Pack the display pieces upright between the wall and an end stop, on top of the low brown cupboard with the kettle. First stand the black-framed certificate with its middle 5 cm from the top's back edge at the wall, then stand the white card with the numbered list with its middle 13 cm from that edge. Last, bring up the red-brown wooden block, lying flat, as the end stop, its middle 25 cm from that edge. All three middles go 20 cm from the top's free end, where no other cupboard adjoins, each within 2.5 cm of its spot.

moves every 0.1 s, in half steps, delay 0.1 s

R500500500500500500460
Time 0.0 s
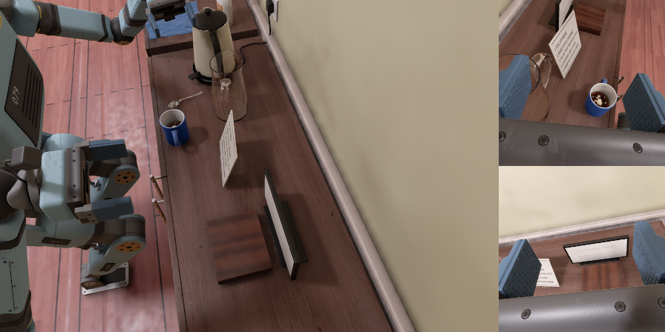C556 R448606320595516528527505404094e374684264 L442635459539531413408502460094e366691542

R506506503500502500460
R516514504500504502460
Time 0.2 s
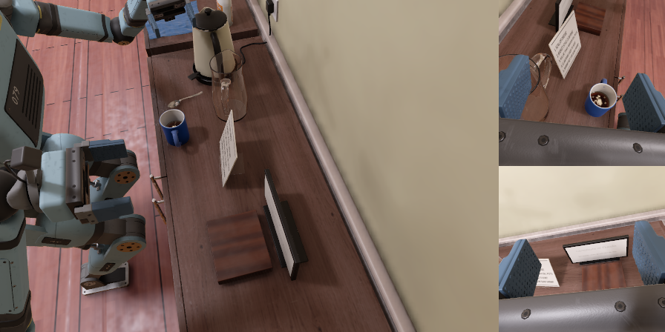C556 R448606320595516527527505404094e374684264 L442635459539531413408502460094e366691542

R529526508502508502500
R543540514503510505477
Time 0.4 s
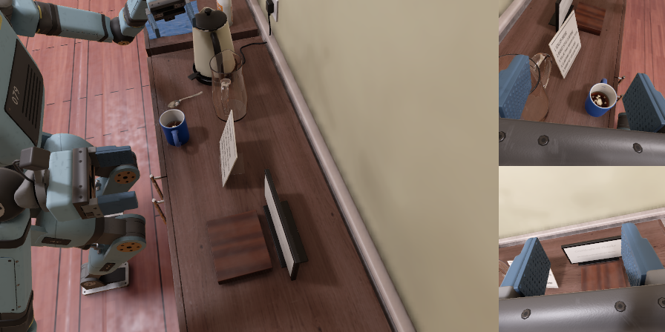C556 R450608321595517525525506403062e374684264 L442635459539531413408502460094e366691542

R556552518503516506500
R566560519503522508500
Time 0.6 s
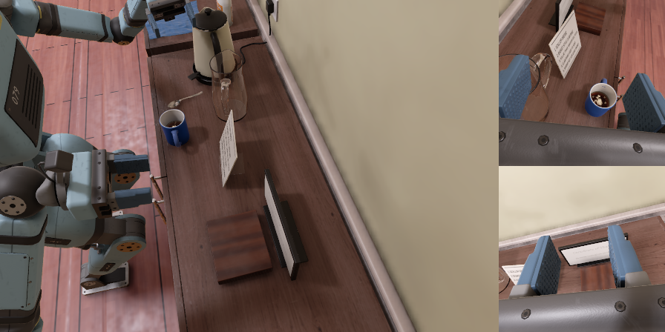C556 R456613323596519521520508402050e374684264 L442635459539531413408502460094e366691542

R570564520505526511500
R568566519505528511500
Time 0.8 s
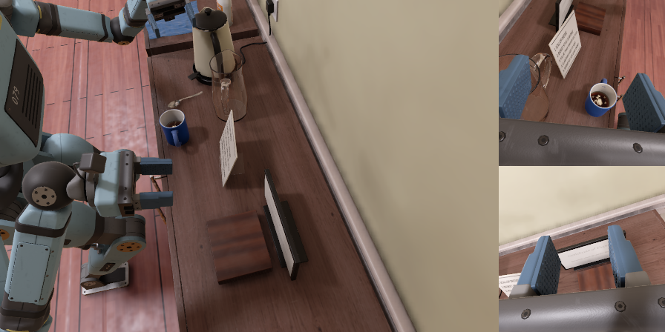C556 R465622326597523510508510401050e377681264 L442635459539531413408502460094e366691542

R564562519505530511500
R560558516506532513500
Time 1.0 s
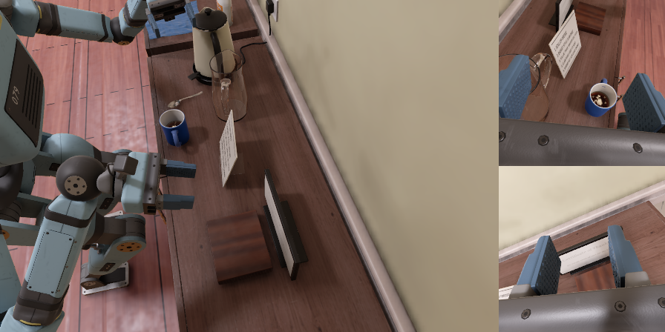C556 R471628327597526502499511401050e379680264 L442635459539531413408502460094e366691542

R555552514506532513500
R551548513506532513500e559510540
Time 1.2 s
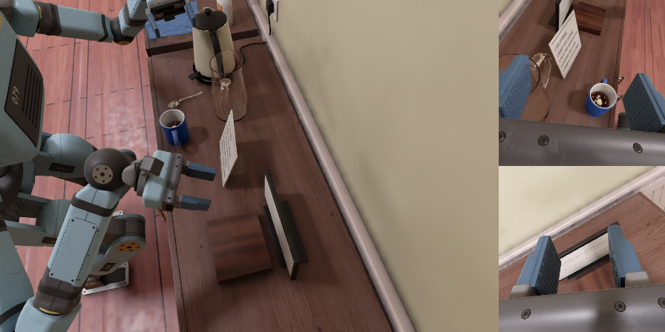C556 R478634329595531490486513402050e385678266 L442635459539531413408502460094e366691542

R546546514506530513500e552470517
R543544514504530513500e547426494
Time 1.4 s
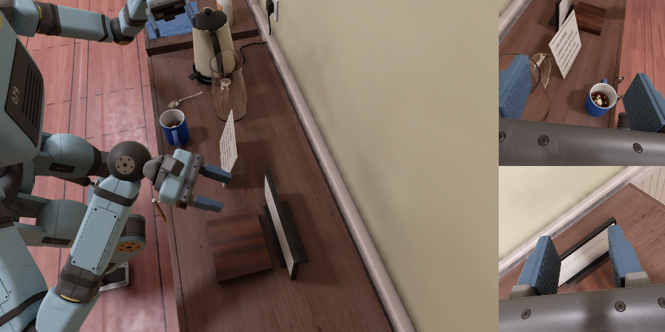C556 R483639331591536480473515405050e392679271 L442635459539531413408502460094e366691542

R539542509504532513500e547422496
R537540507506532513500e549442513 L500500500
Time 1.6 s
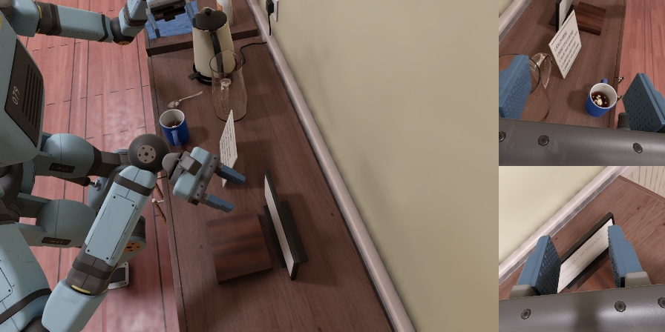C556 R488644332586540470461515409050e397672271 L442635459539531413408502460094e366691542

R535540507506532513500e549464525
R533538509506530513500e550478535
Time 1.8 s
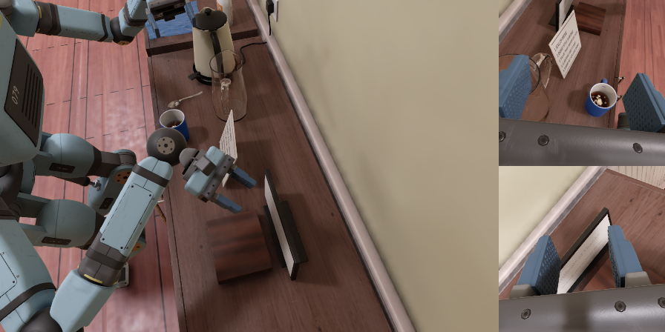C556 R492648333580545460449515415050e403665272 L442635459539531413408502460094e366691542

R533536511506530513500e549492543
R531534510506532513500e546498547
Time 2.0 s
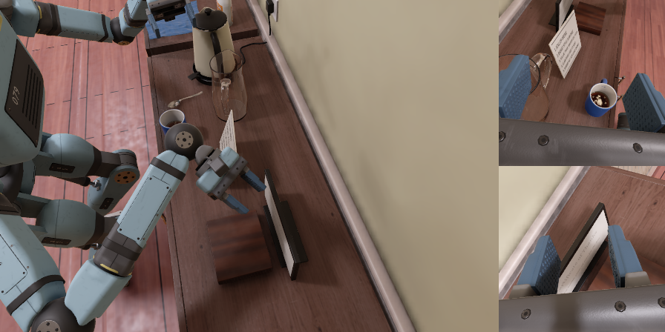C556 R497653334570551450436514424050e411662279 L442635459539531413408502460094e366691542

R529534510504532513500e544500548
R529532510505530511500e540496546
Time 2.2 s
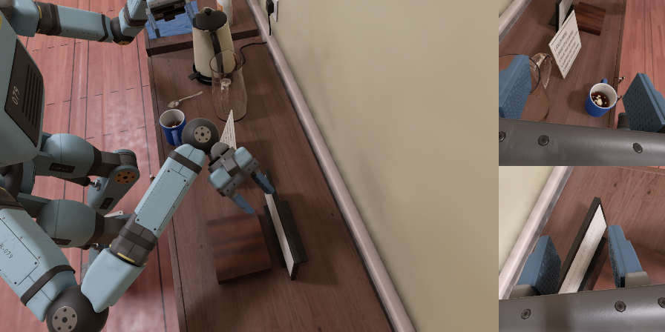C556 R499656335563554444429512431050e414662281 L442635459539531413408502460094e366691542

R527532510507530511500e538492546
R525530509506532513500e539474542
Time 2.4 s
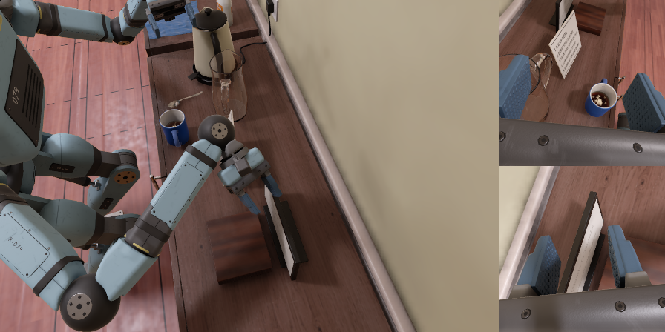C556 R503660336554558438420510440050e418662287 L442635459539531413408502460094e366691542

R524530513506530513500e540440532
R525528511506530513500e539416528
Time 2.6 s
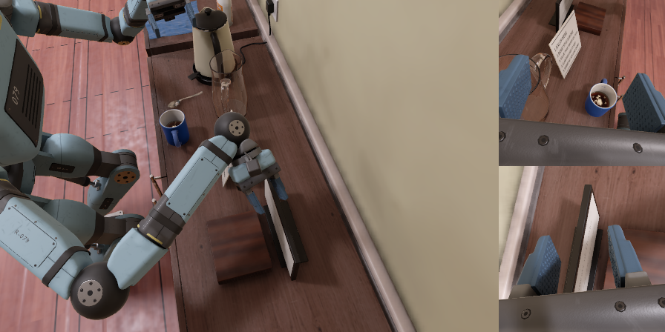C556 R506665338540563433412506453050e425655293 L442635459539531413408502460094e366691542

R523526507505530511500e532424529
R520522505505526509500e528444532
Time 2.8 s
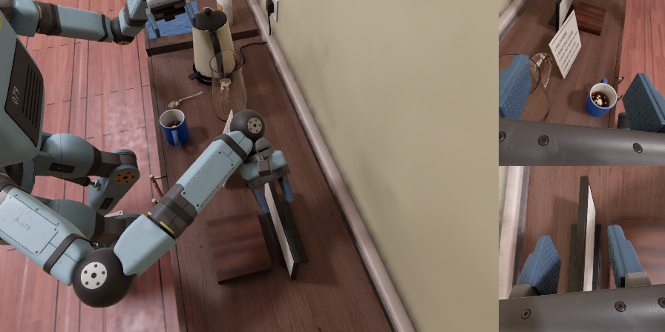C556 R509667338529565430407503464050e429646296 L442635459539531413408502460094e366691542

R515518506505520509500e520466529
R509512505503512506500e511482520
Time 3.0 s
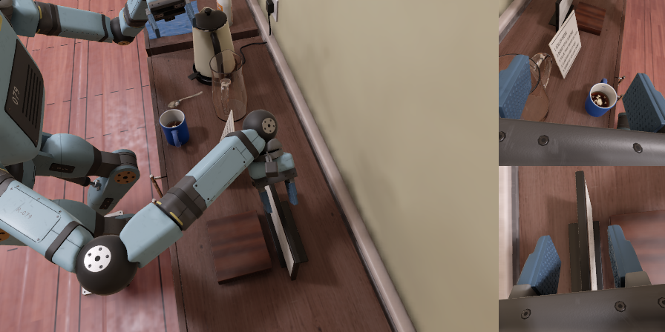C556 R510669339523567429404501471050e430644298 L442635459539531413408502460094e366691542

R504506503502506502500e507494511
R502502500e503496505
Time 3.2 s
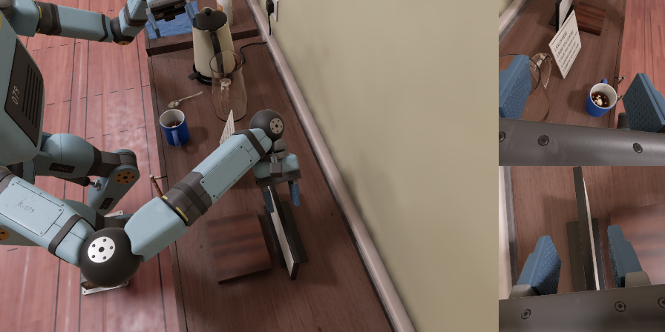C556 R511670339518568429403500475050e432642301 L442635459539531413408502460094e366691542

hold
hold
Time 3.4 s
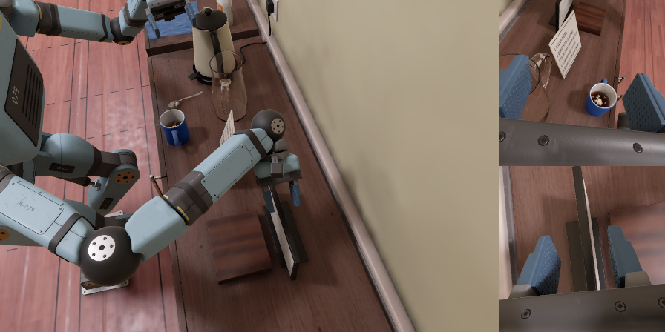C556 R511670339518568429403500475050e432641301 L442635459539531413408502460094e366691542

R498502500
R498510500
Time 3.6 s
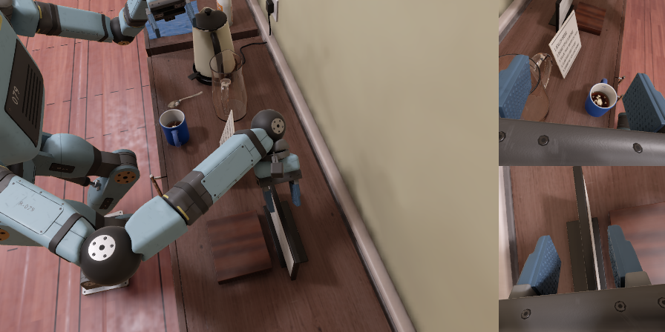C556 R511670339518568429403500475050e432641301 L442635459539531413408502460094e366691542

R500520498e498498498
R500532498e502490500
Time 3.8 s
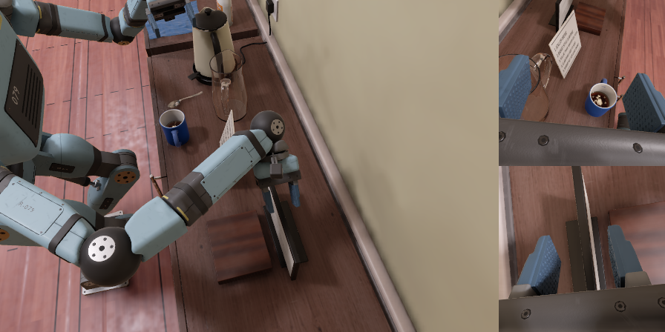C556 R511672339518568429403500475050e432641301 L442635459539531413408502460094e366691542

R500540498e502486500
R500540498e500492500
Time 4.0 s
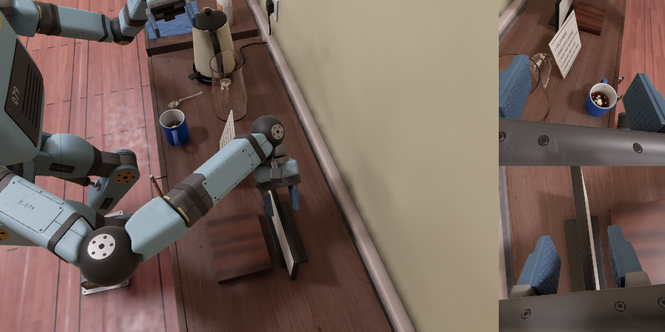C556 R511677339518568429403500475050e432640301 L442636459539531413408502460094e366692542

R500534500e503490505
R500528500e503488505
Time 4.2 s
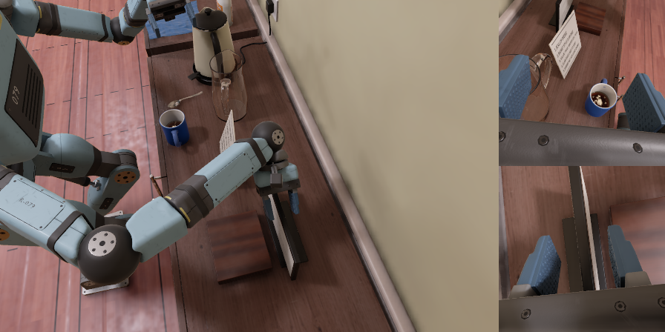C556 R511680339518568429403500475050e432639301 L442635459539531413408502460094e366691542

R500520500e502494502
hold
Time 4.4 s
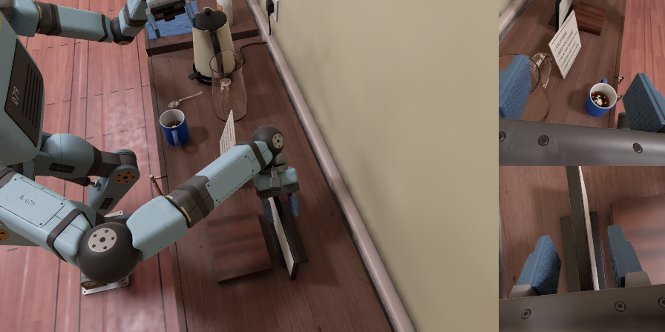C556 R511683339518568429403500475050e433638302 L442635459539531413408502460094e366691542

R500504500
R500500500500500500460
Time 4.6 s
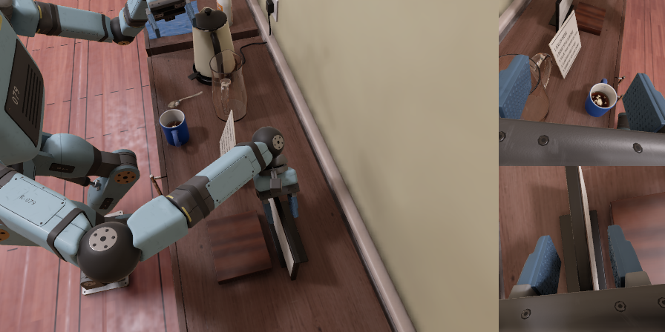C556 R511684339518568429403500475050e433638302 L442635459539531413408502460094e366691542

R500500500500500500460
R500500500500500500460
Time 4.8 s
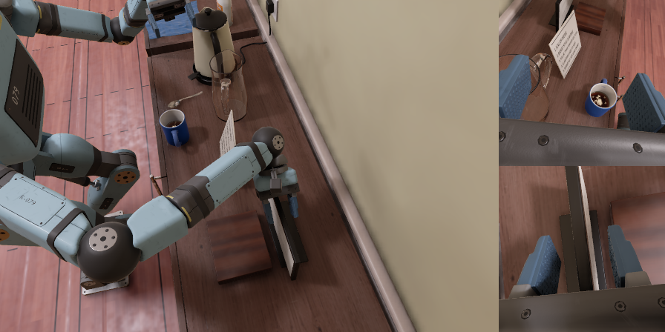C556 R511684339518568429403500475048e433638302 L442635459539531413408502460094e366691542

R500500500500500500471
hold
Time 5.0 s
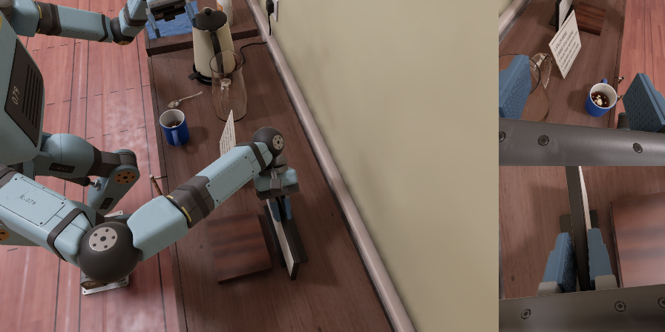C556 R511684339518568429403500475012e433638302 L442635459539531413408502460094e366691542

hold
hold
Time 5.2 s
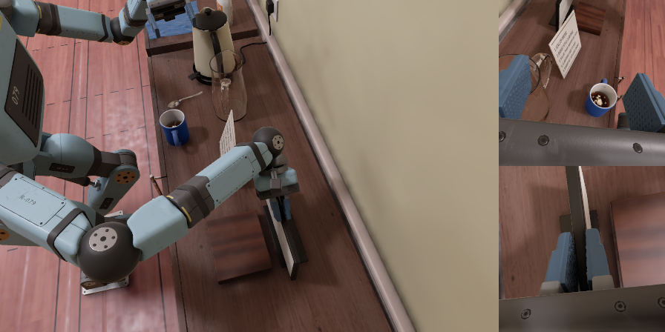C556 R511684339518568429403500475012e433638302 L442635459539531413408502460094e366691542

R500500500500500500496
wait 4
R500490500
R500478500
R500472500
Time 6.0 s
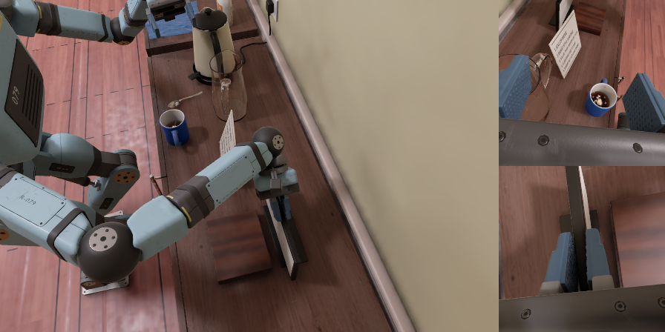C556 R511683339518568429403500475012e433638302 L442635459539531413408502460094e366691542

R498472502
R500482502
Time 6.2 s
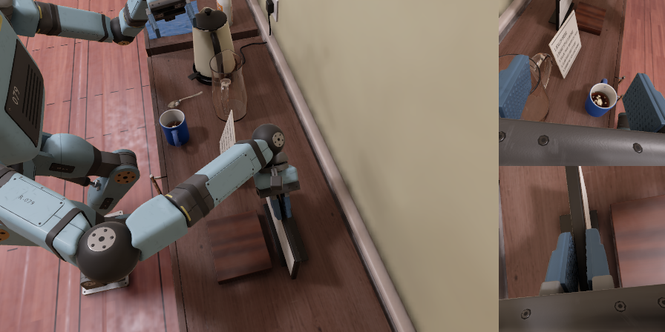C556 R511680339518568429403500475012e433637301 L442635459539531413408502460094e366691542

hold
hold
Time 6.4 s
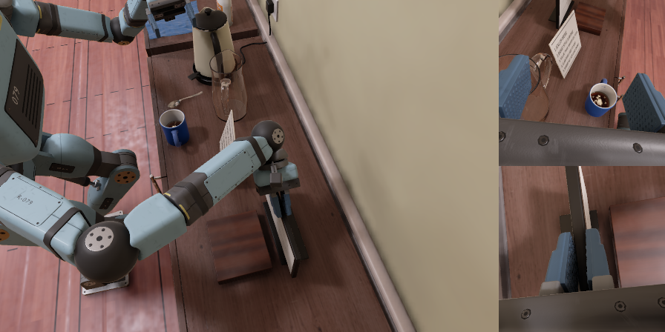C556 R511678339518568429403500475012e433636301 L442635459539531413408502460094e366691542

hold
R509496493
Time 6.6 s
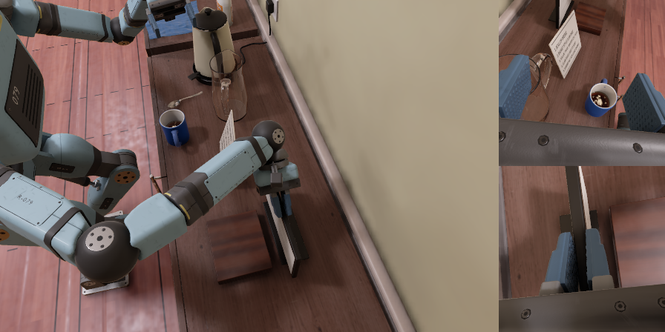C556 R511678339518568429403500475012e433636301 L442635459539531413408502460094e366691542

R524494485
R542494473
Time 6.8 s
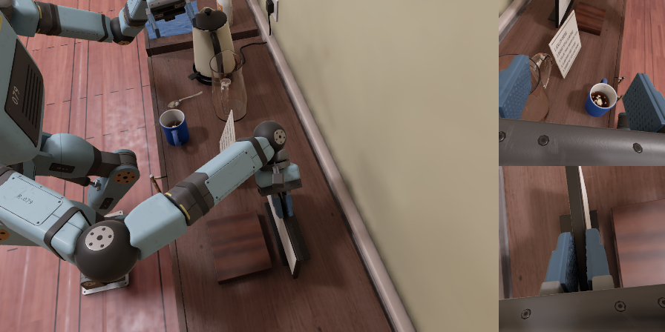C556 R513678338518568429403500475012e433636301 L442635459539531413408502460094e366691542

R558496463
R571496455
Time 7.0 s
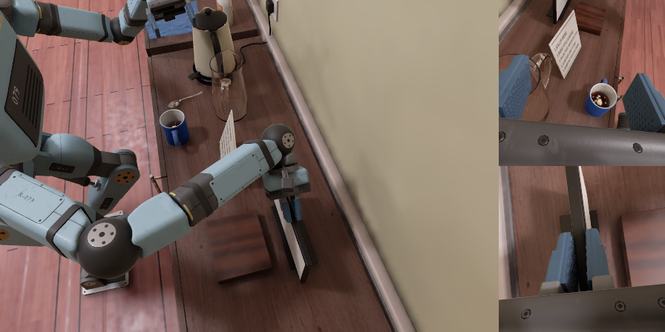C556 R518678334518568429403500475012e433635303 L442635459539531413408502460094e366691542

R579498450
R580498448
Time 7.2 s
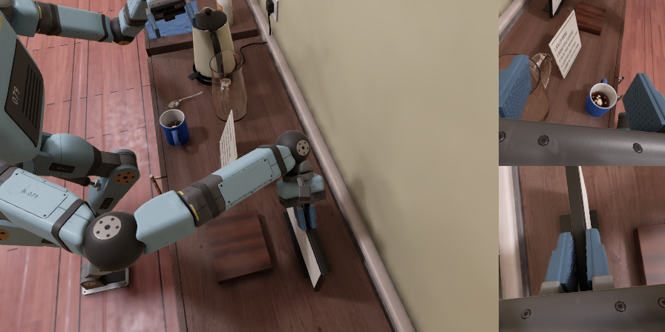C556 R527677329518568429403500475012e435635306 L442635459539531413408502460094e366691542

R575500452
R562504462
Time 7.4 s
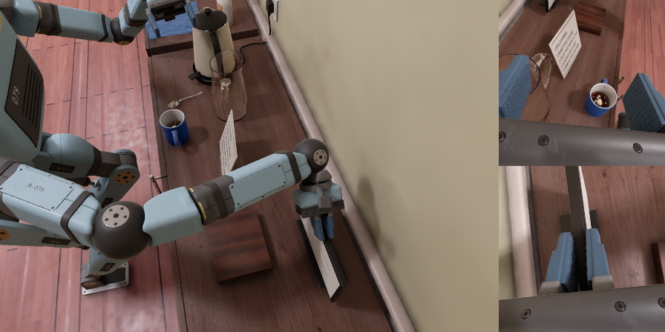C556 R536677323518568429403500476012e437636311 L442635459539531413408502460094e366691542

R548508472
R533516478
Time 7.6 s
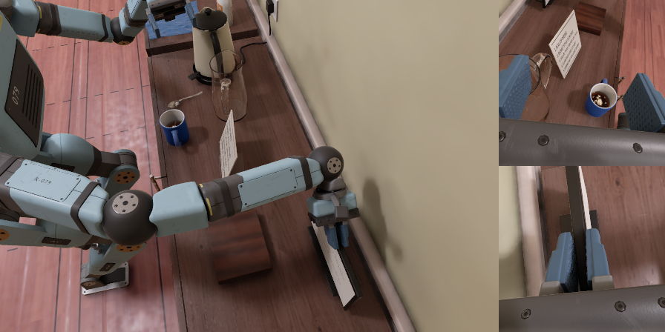C556 R542678319518568429403499475012e439637318 L442635459539531413408502460094e366691542

R522522487
R511522493
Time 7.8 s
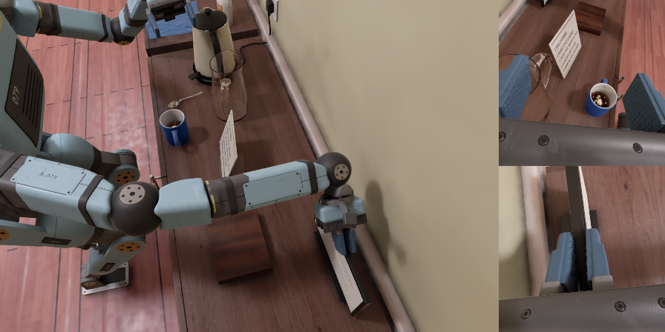C556 R545681317518568429403500475012e441638323 L442635459539531413408502460094e366691542

R504518499500500500528
R500508500
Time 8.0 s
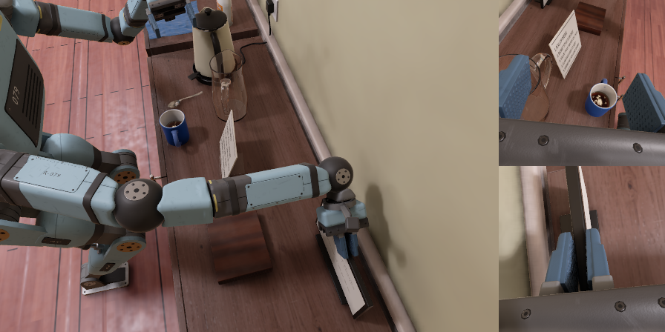C556 R546684316518568429403500475012e441640326 L442635459539531413408502460094e366691542

hold
hold
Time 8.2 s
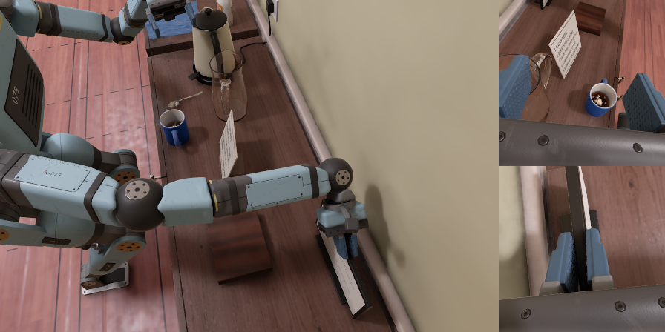C556 R546684316518568429403500475012e441640326 L442635459539531413408502460094e366691542

R500500500
hold
hold
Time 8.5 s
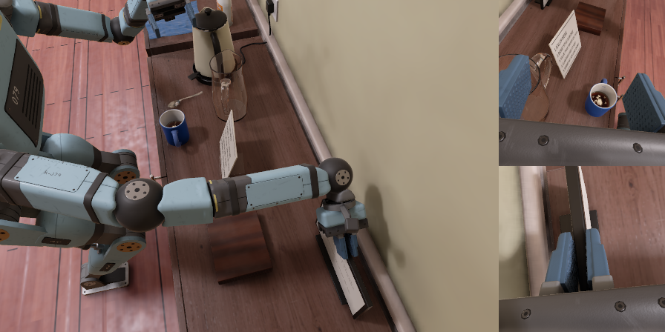C556 R546684316518568429403500475012e441640326 L442635459539531413408502460094e366691542

hold
hold
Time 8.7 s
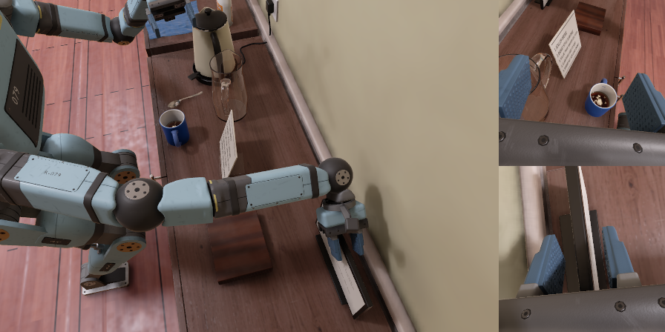C556 R546684316518568429403500475040e441640326 L442635459539531413408502460094e366691542

hold
R500486500
R500472500
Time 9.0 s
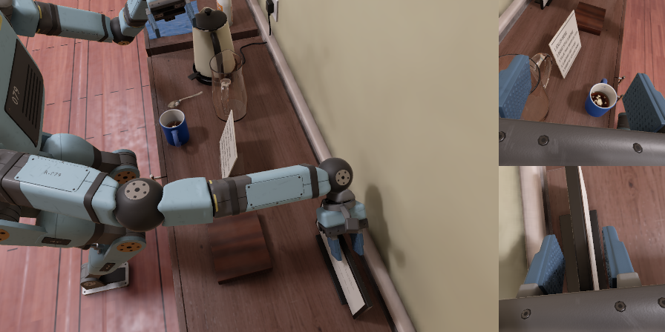C556 R546684316518568429403500475040e441640326 L442635459539531413408502460094e366691542

R497452504
R490440513
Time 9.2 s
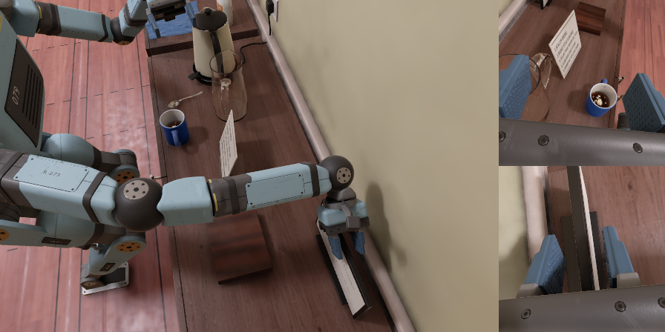C556 R546679316518568429403500475040e441637325 L442635459539531413408502460094e366691542

R471448536499502504500
R453466562499502508500
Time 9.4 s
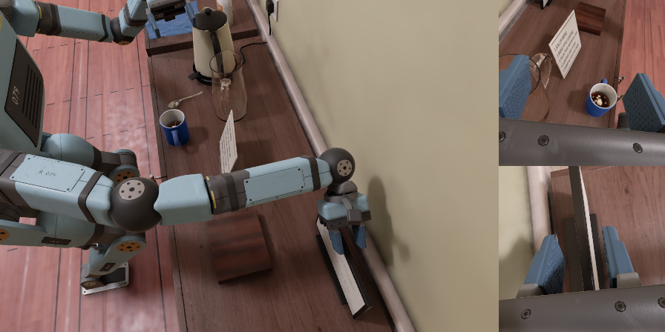C556 R545672319518568429403499475040e441634322 L442635459539531413408502460094e366691542

R445482575499504510500
R441494579499504510500
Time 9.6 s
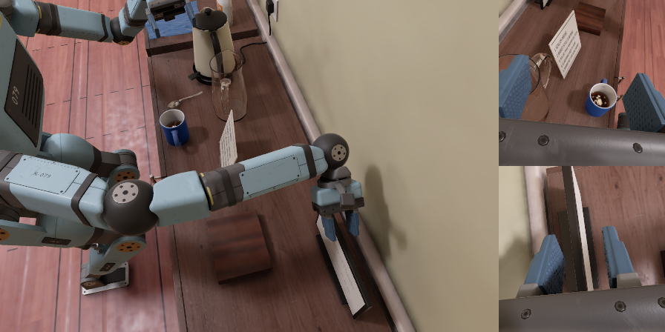C556 R540670324516568429403497476040e440633320 L442635459539531413408502460094e366691542

R438498580499504510500
R437498580501506510500
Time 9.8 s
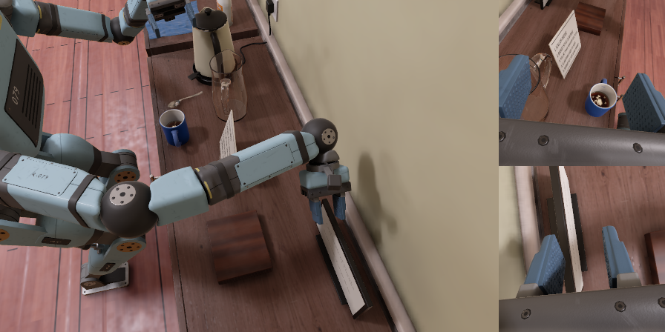C556 R532669335512568428403493477040e440632319 L442635459539531413408502460094e366691542

R438496580501506510500e504484515 Le500500500
R438498582498504512500e503464521
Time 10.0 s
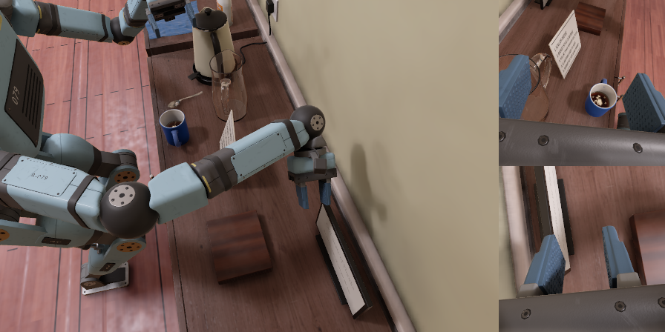C556 R527668342509568428403490479040e440632319 L442635459539531413408502460094e366691542

R438496582499504510500e506452529
R438496582499504510500e505450535
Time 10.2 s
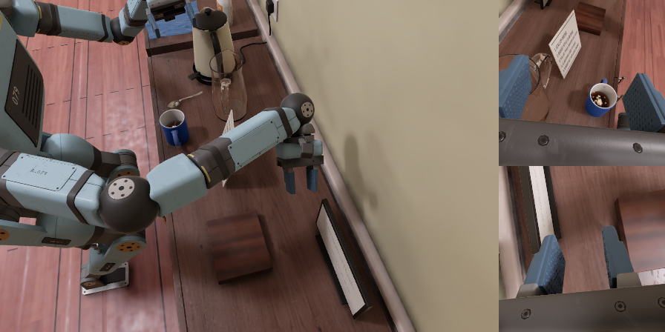C556 R518668353504568427403485480040e441626323 L442636459539531413408502460094e366691542

R439496580498506512500e504444545
R438496580500506512500e503442551
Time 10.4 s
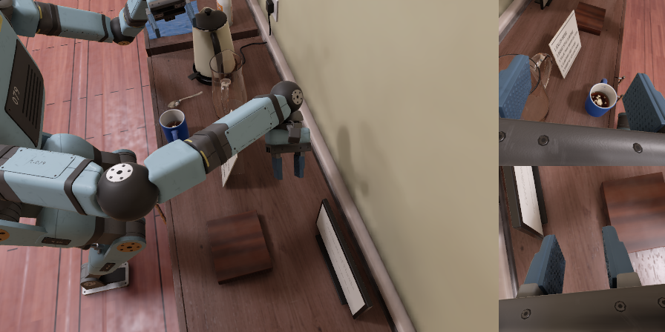C556 R513667360502568427403483481040e441623325 L442635459539531413408502460094e366691542

R440496583501506510500e501446555
R438496582499504510500e500450561
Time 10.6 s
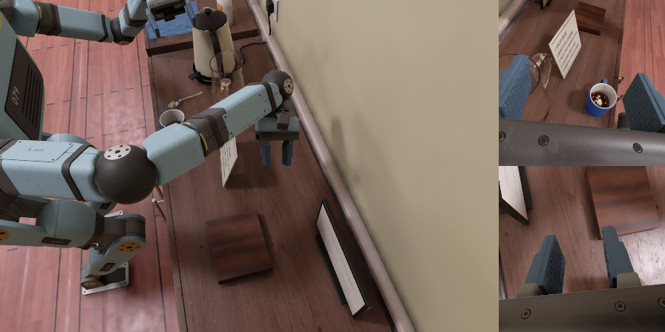C556 R506667369498568426404479483040e441616330 L442635459539531413408502460094e366691542

R438496580499504510500e498454562
R441496579501506510500e495458564
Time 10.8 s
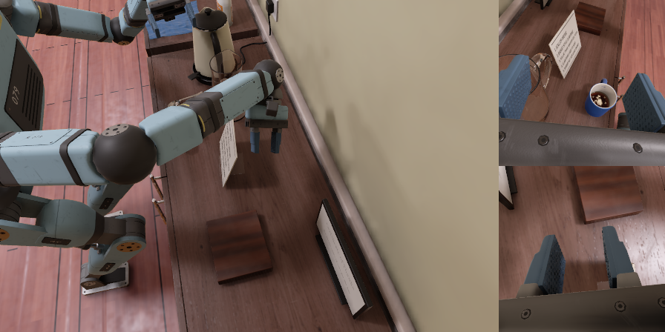C556 R499667378494567426404475485040e441611337 L442635459539531413408502460094e366691542

R448496572501504508500e494466558
R456496559499502508500e493476548
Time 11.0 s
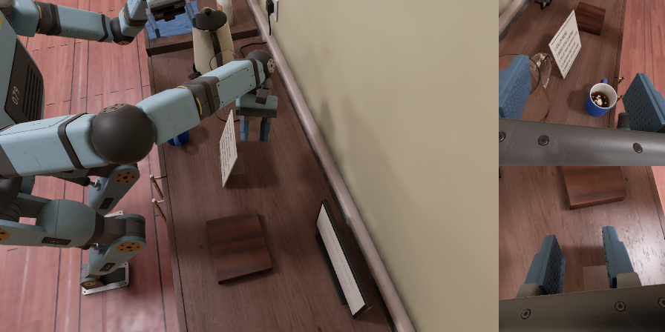C556 R493666387490567426405471487040e440606344 L442635459539531413408502460094e366691542

R468498542499502506500e495484536
R478498527e497488524
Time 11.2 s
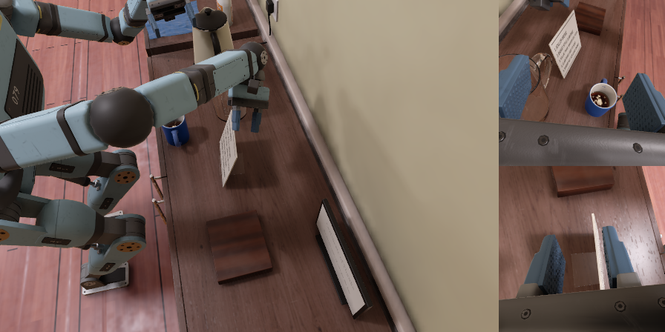C556 R487665395488566426406468488040e440602351 L442635459539531413408502460094e366691542

R490498513500502502500
R497500506
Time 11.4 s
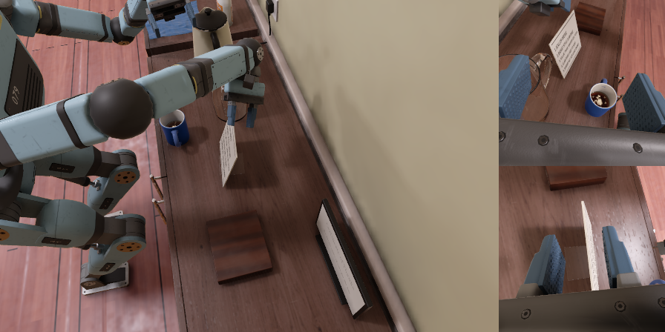C556 R485665397487566426406468488040e439602352 L442635459539531413408502460094e366691542

hold
hold
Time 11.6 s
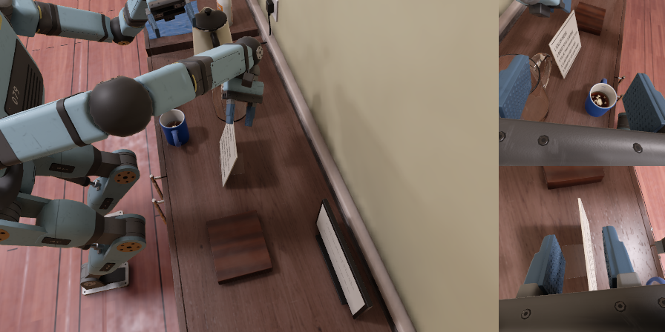C556 R485665397486565426406467489040e439602353 L442635459539531413408502460094e366691542

R498508498
R494520497502500500500
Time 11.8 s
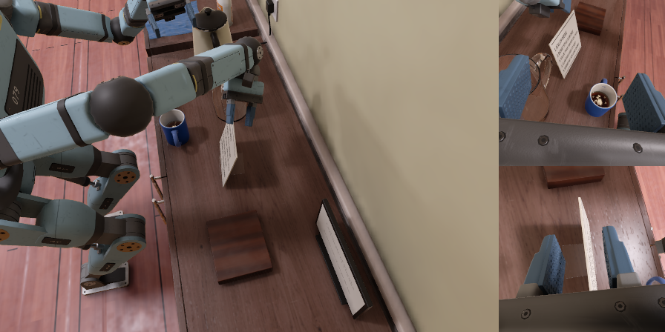C556 R485665397486565426406467489040e439602353 L442635459539531413408502460094e366691542

R490534497
R488540498
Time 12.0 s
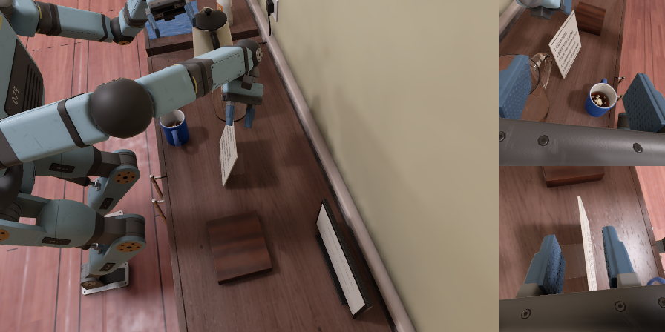C556 R484667397486566426406467488040e440603352 L442635459539531413408502460094e366691542

R488540498
R488536498
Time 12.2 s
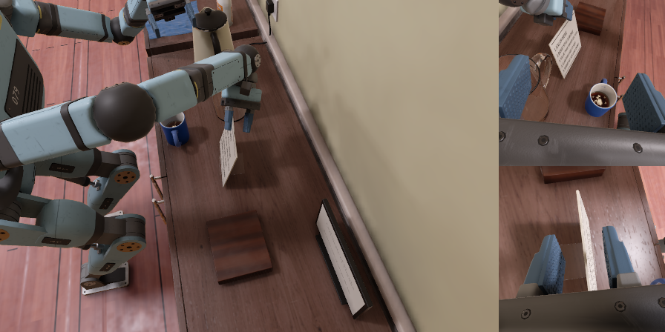C556 R483672397486566426406467488040e440605352 L442635459539531413408502460094e366691542

R490526499
R492520499
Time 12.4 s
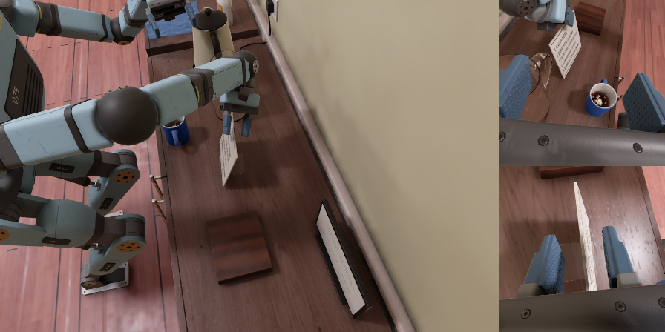C556 R482676397486566426406467488040e441607352 L442635459539531413408502460094e366691542

hold
hold
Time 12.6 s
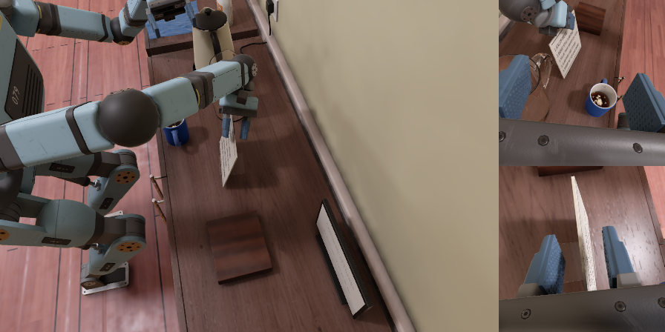C556 R481678396486566426406467488040e441608351 L442635459539531413408502460094e366691542

R500500500500500500460
hold
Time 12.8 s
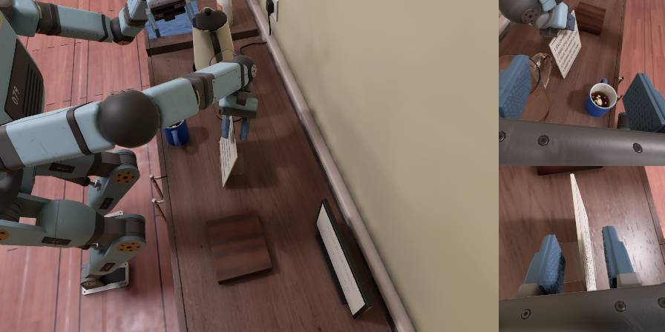C556 R480679396486566426406467488040e441608351 L442635459539531413408502460094e366691542

hold
hold
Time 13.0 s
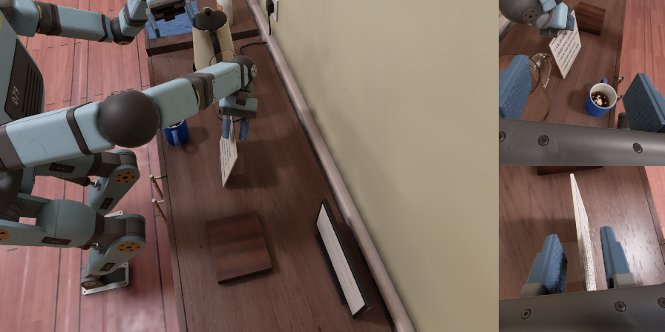C556 R480679396486566426406467488025e441608351 L442635459539531413408502460094e366691542

hold
hold
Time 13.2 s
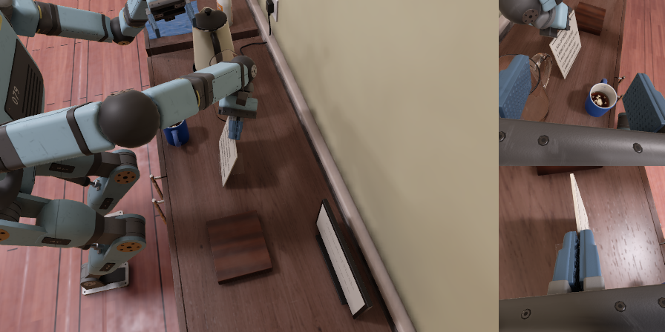C556 R480679396486566426406467488002e441608351 L442635459539531413408502460094e366691542

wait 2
R500490500
R500478500
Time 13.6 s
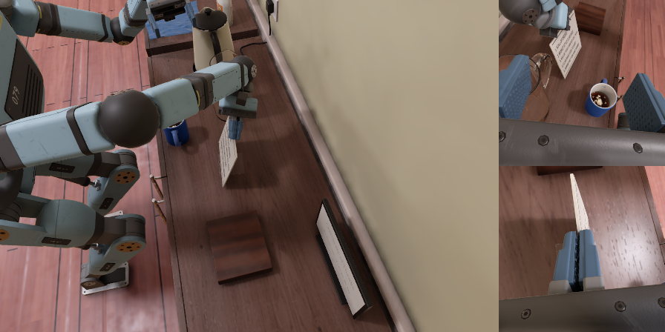C556 R480679396486566426406467488002e441608351 L442635459539531413408502460094e366691542

R500466500
R500460500
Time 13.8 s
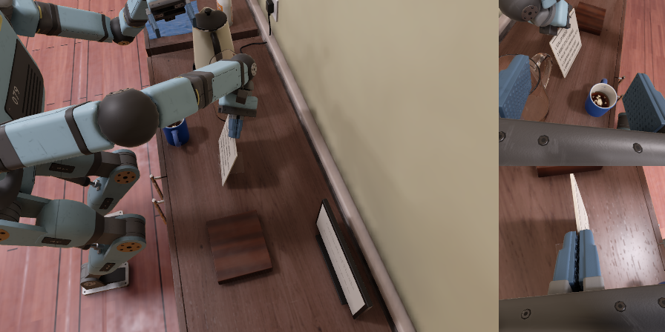C556 R481676396486566426406467488002e441606351 L442635459539531413408502460094e366691542

R500466500
R500476500
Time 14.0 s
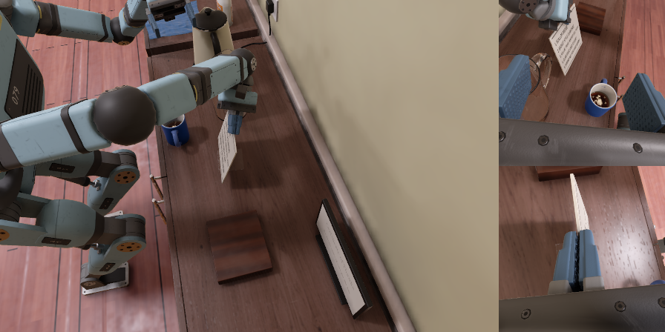C556 R480672396486566426406467488002e440604350 L442635459539531413408502460094e366691542

R500488500
hold
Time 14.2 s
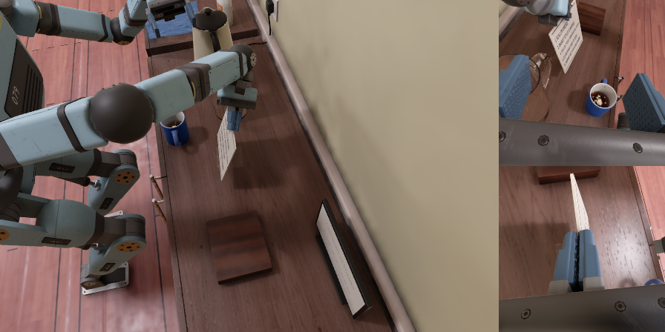C556 R480669397486566426406467488002e440603350 L442635459539531413408502460094e366691542

hold
R508496489
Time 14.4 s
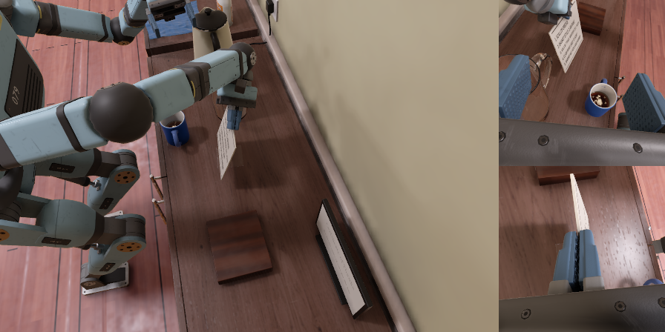C556 R480669397486566426406467488002e440602350 L442635459539531413408502460094e366691542

R515494476
R526492459
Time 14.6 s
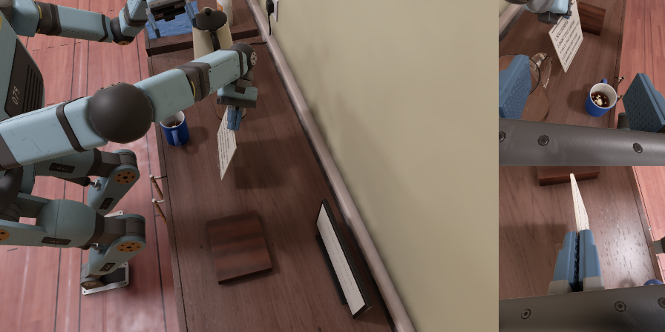C556 R481668396486566426406467488002e440602349 L442635459539531413408502460094e366691542

R536492446500498500500
R546494432
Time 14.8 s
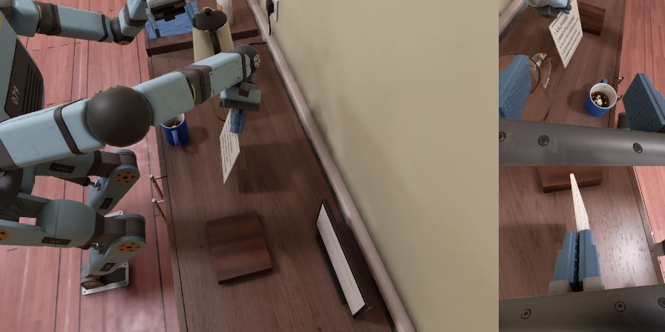C556 R484668391486566426406467488002e439602347 L442635459539531413408502460094e366691542

R551498422500496500500
R554500417500494500500e495496461
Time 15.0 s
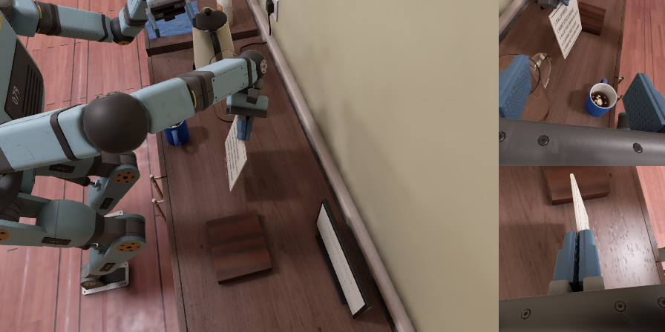C556 R489667384486566426406467488002e439602342 L442635459539531413408502460094e366691542

R554500417
R554498419500496500500
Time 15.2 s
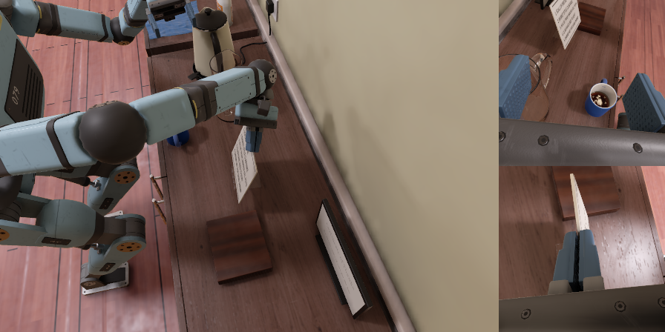C556 R495667374488566426407467486002e439602338 L442635459539531413408502460094e366691542

R554500417500494500500
R554500417498494498500
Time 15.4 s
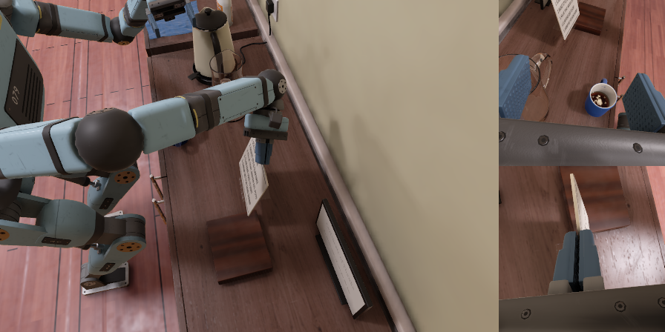C556 R501667365489566426407467484002e438602334 L442635459539531413408502460094e366691542

R554500417
R554500419500496500500
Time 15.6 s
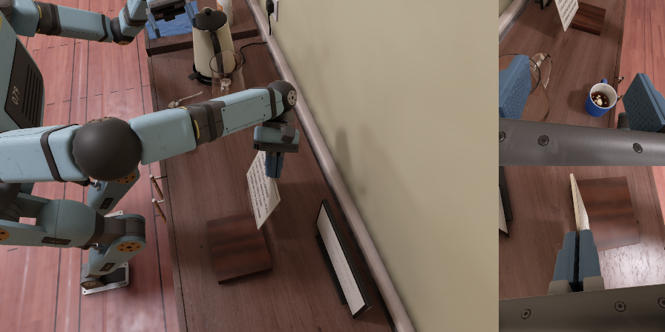C556 R507667356490566425407467483002e438603330 L442635459539531413408502460094e366691542

R554500419500494500500
R556500419500494500500e499528476
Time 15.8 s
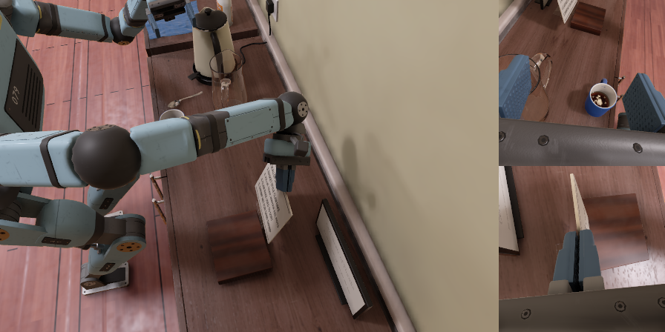C556 R513667346491566425407467482002e438605328 L442635459539531413408502460094e366691542

R554500417500494500500
R554502419e502534486
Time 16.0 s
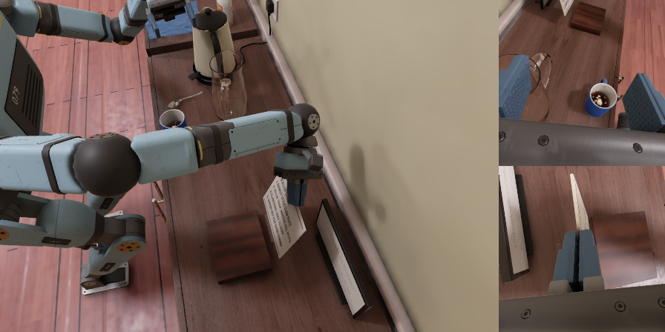C556 R519667337493566425408467480002e438608325 L442635459539531413408502460094e366691542

R551500424498496498500e505538491
R543508435498496498500
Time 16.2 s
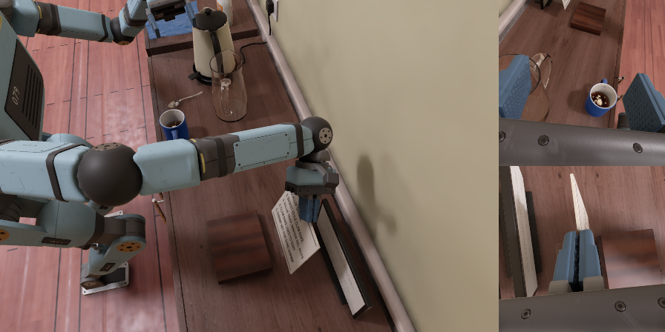C556 R527667326494566425408467478002e439614323 L442635459539531413408502460094e366691542

R535516450500496500500
R525526465e505536507
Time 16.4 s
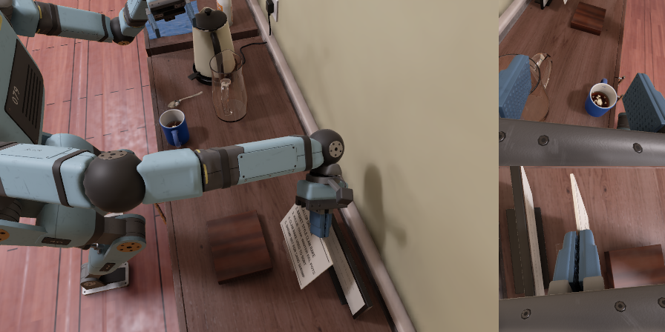C556 R530668320495566425408467477002e440616324 L442635459539531413408502460094e366691542

R517534476e504540503
R510538485e503534505
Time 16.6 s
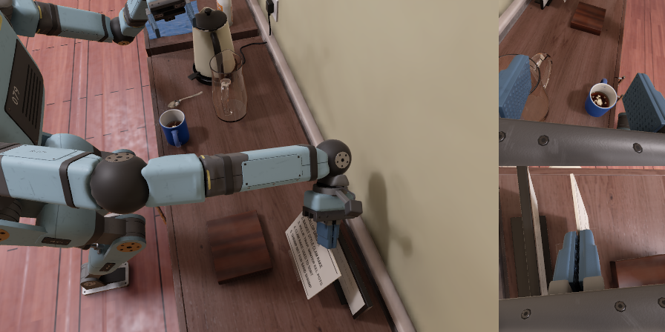C556 R533670316495566425409467476002e440620325 L442635459539531413408502460094e366691542

R507534491e501526506
R503526496
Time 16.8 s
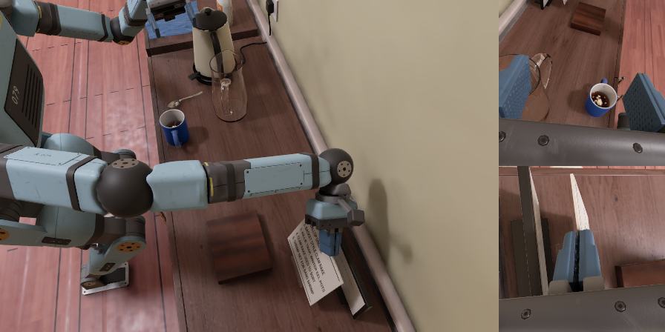C556 R534675314495566425409467476002e441624325 L442635459539531413408502460094e366691542

R500518500500500500528
hold
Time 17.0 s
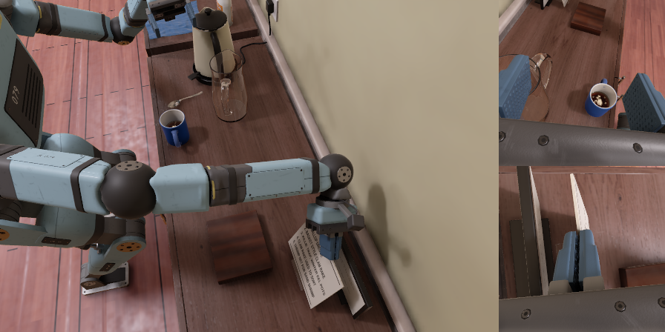C556 R535677313496566425409467476002e441626326 L442635459539531413408502460094e366691542

hold
hold
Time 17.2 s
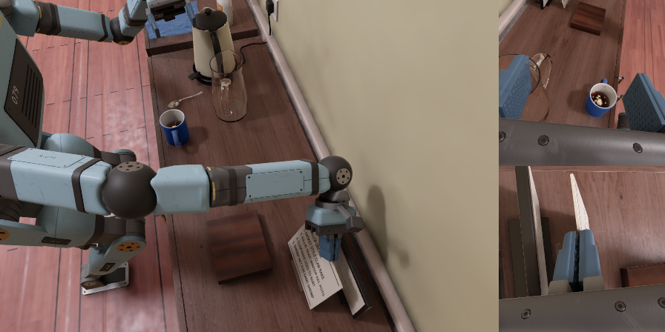C556 R535679313495566425409467476002e441627326 L442635459539531413408502460094e366691542

hold
hold
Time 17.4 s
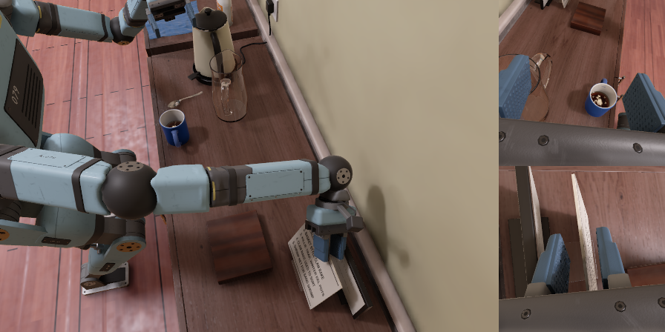C556 R535679313496566425409467476030e441627326 L442635459539531413408502460094e366691542

R500502500
hold
hold
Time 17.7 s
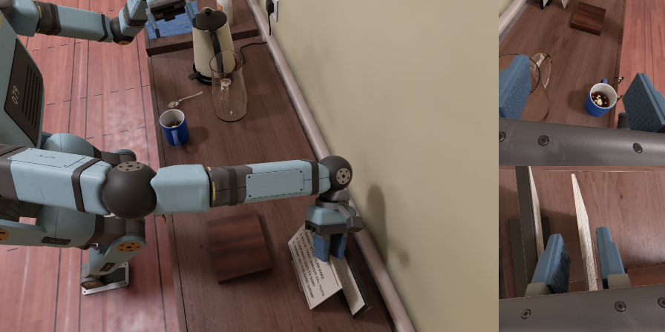C556 R535679313496566425409467476030e441627326 L442635459539531413408502460094e366691542

hold
R500486500
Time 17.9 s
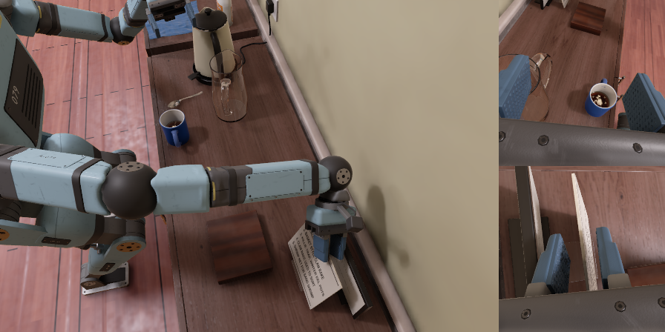C556 R535679313496566425409467476030e441627326 L442635459539531413408502460094e366691542

R500468500
R495446503500498498500
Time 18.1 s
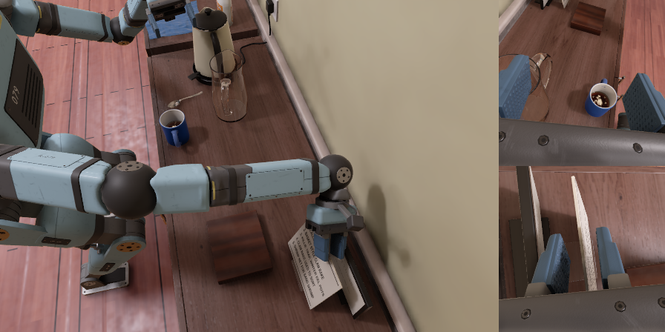C556 R535676313496566425409467476030e441625325 L442635459539531413408502460094e366691542

R485434506502494498540
R464442515503488496540
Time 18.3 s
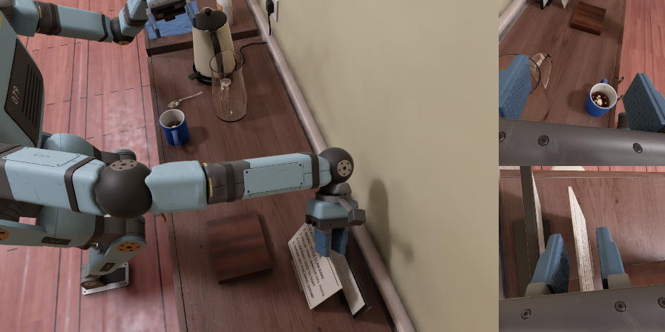C556 R533668314498566425409468474030e440619321 L442636459539531413408502460094e366691542

R440456526505480493540
R425472532505474491540
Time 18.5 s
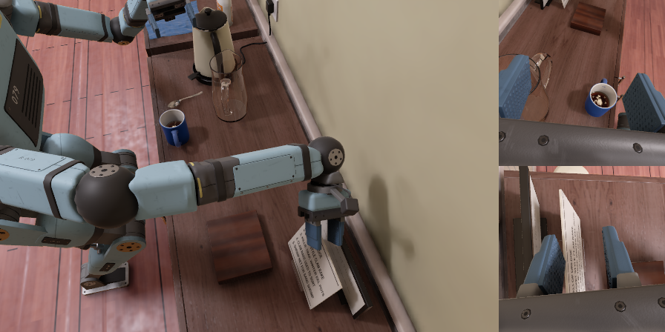C556 R529664316503567426410470469051e438616317 L442635459539531413408502460094e366691542

R414488537507472491532
R412510540507472491500
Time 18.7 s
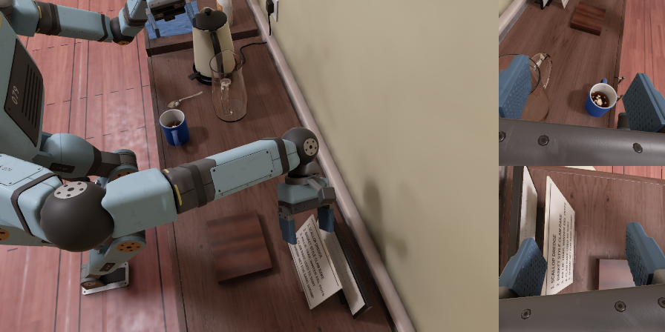C556 R520662320514568428413474459091e432609305 L442635459539531413408502460094e366691542

R412528540507472491500e453492429
R416544539507472491500
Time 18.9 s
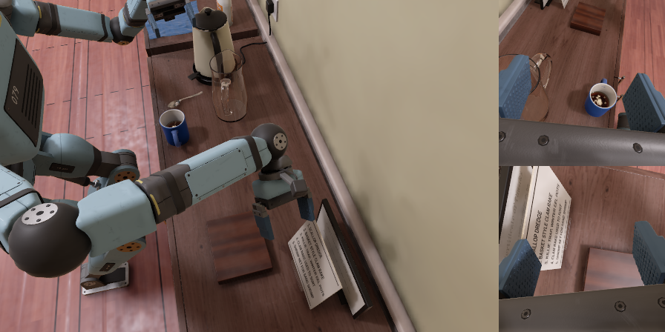C556 R508664325527569433418480446094e423607291 L442635459539531413408502460094e366691542

R418552539507472491500e465530443
R420556537507474491500e469542447
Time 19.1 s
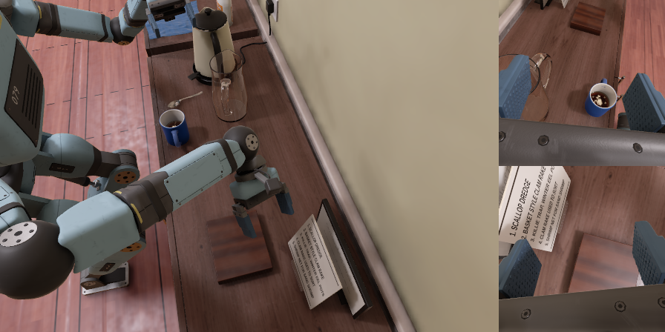C556 R501668329534570437422483439094e421607288 L442635459539531413408502460094e366691542

R425560534507476493500e473536458
R427564534505476493500
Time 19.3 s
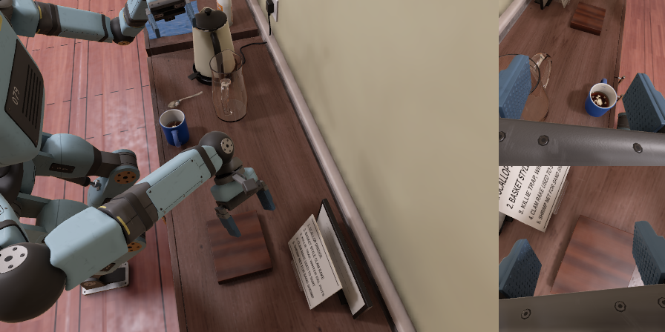C556 R492674333543570443428488431094e417612282 L442635459539531413408502460094e366691542

R427564534505476493500
R427566534507476493500e482542471
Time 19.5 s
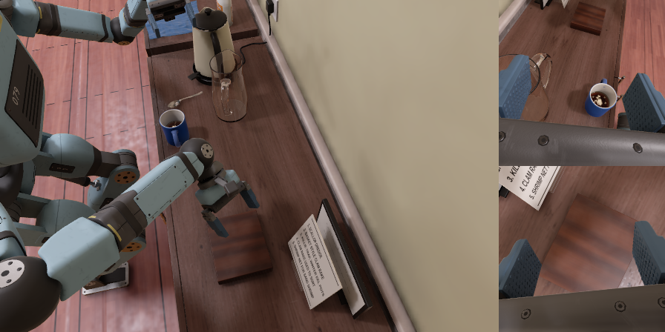C556 R484681337550569448435491425094e415615279 L442635459539531413408502460094e366691542

R427566534505476493500e487548478
R433560531505478493500
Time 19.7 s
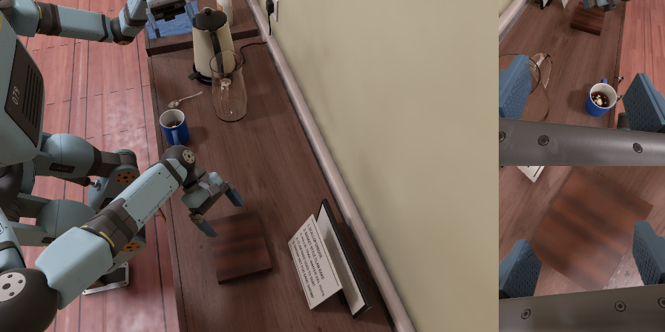C556 R476688340557569455442495419094e413620276 L442635459539531413408502460094e366691542

R442552528505480493500
R455540520505484495500
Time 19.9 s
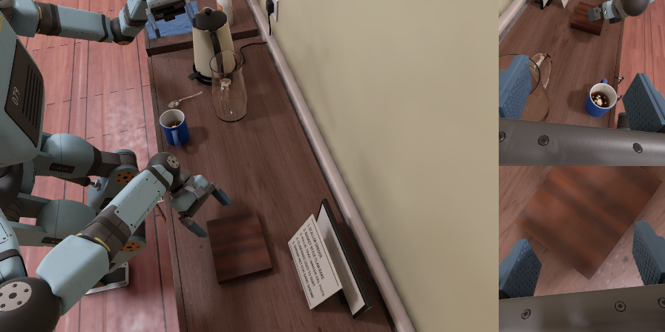C556 R468695344563568461449498414094e412624274 L442635459539531413408502460094e366691542

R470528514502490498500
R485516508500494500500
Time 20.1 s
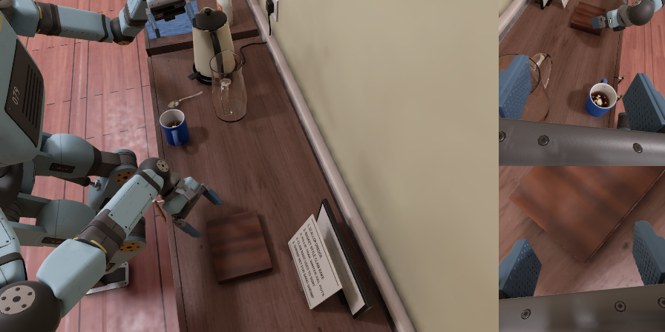C556 R464699346566567466454500411094e411627273 L442635459539531413408502460094e366691542

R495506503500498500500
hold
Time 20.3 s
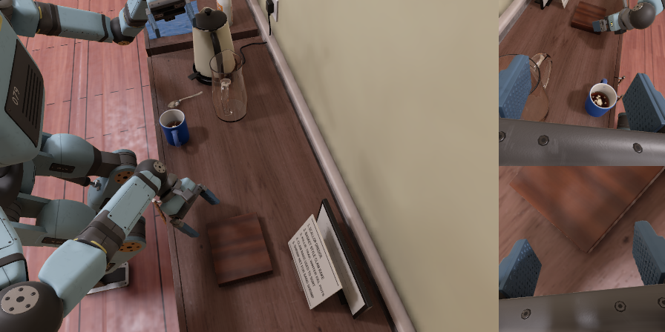C556 R463700347567567467455500410094e412627273 L442635459539531413408502460094e366691542

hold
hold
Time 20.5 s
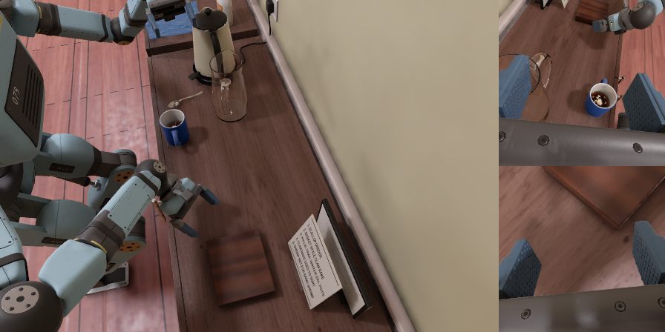C556 R463700347567567467455500411094e412628273 L442635459539531413408502460094e366691542

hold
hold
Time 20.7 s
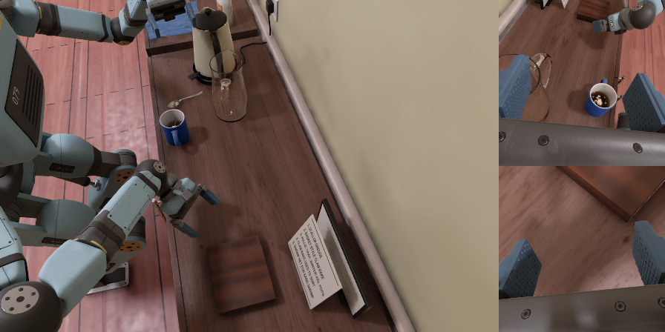C556 R463700347567567467455500411094e412627273 L442635459539531413408502460094e366691542

hold
R500500486500498500500
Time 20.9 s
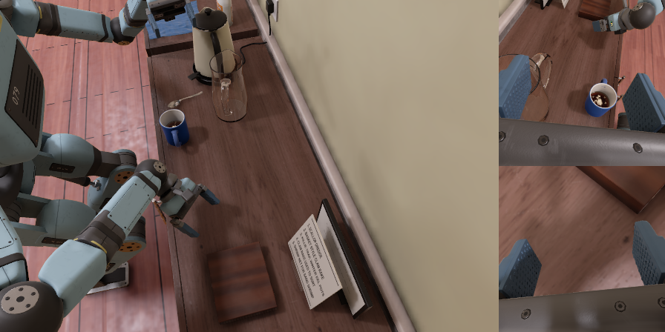C556 R463700347567567467455500411094e412627273 L442635459539531413408502460094e366691542

R502500470500496500500
R503500452500494498500
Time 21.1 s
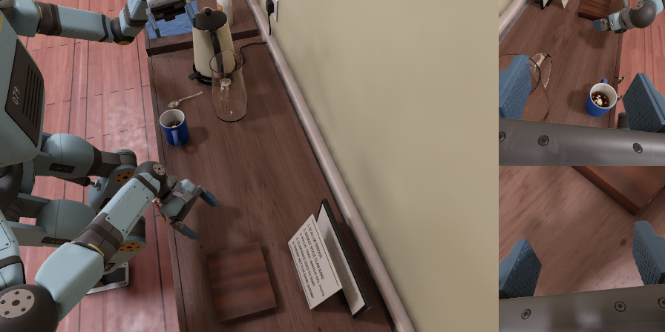C556 R463700344567567467456500410094e410628272 L442636459539531413408502460094e367691542

R503500434500490498500e424520439
R503500422500488498500e406524435
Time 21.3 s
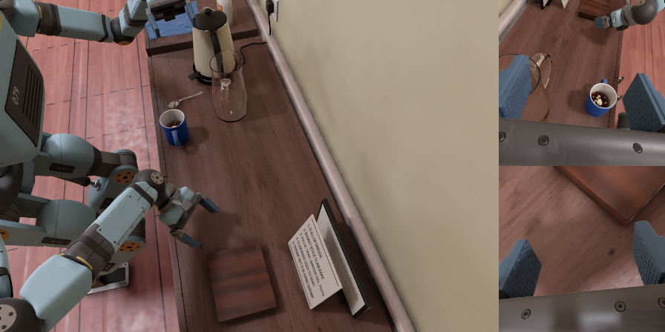C556 R463700338568566469459500409094e405629267 L442635459539531413408502460094e366691542

R505502420498490498500e409524441
R511514437498492500500
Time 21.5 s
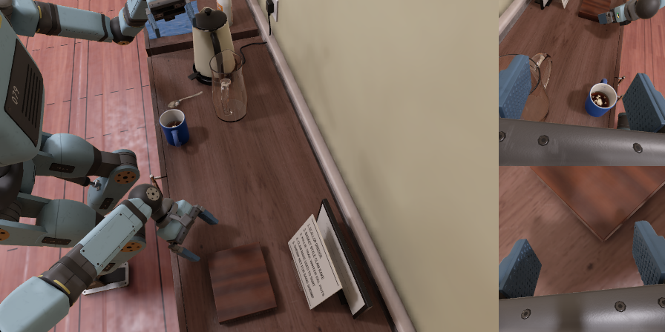C556 R464700329570566472463500407094e395631260 L442635459539531413408502460094e366691542

R516530454500494500500
R522538473
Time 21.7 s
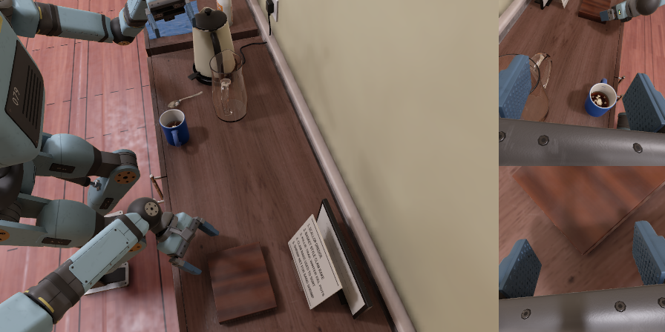C556 R465702323571566474465500406094e387634255 L442635459539531413408502460094e367692542

R522538485
R525524493
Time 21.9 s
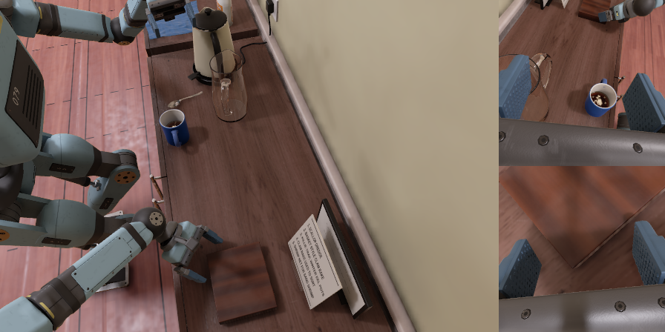C556 R468707320571566475466500406094e386634255 L442635459539531413408502460094e367691542

R527510494
R537500493499500496500
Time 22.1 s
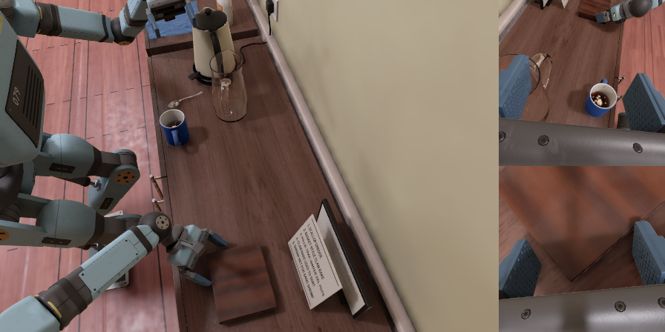C556 R471709319571566475466500406094e388634256 L442635459539531413408502460094e367691542

R547498492497498494500
R553500493499498494500
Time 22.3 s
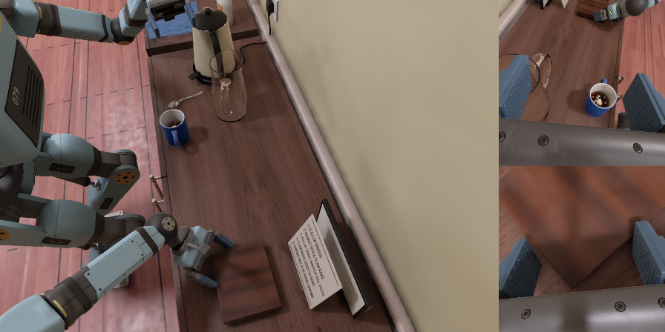C556 R476709318573564474467500406094e391634258 L442635459539531413408502460094e367691542

R551500495499498494500
R541500496499498496500
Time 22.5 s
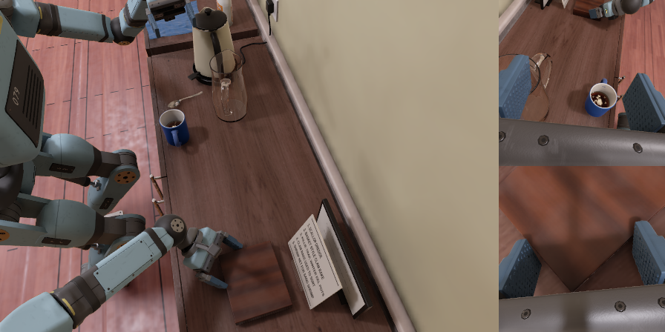C556 R482709318574562474467500406094e393634259 L442635459539531413408502460094e367691542

R529500496499498496500
R514500498
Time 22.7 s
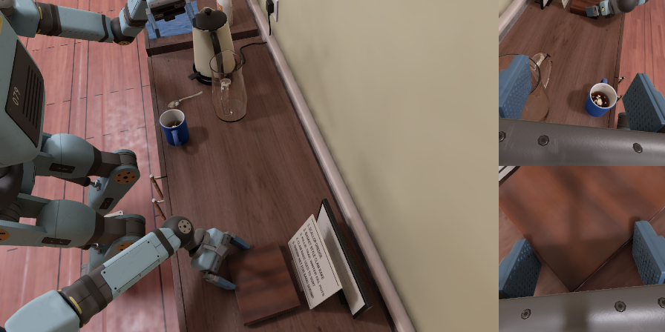C556 R485709317575561475468500405094e394634260 L442635459539531413408502460094e367691542

hold
hold
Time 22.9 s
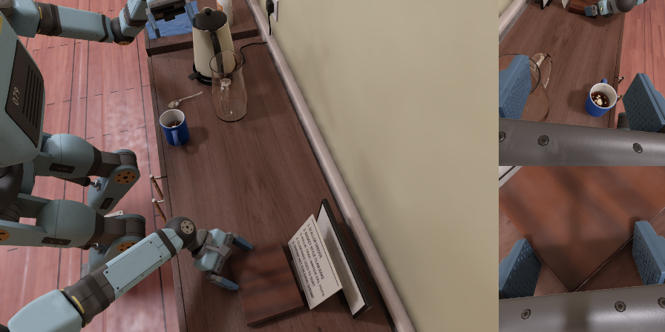C556 R486709317576560475468500405094e395634260 L442635459539531413408502460094e367691542

R490496503
R477490507
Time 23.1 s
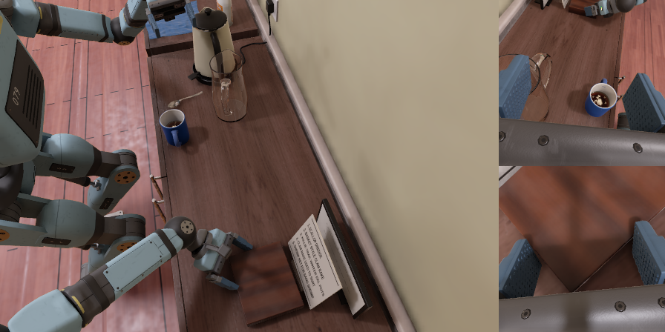C556 R486709317576560475468500405094e395634260 L442635459539531413408502460094e367692542

R466478512
R458466514e480490485
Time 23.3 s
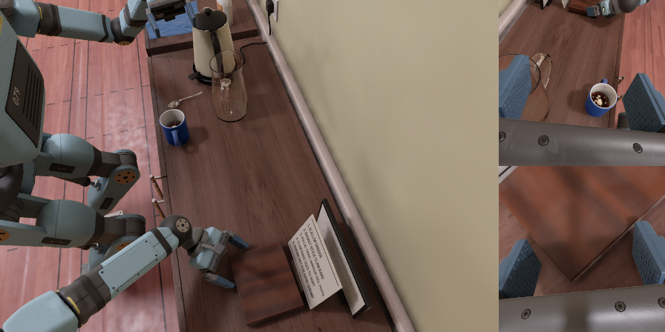C556 R482706319576560475468500405094e392634259 L442635459539531413408502460094e367692542

R456450510
R456436500
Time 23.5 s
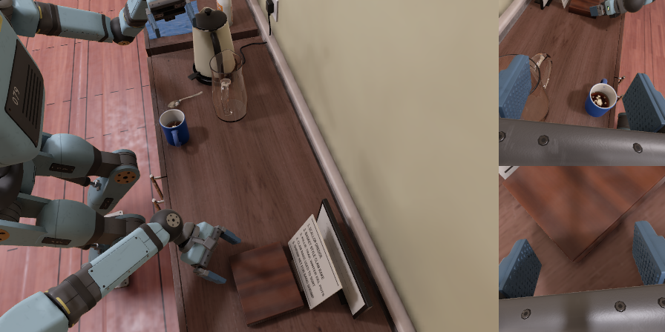C556 R478702320576560475468500405094e391634258 L442635459539531413408502460094e367691542

R448436481
R443442462
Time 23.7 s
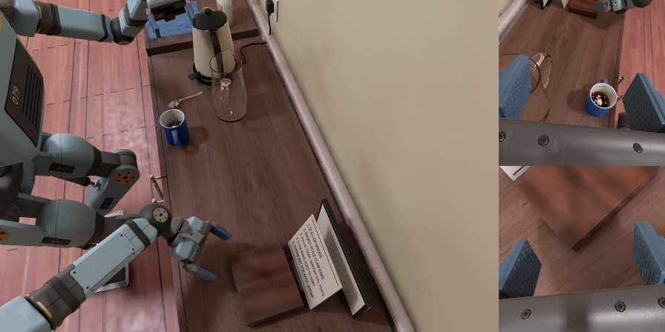C556 R473695319576560475468500405094e386633255 L442636459539531413408502460094e366691542

R438448453
R438452451
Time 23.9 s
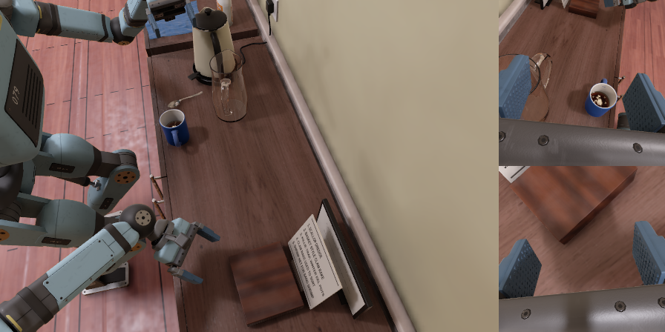C556 R464687313576560475468500405094e369635248 L442635459539531413408502460094e366691542

R445460456
R457468464
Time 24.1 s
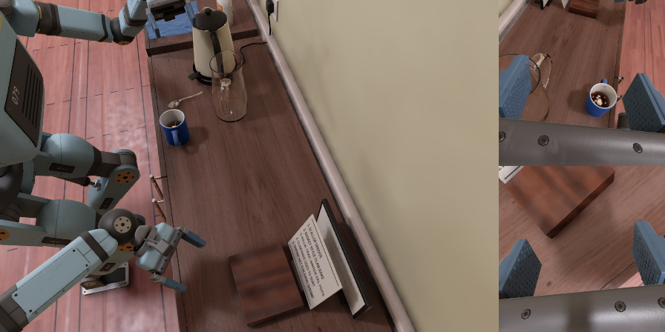C556 R459684309576560475468500405094e363636247 L442635459539531413408502460094e366691542

R469476474e437520491
R480484483e456516494
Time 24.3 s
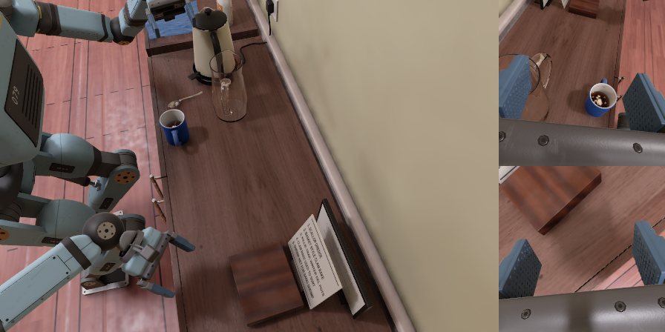C556 R454680305576560475468500405094e353638245 L442635459539531413408502460094e366691542

R491492491
hold
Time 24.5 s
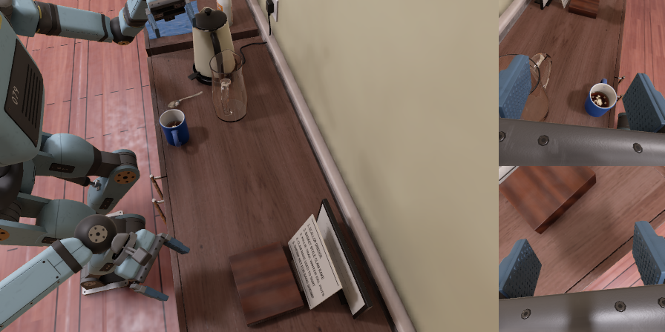C556 R452679304576560475468500405094e348640245 L442635459539531413408502460094e366691542

hold
R500502500
hold
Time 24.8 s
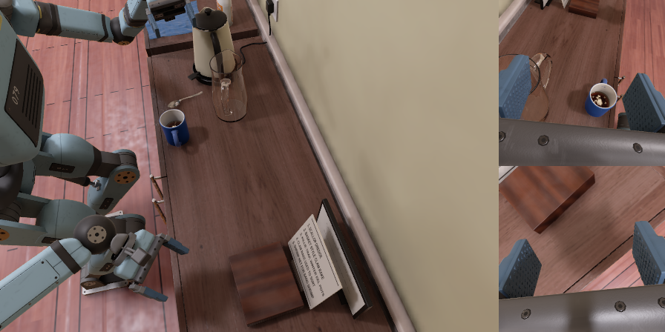C556 R452679304576560475468500405094e347640244 L442635459539531413408502460094e366691542

hold
hold
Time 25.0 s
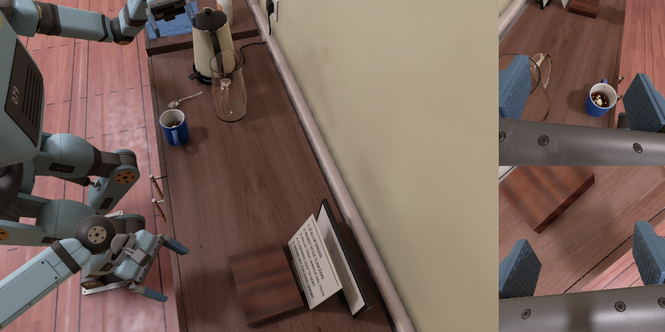C556 R452679304576560475468500405094e347640244 L442635459539531413408502460094e366691542

hold
hold
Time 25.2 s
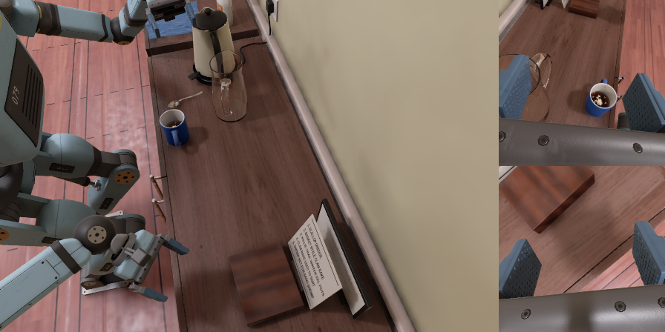C556 R452679304576560475468500405094e347640244 L442635459539531413408502460094e366691542

hold
hold
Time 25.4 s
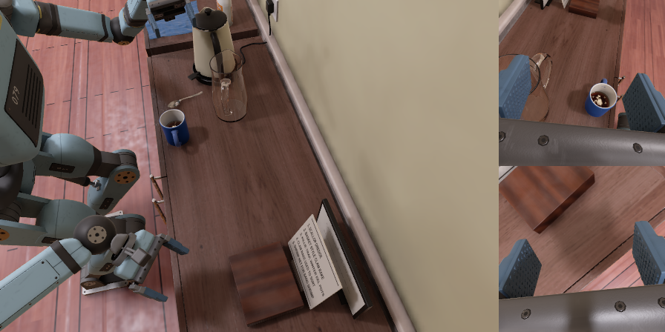C556 R452679304576560475468500405094e347640244 L442635459539531413408502460094e366691542

hold
hold
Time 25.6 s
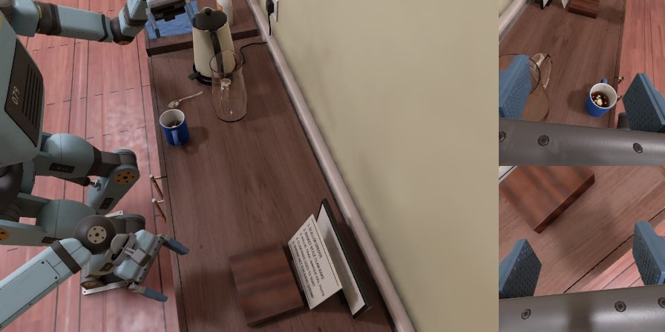C556 R452679304576560475468500405094e347640244 L442635459539531413408502460094e366691542

done
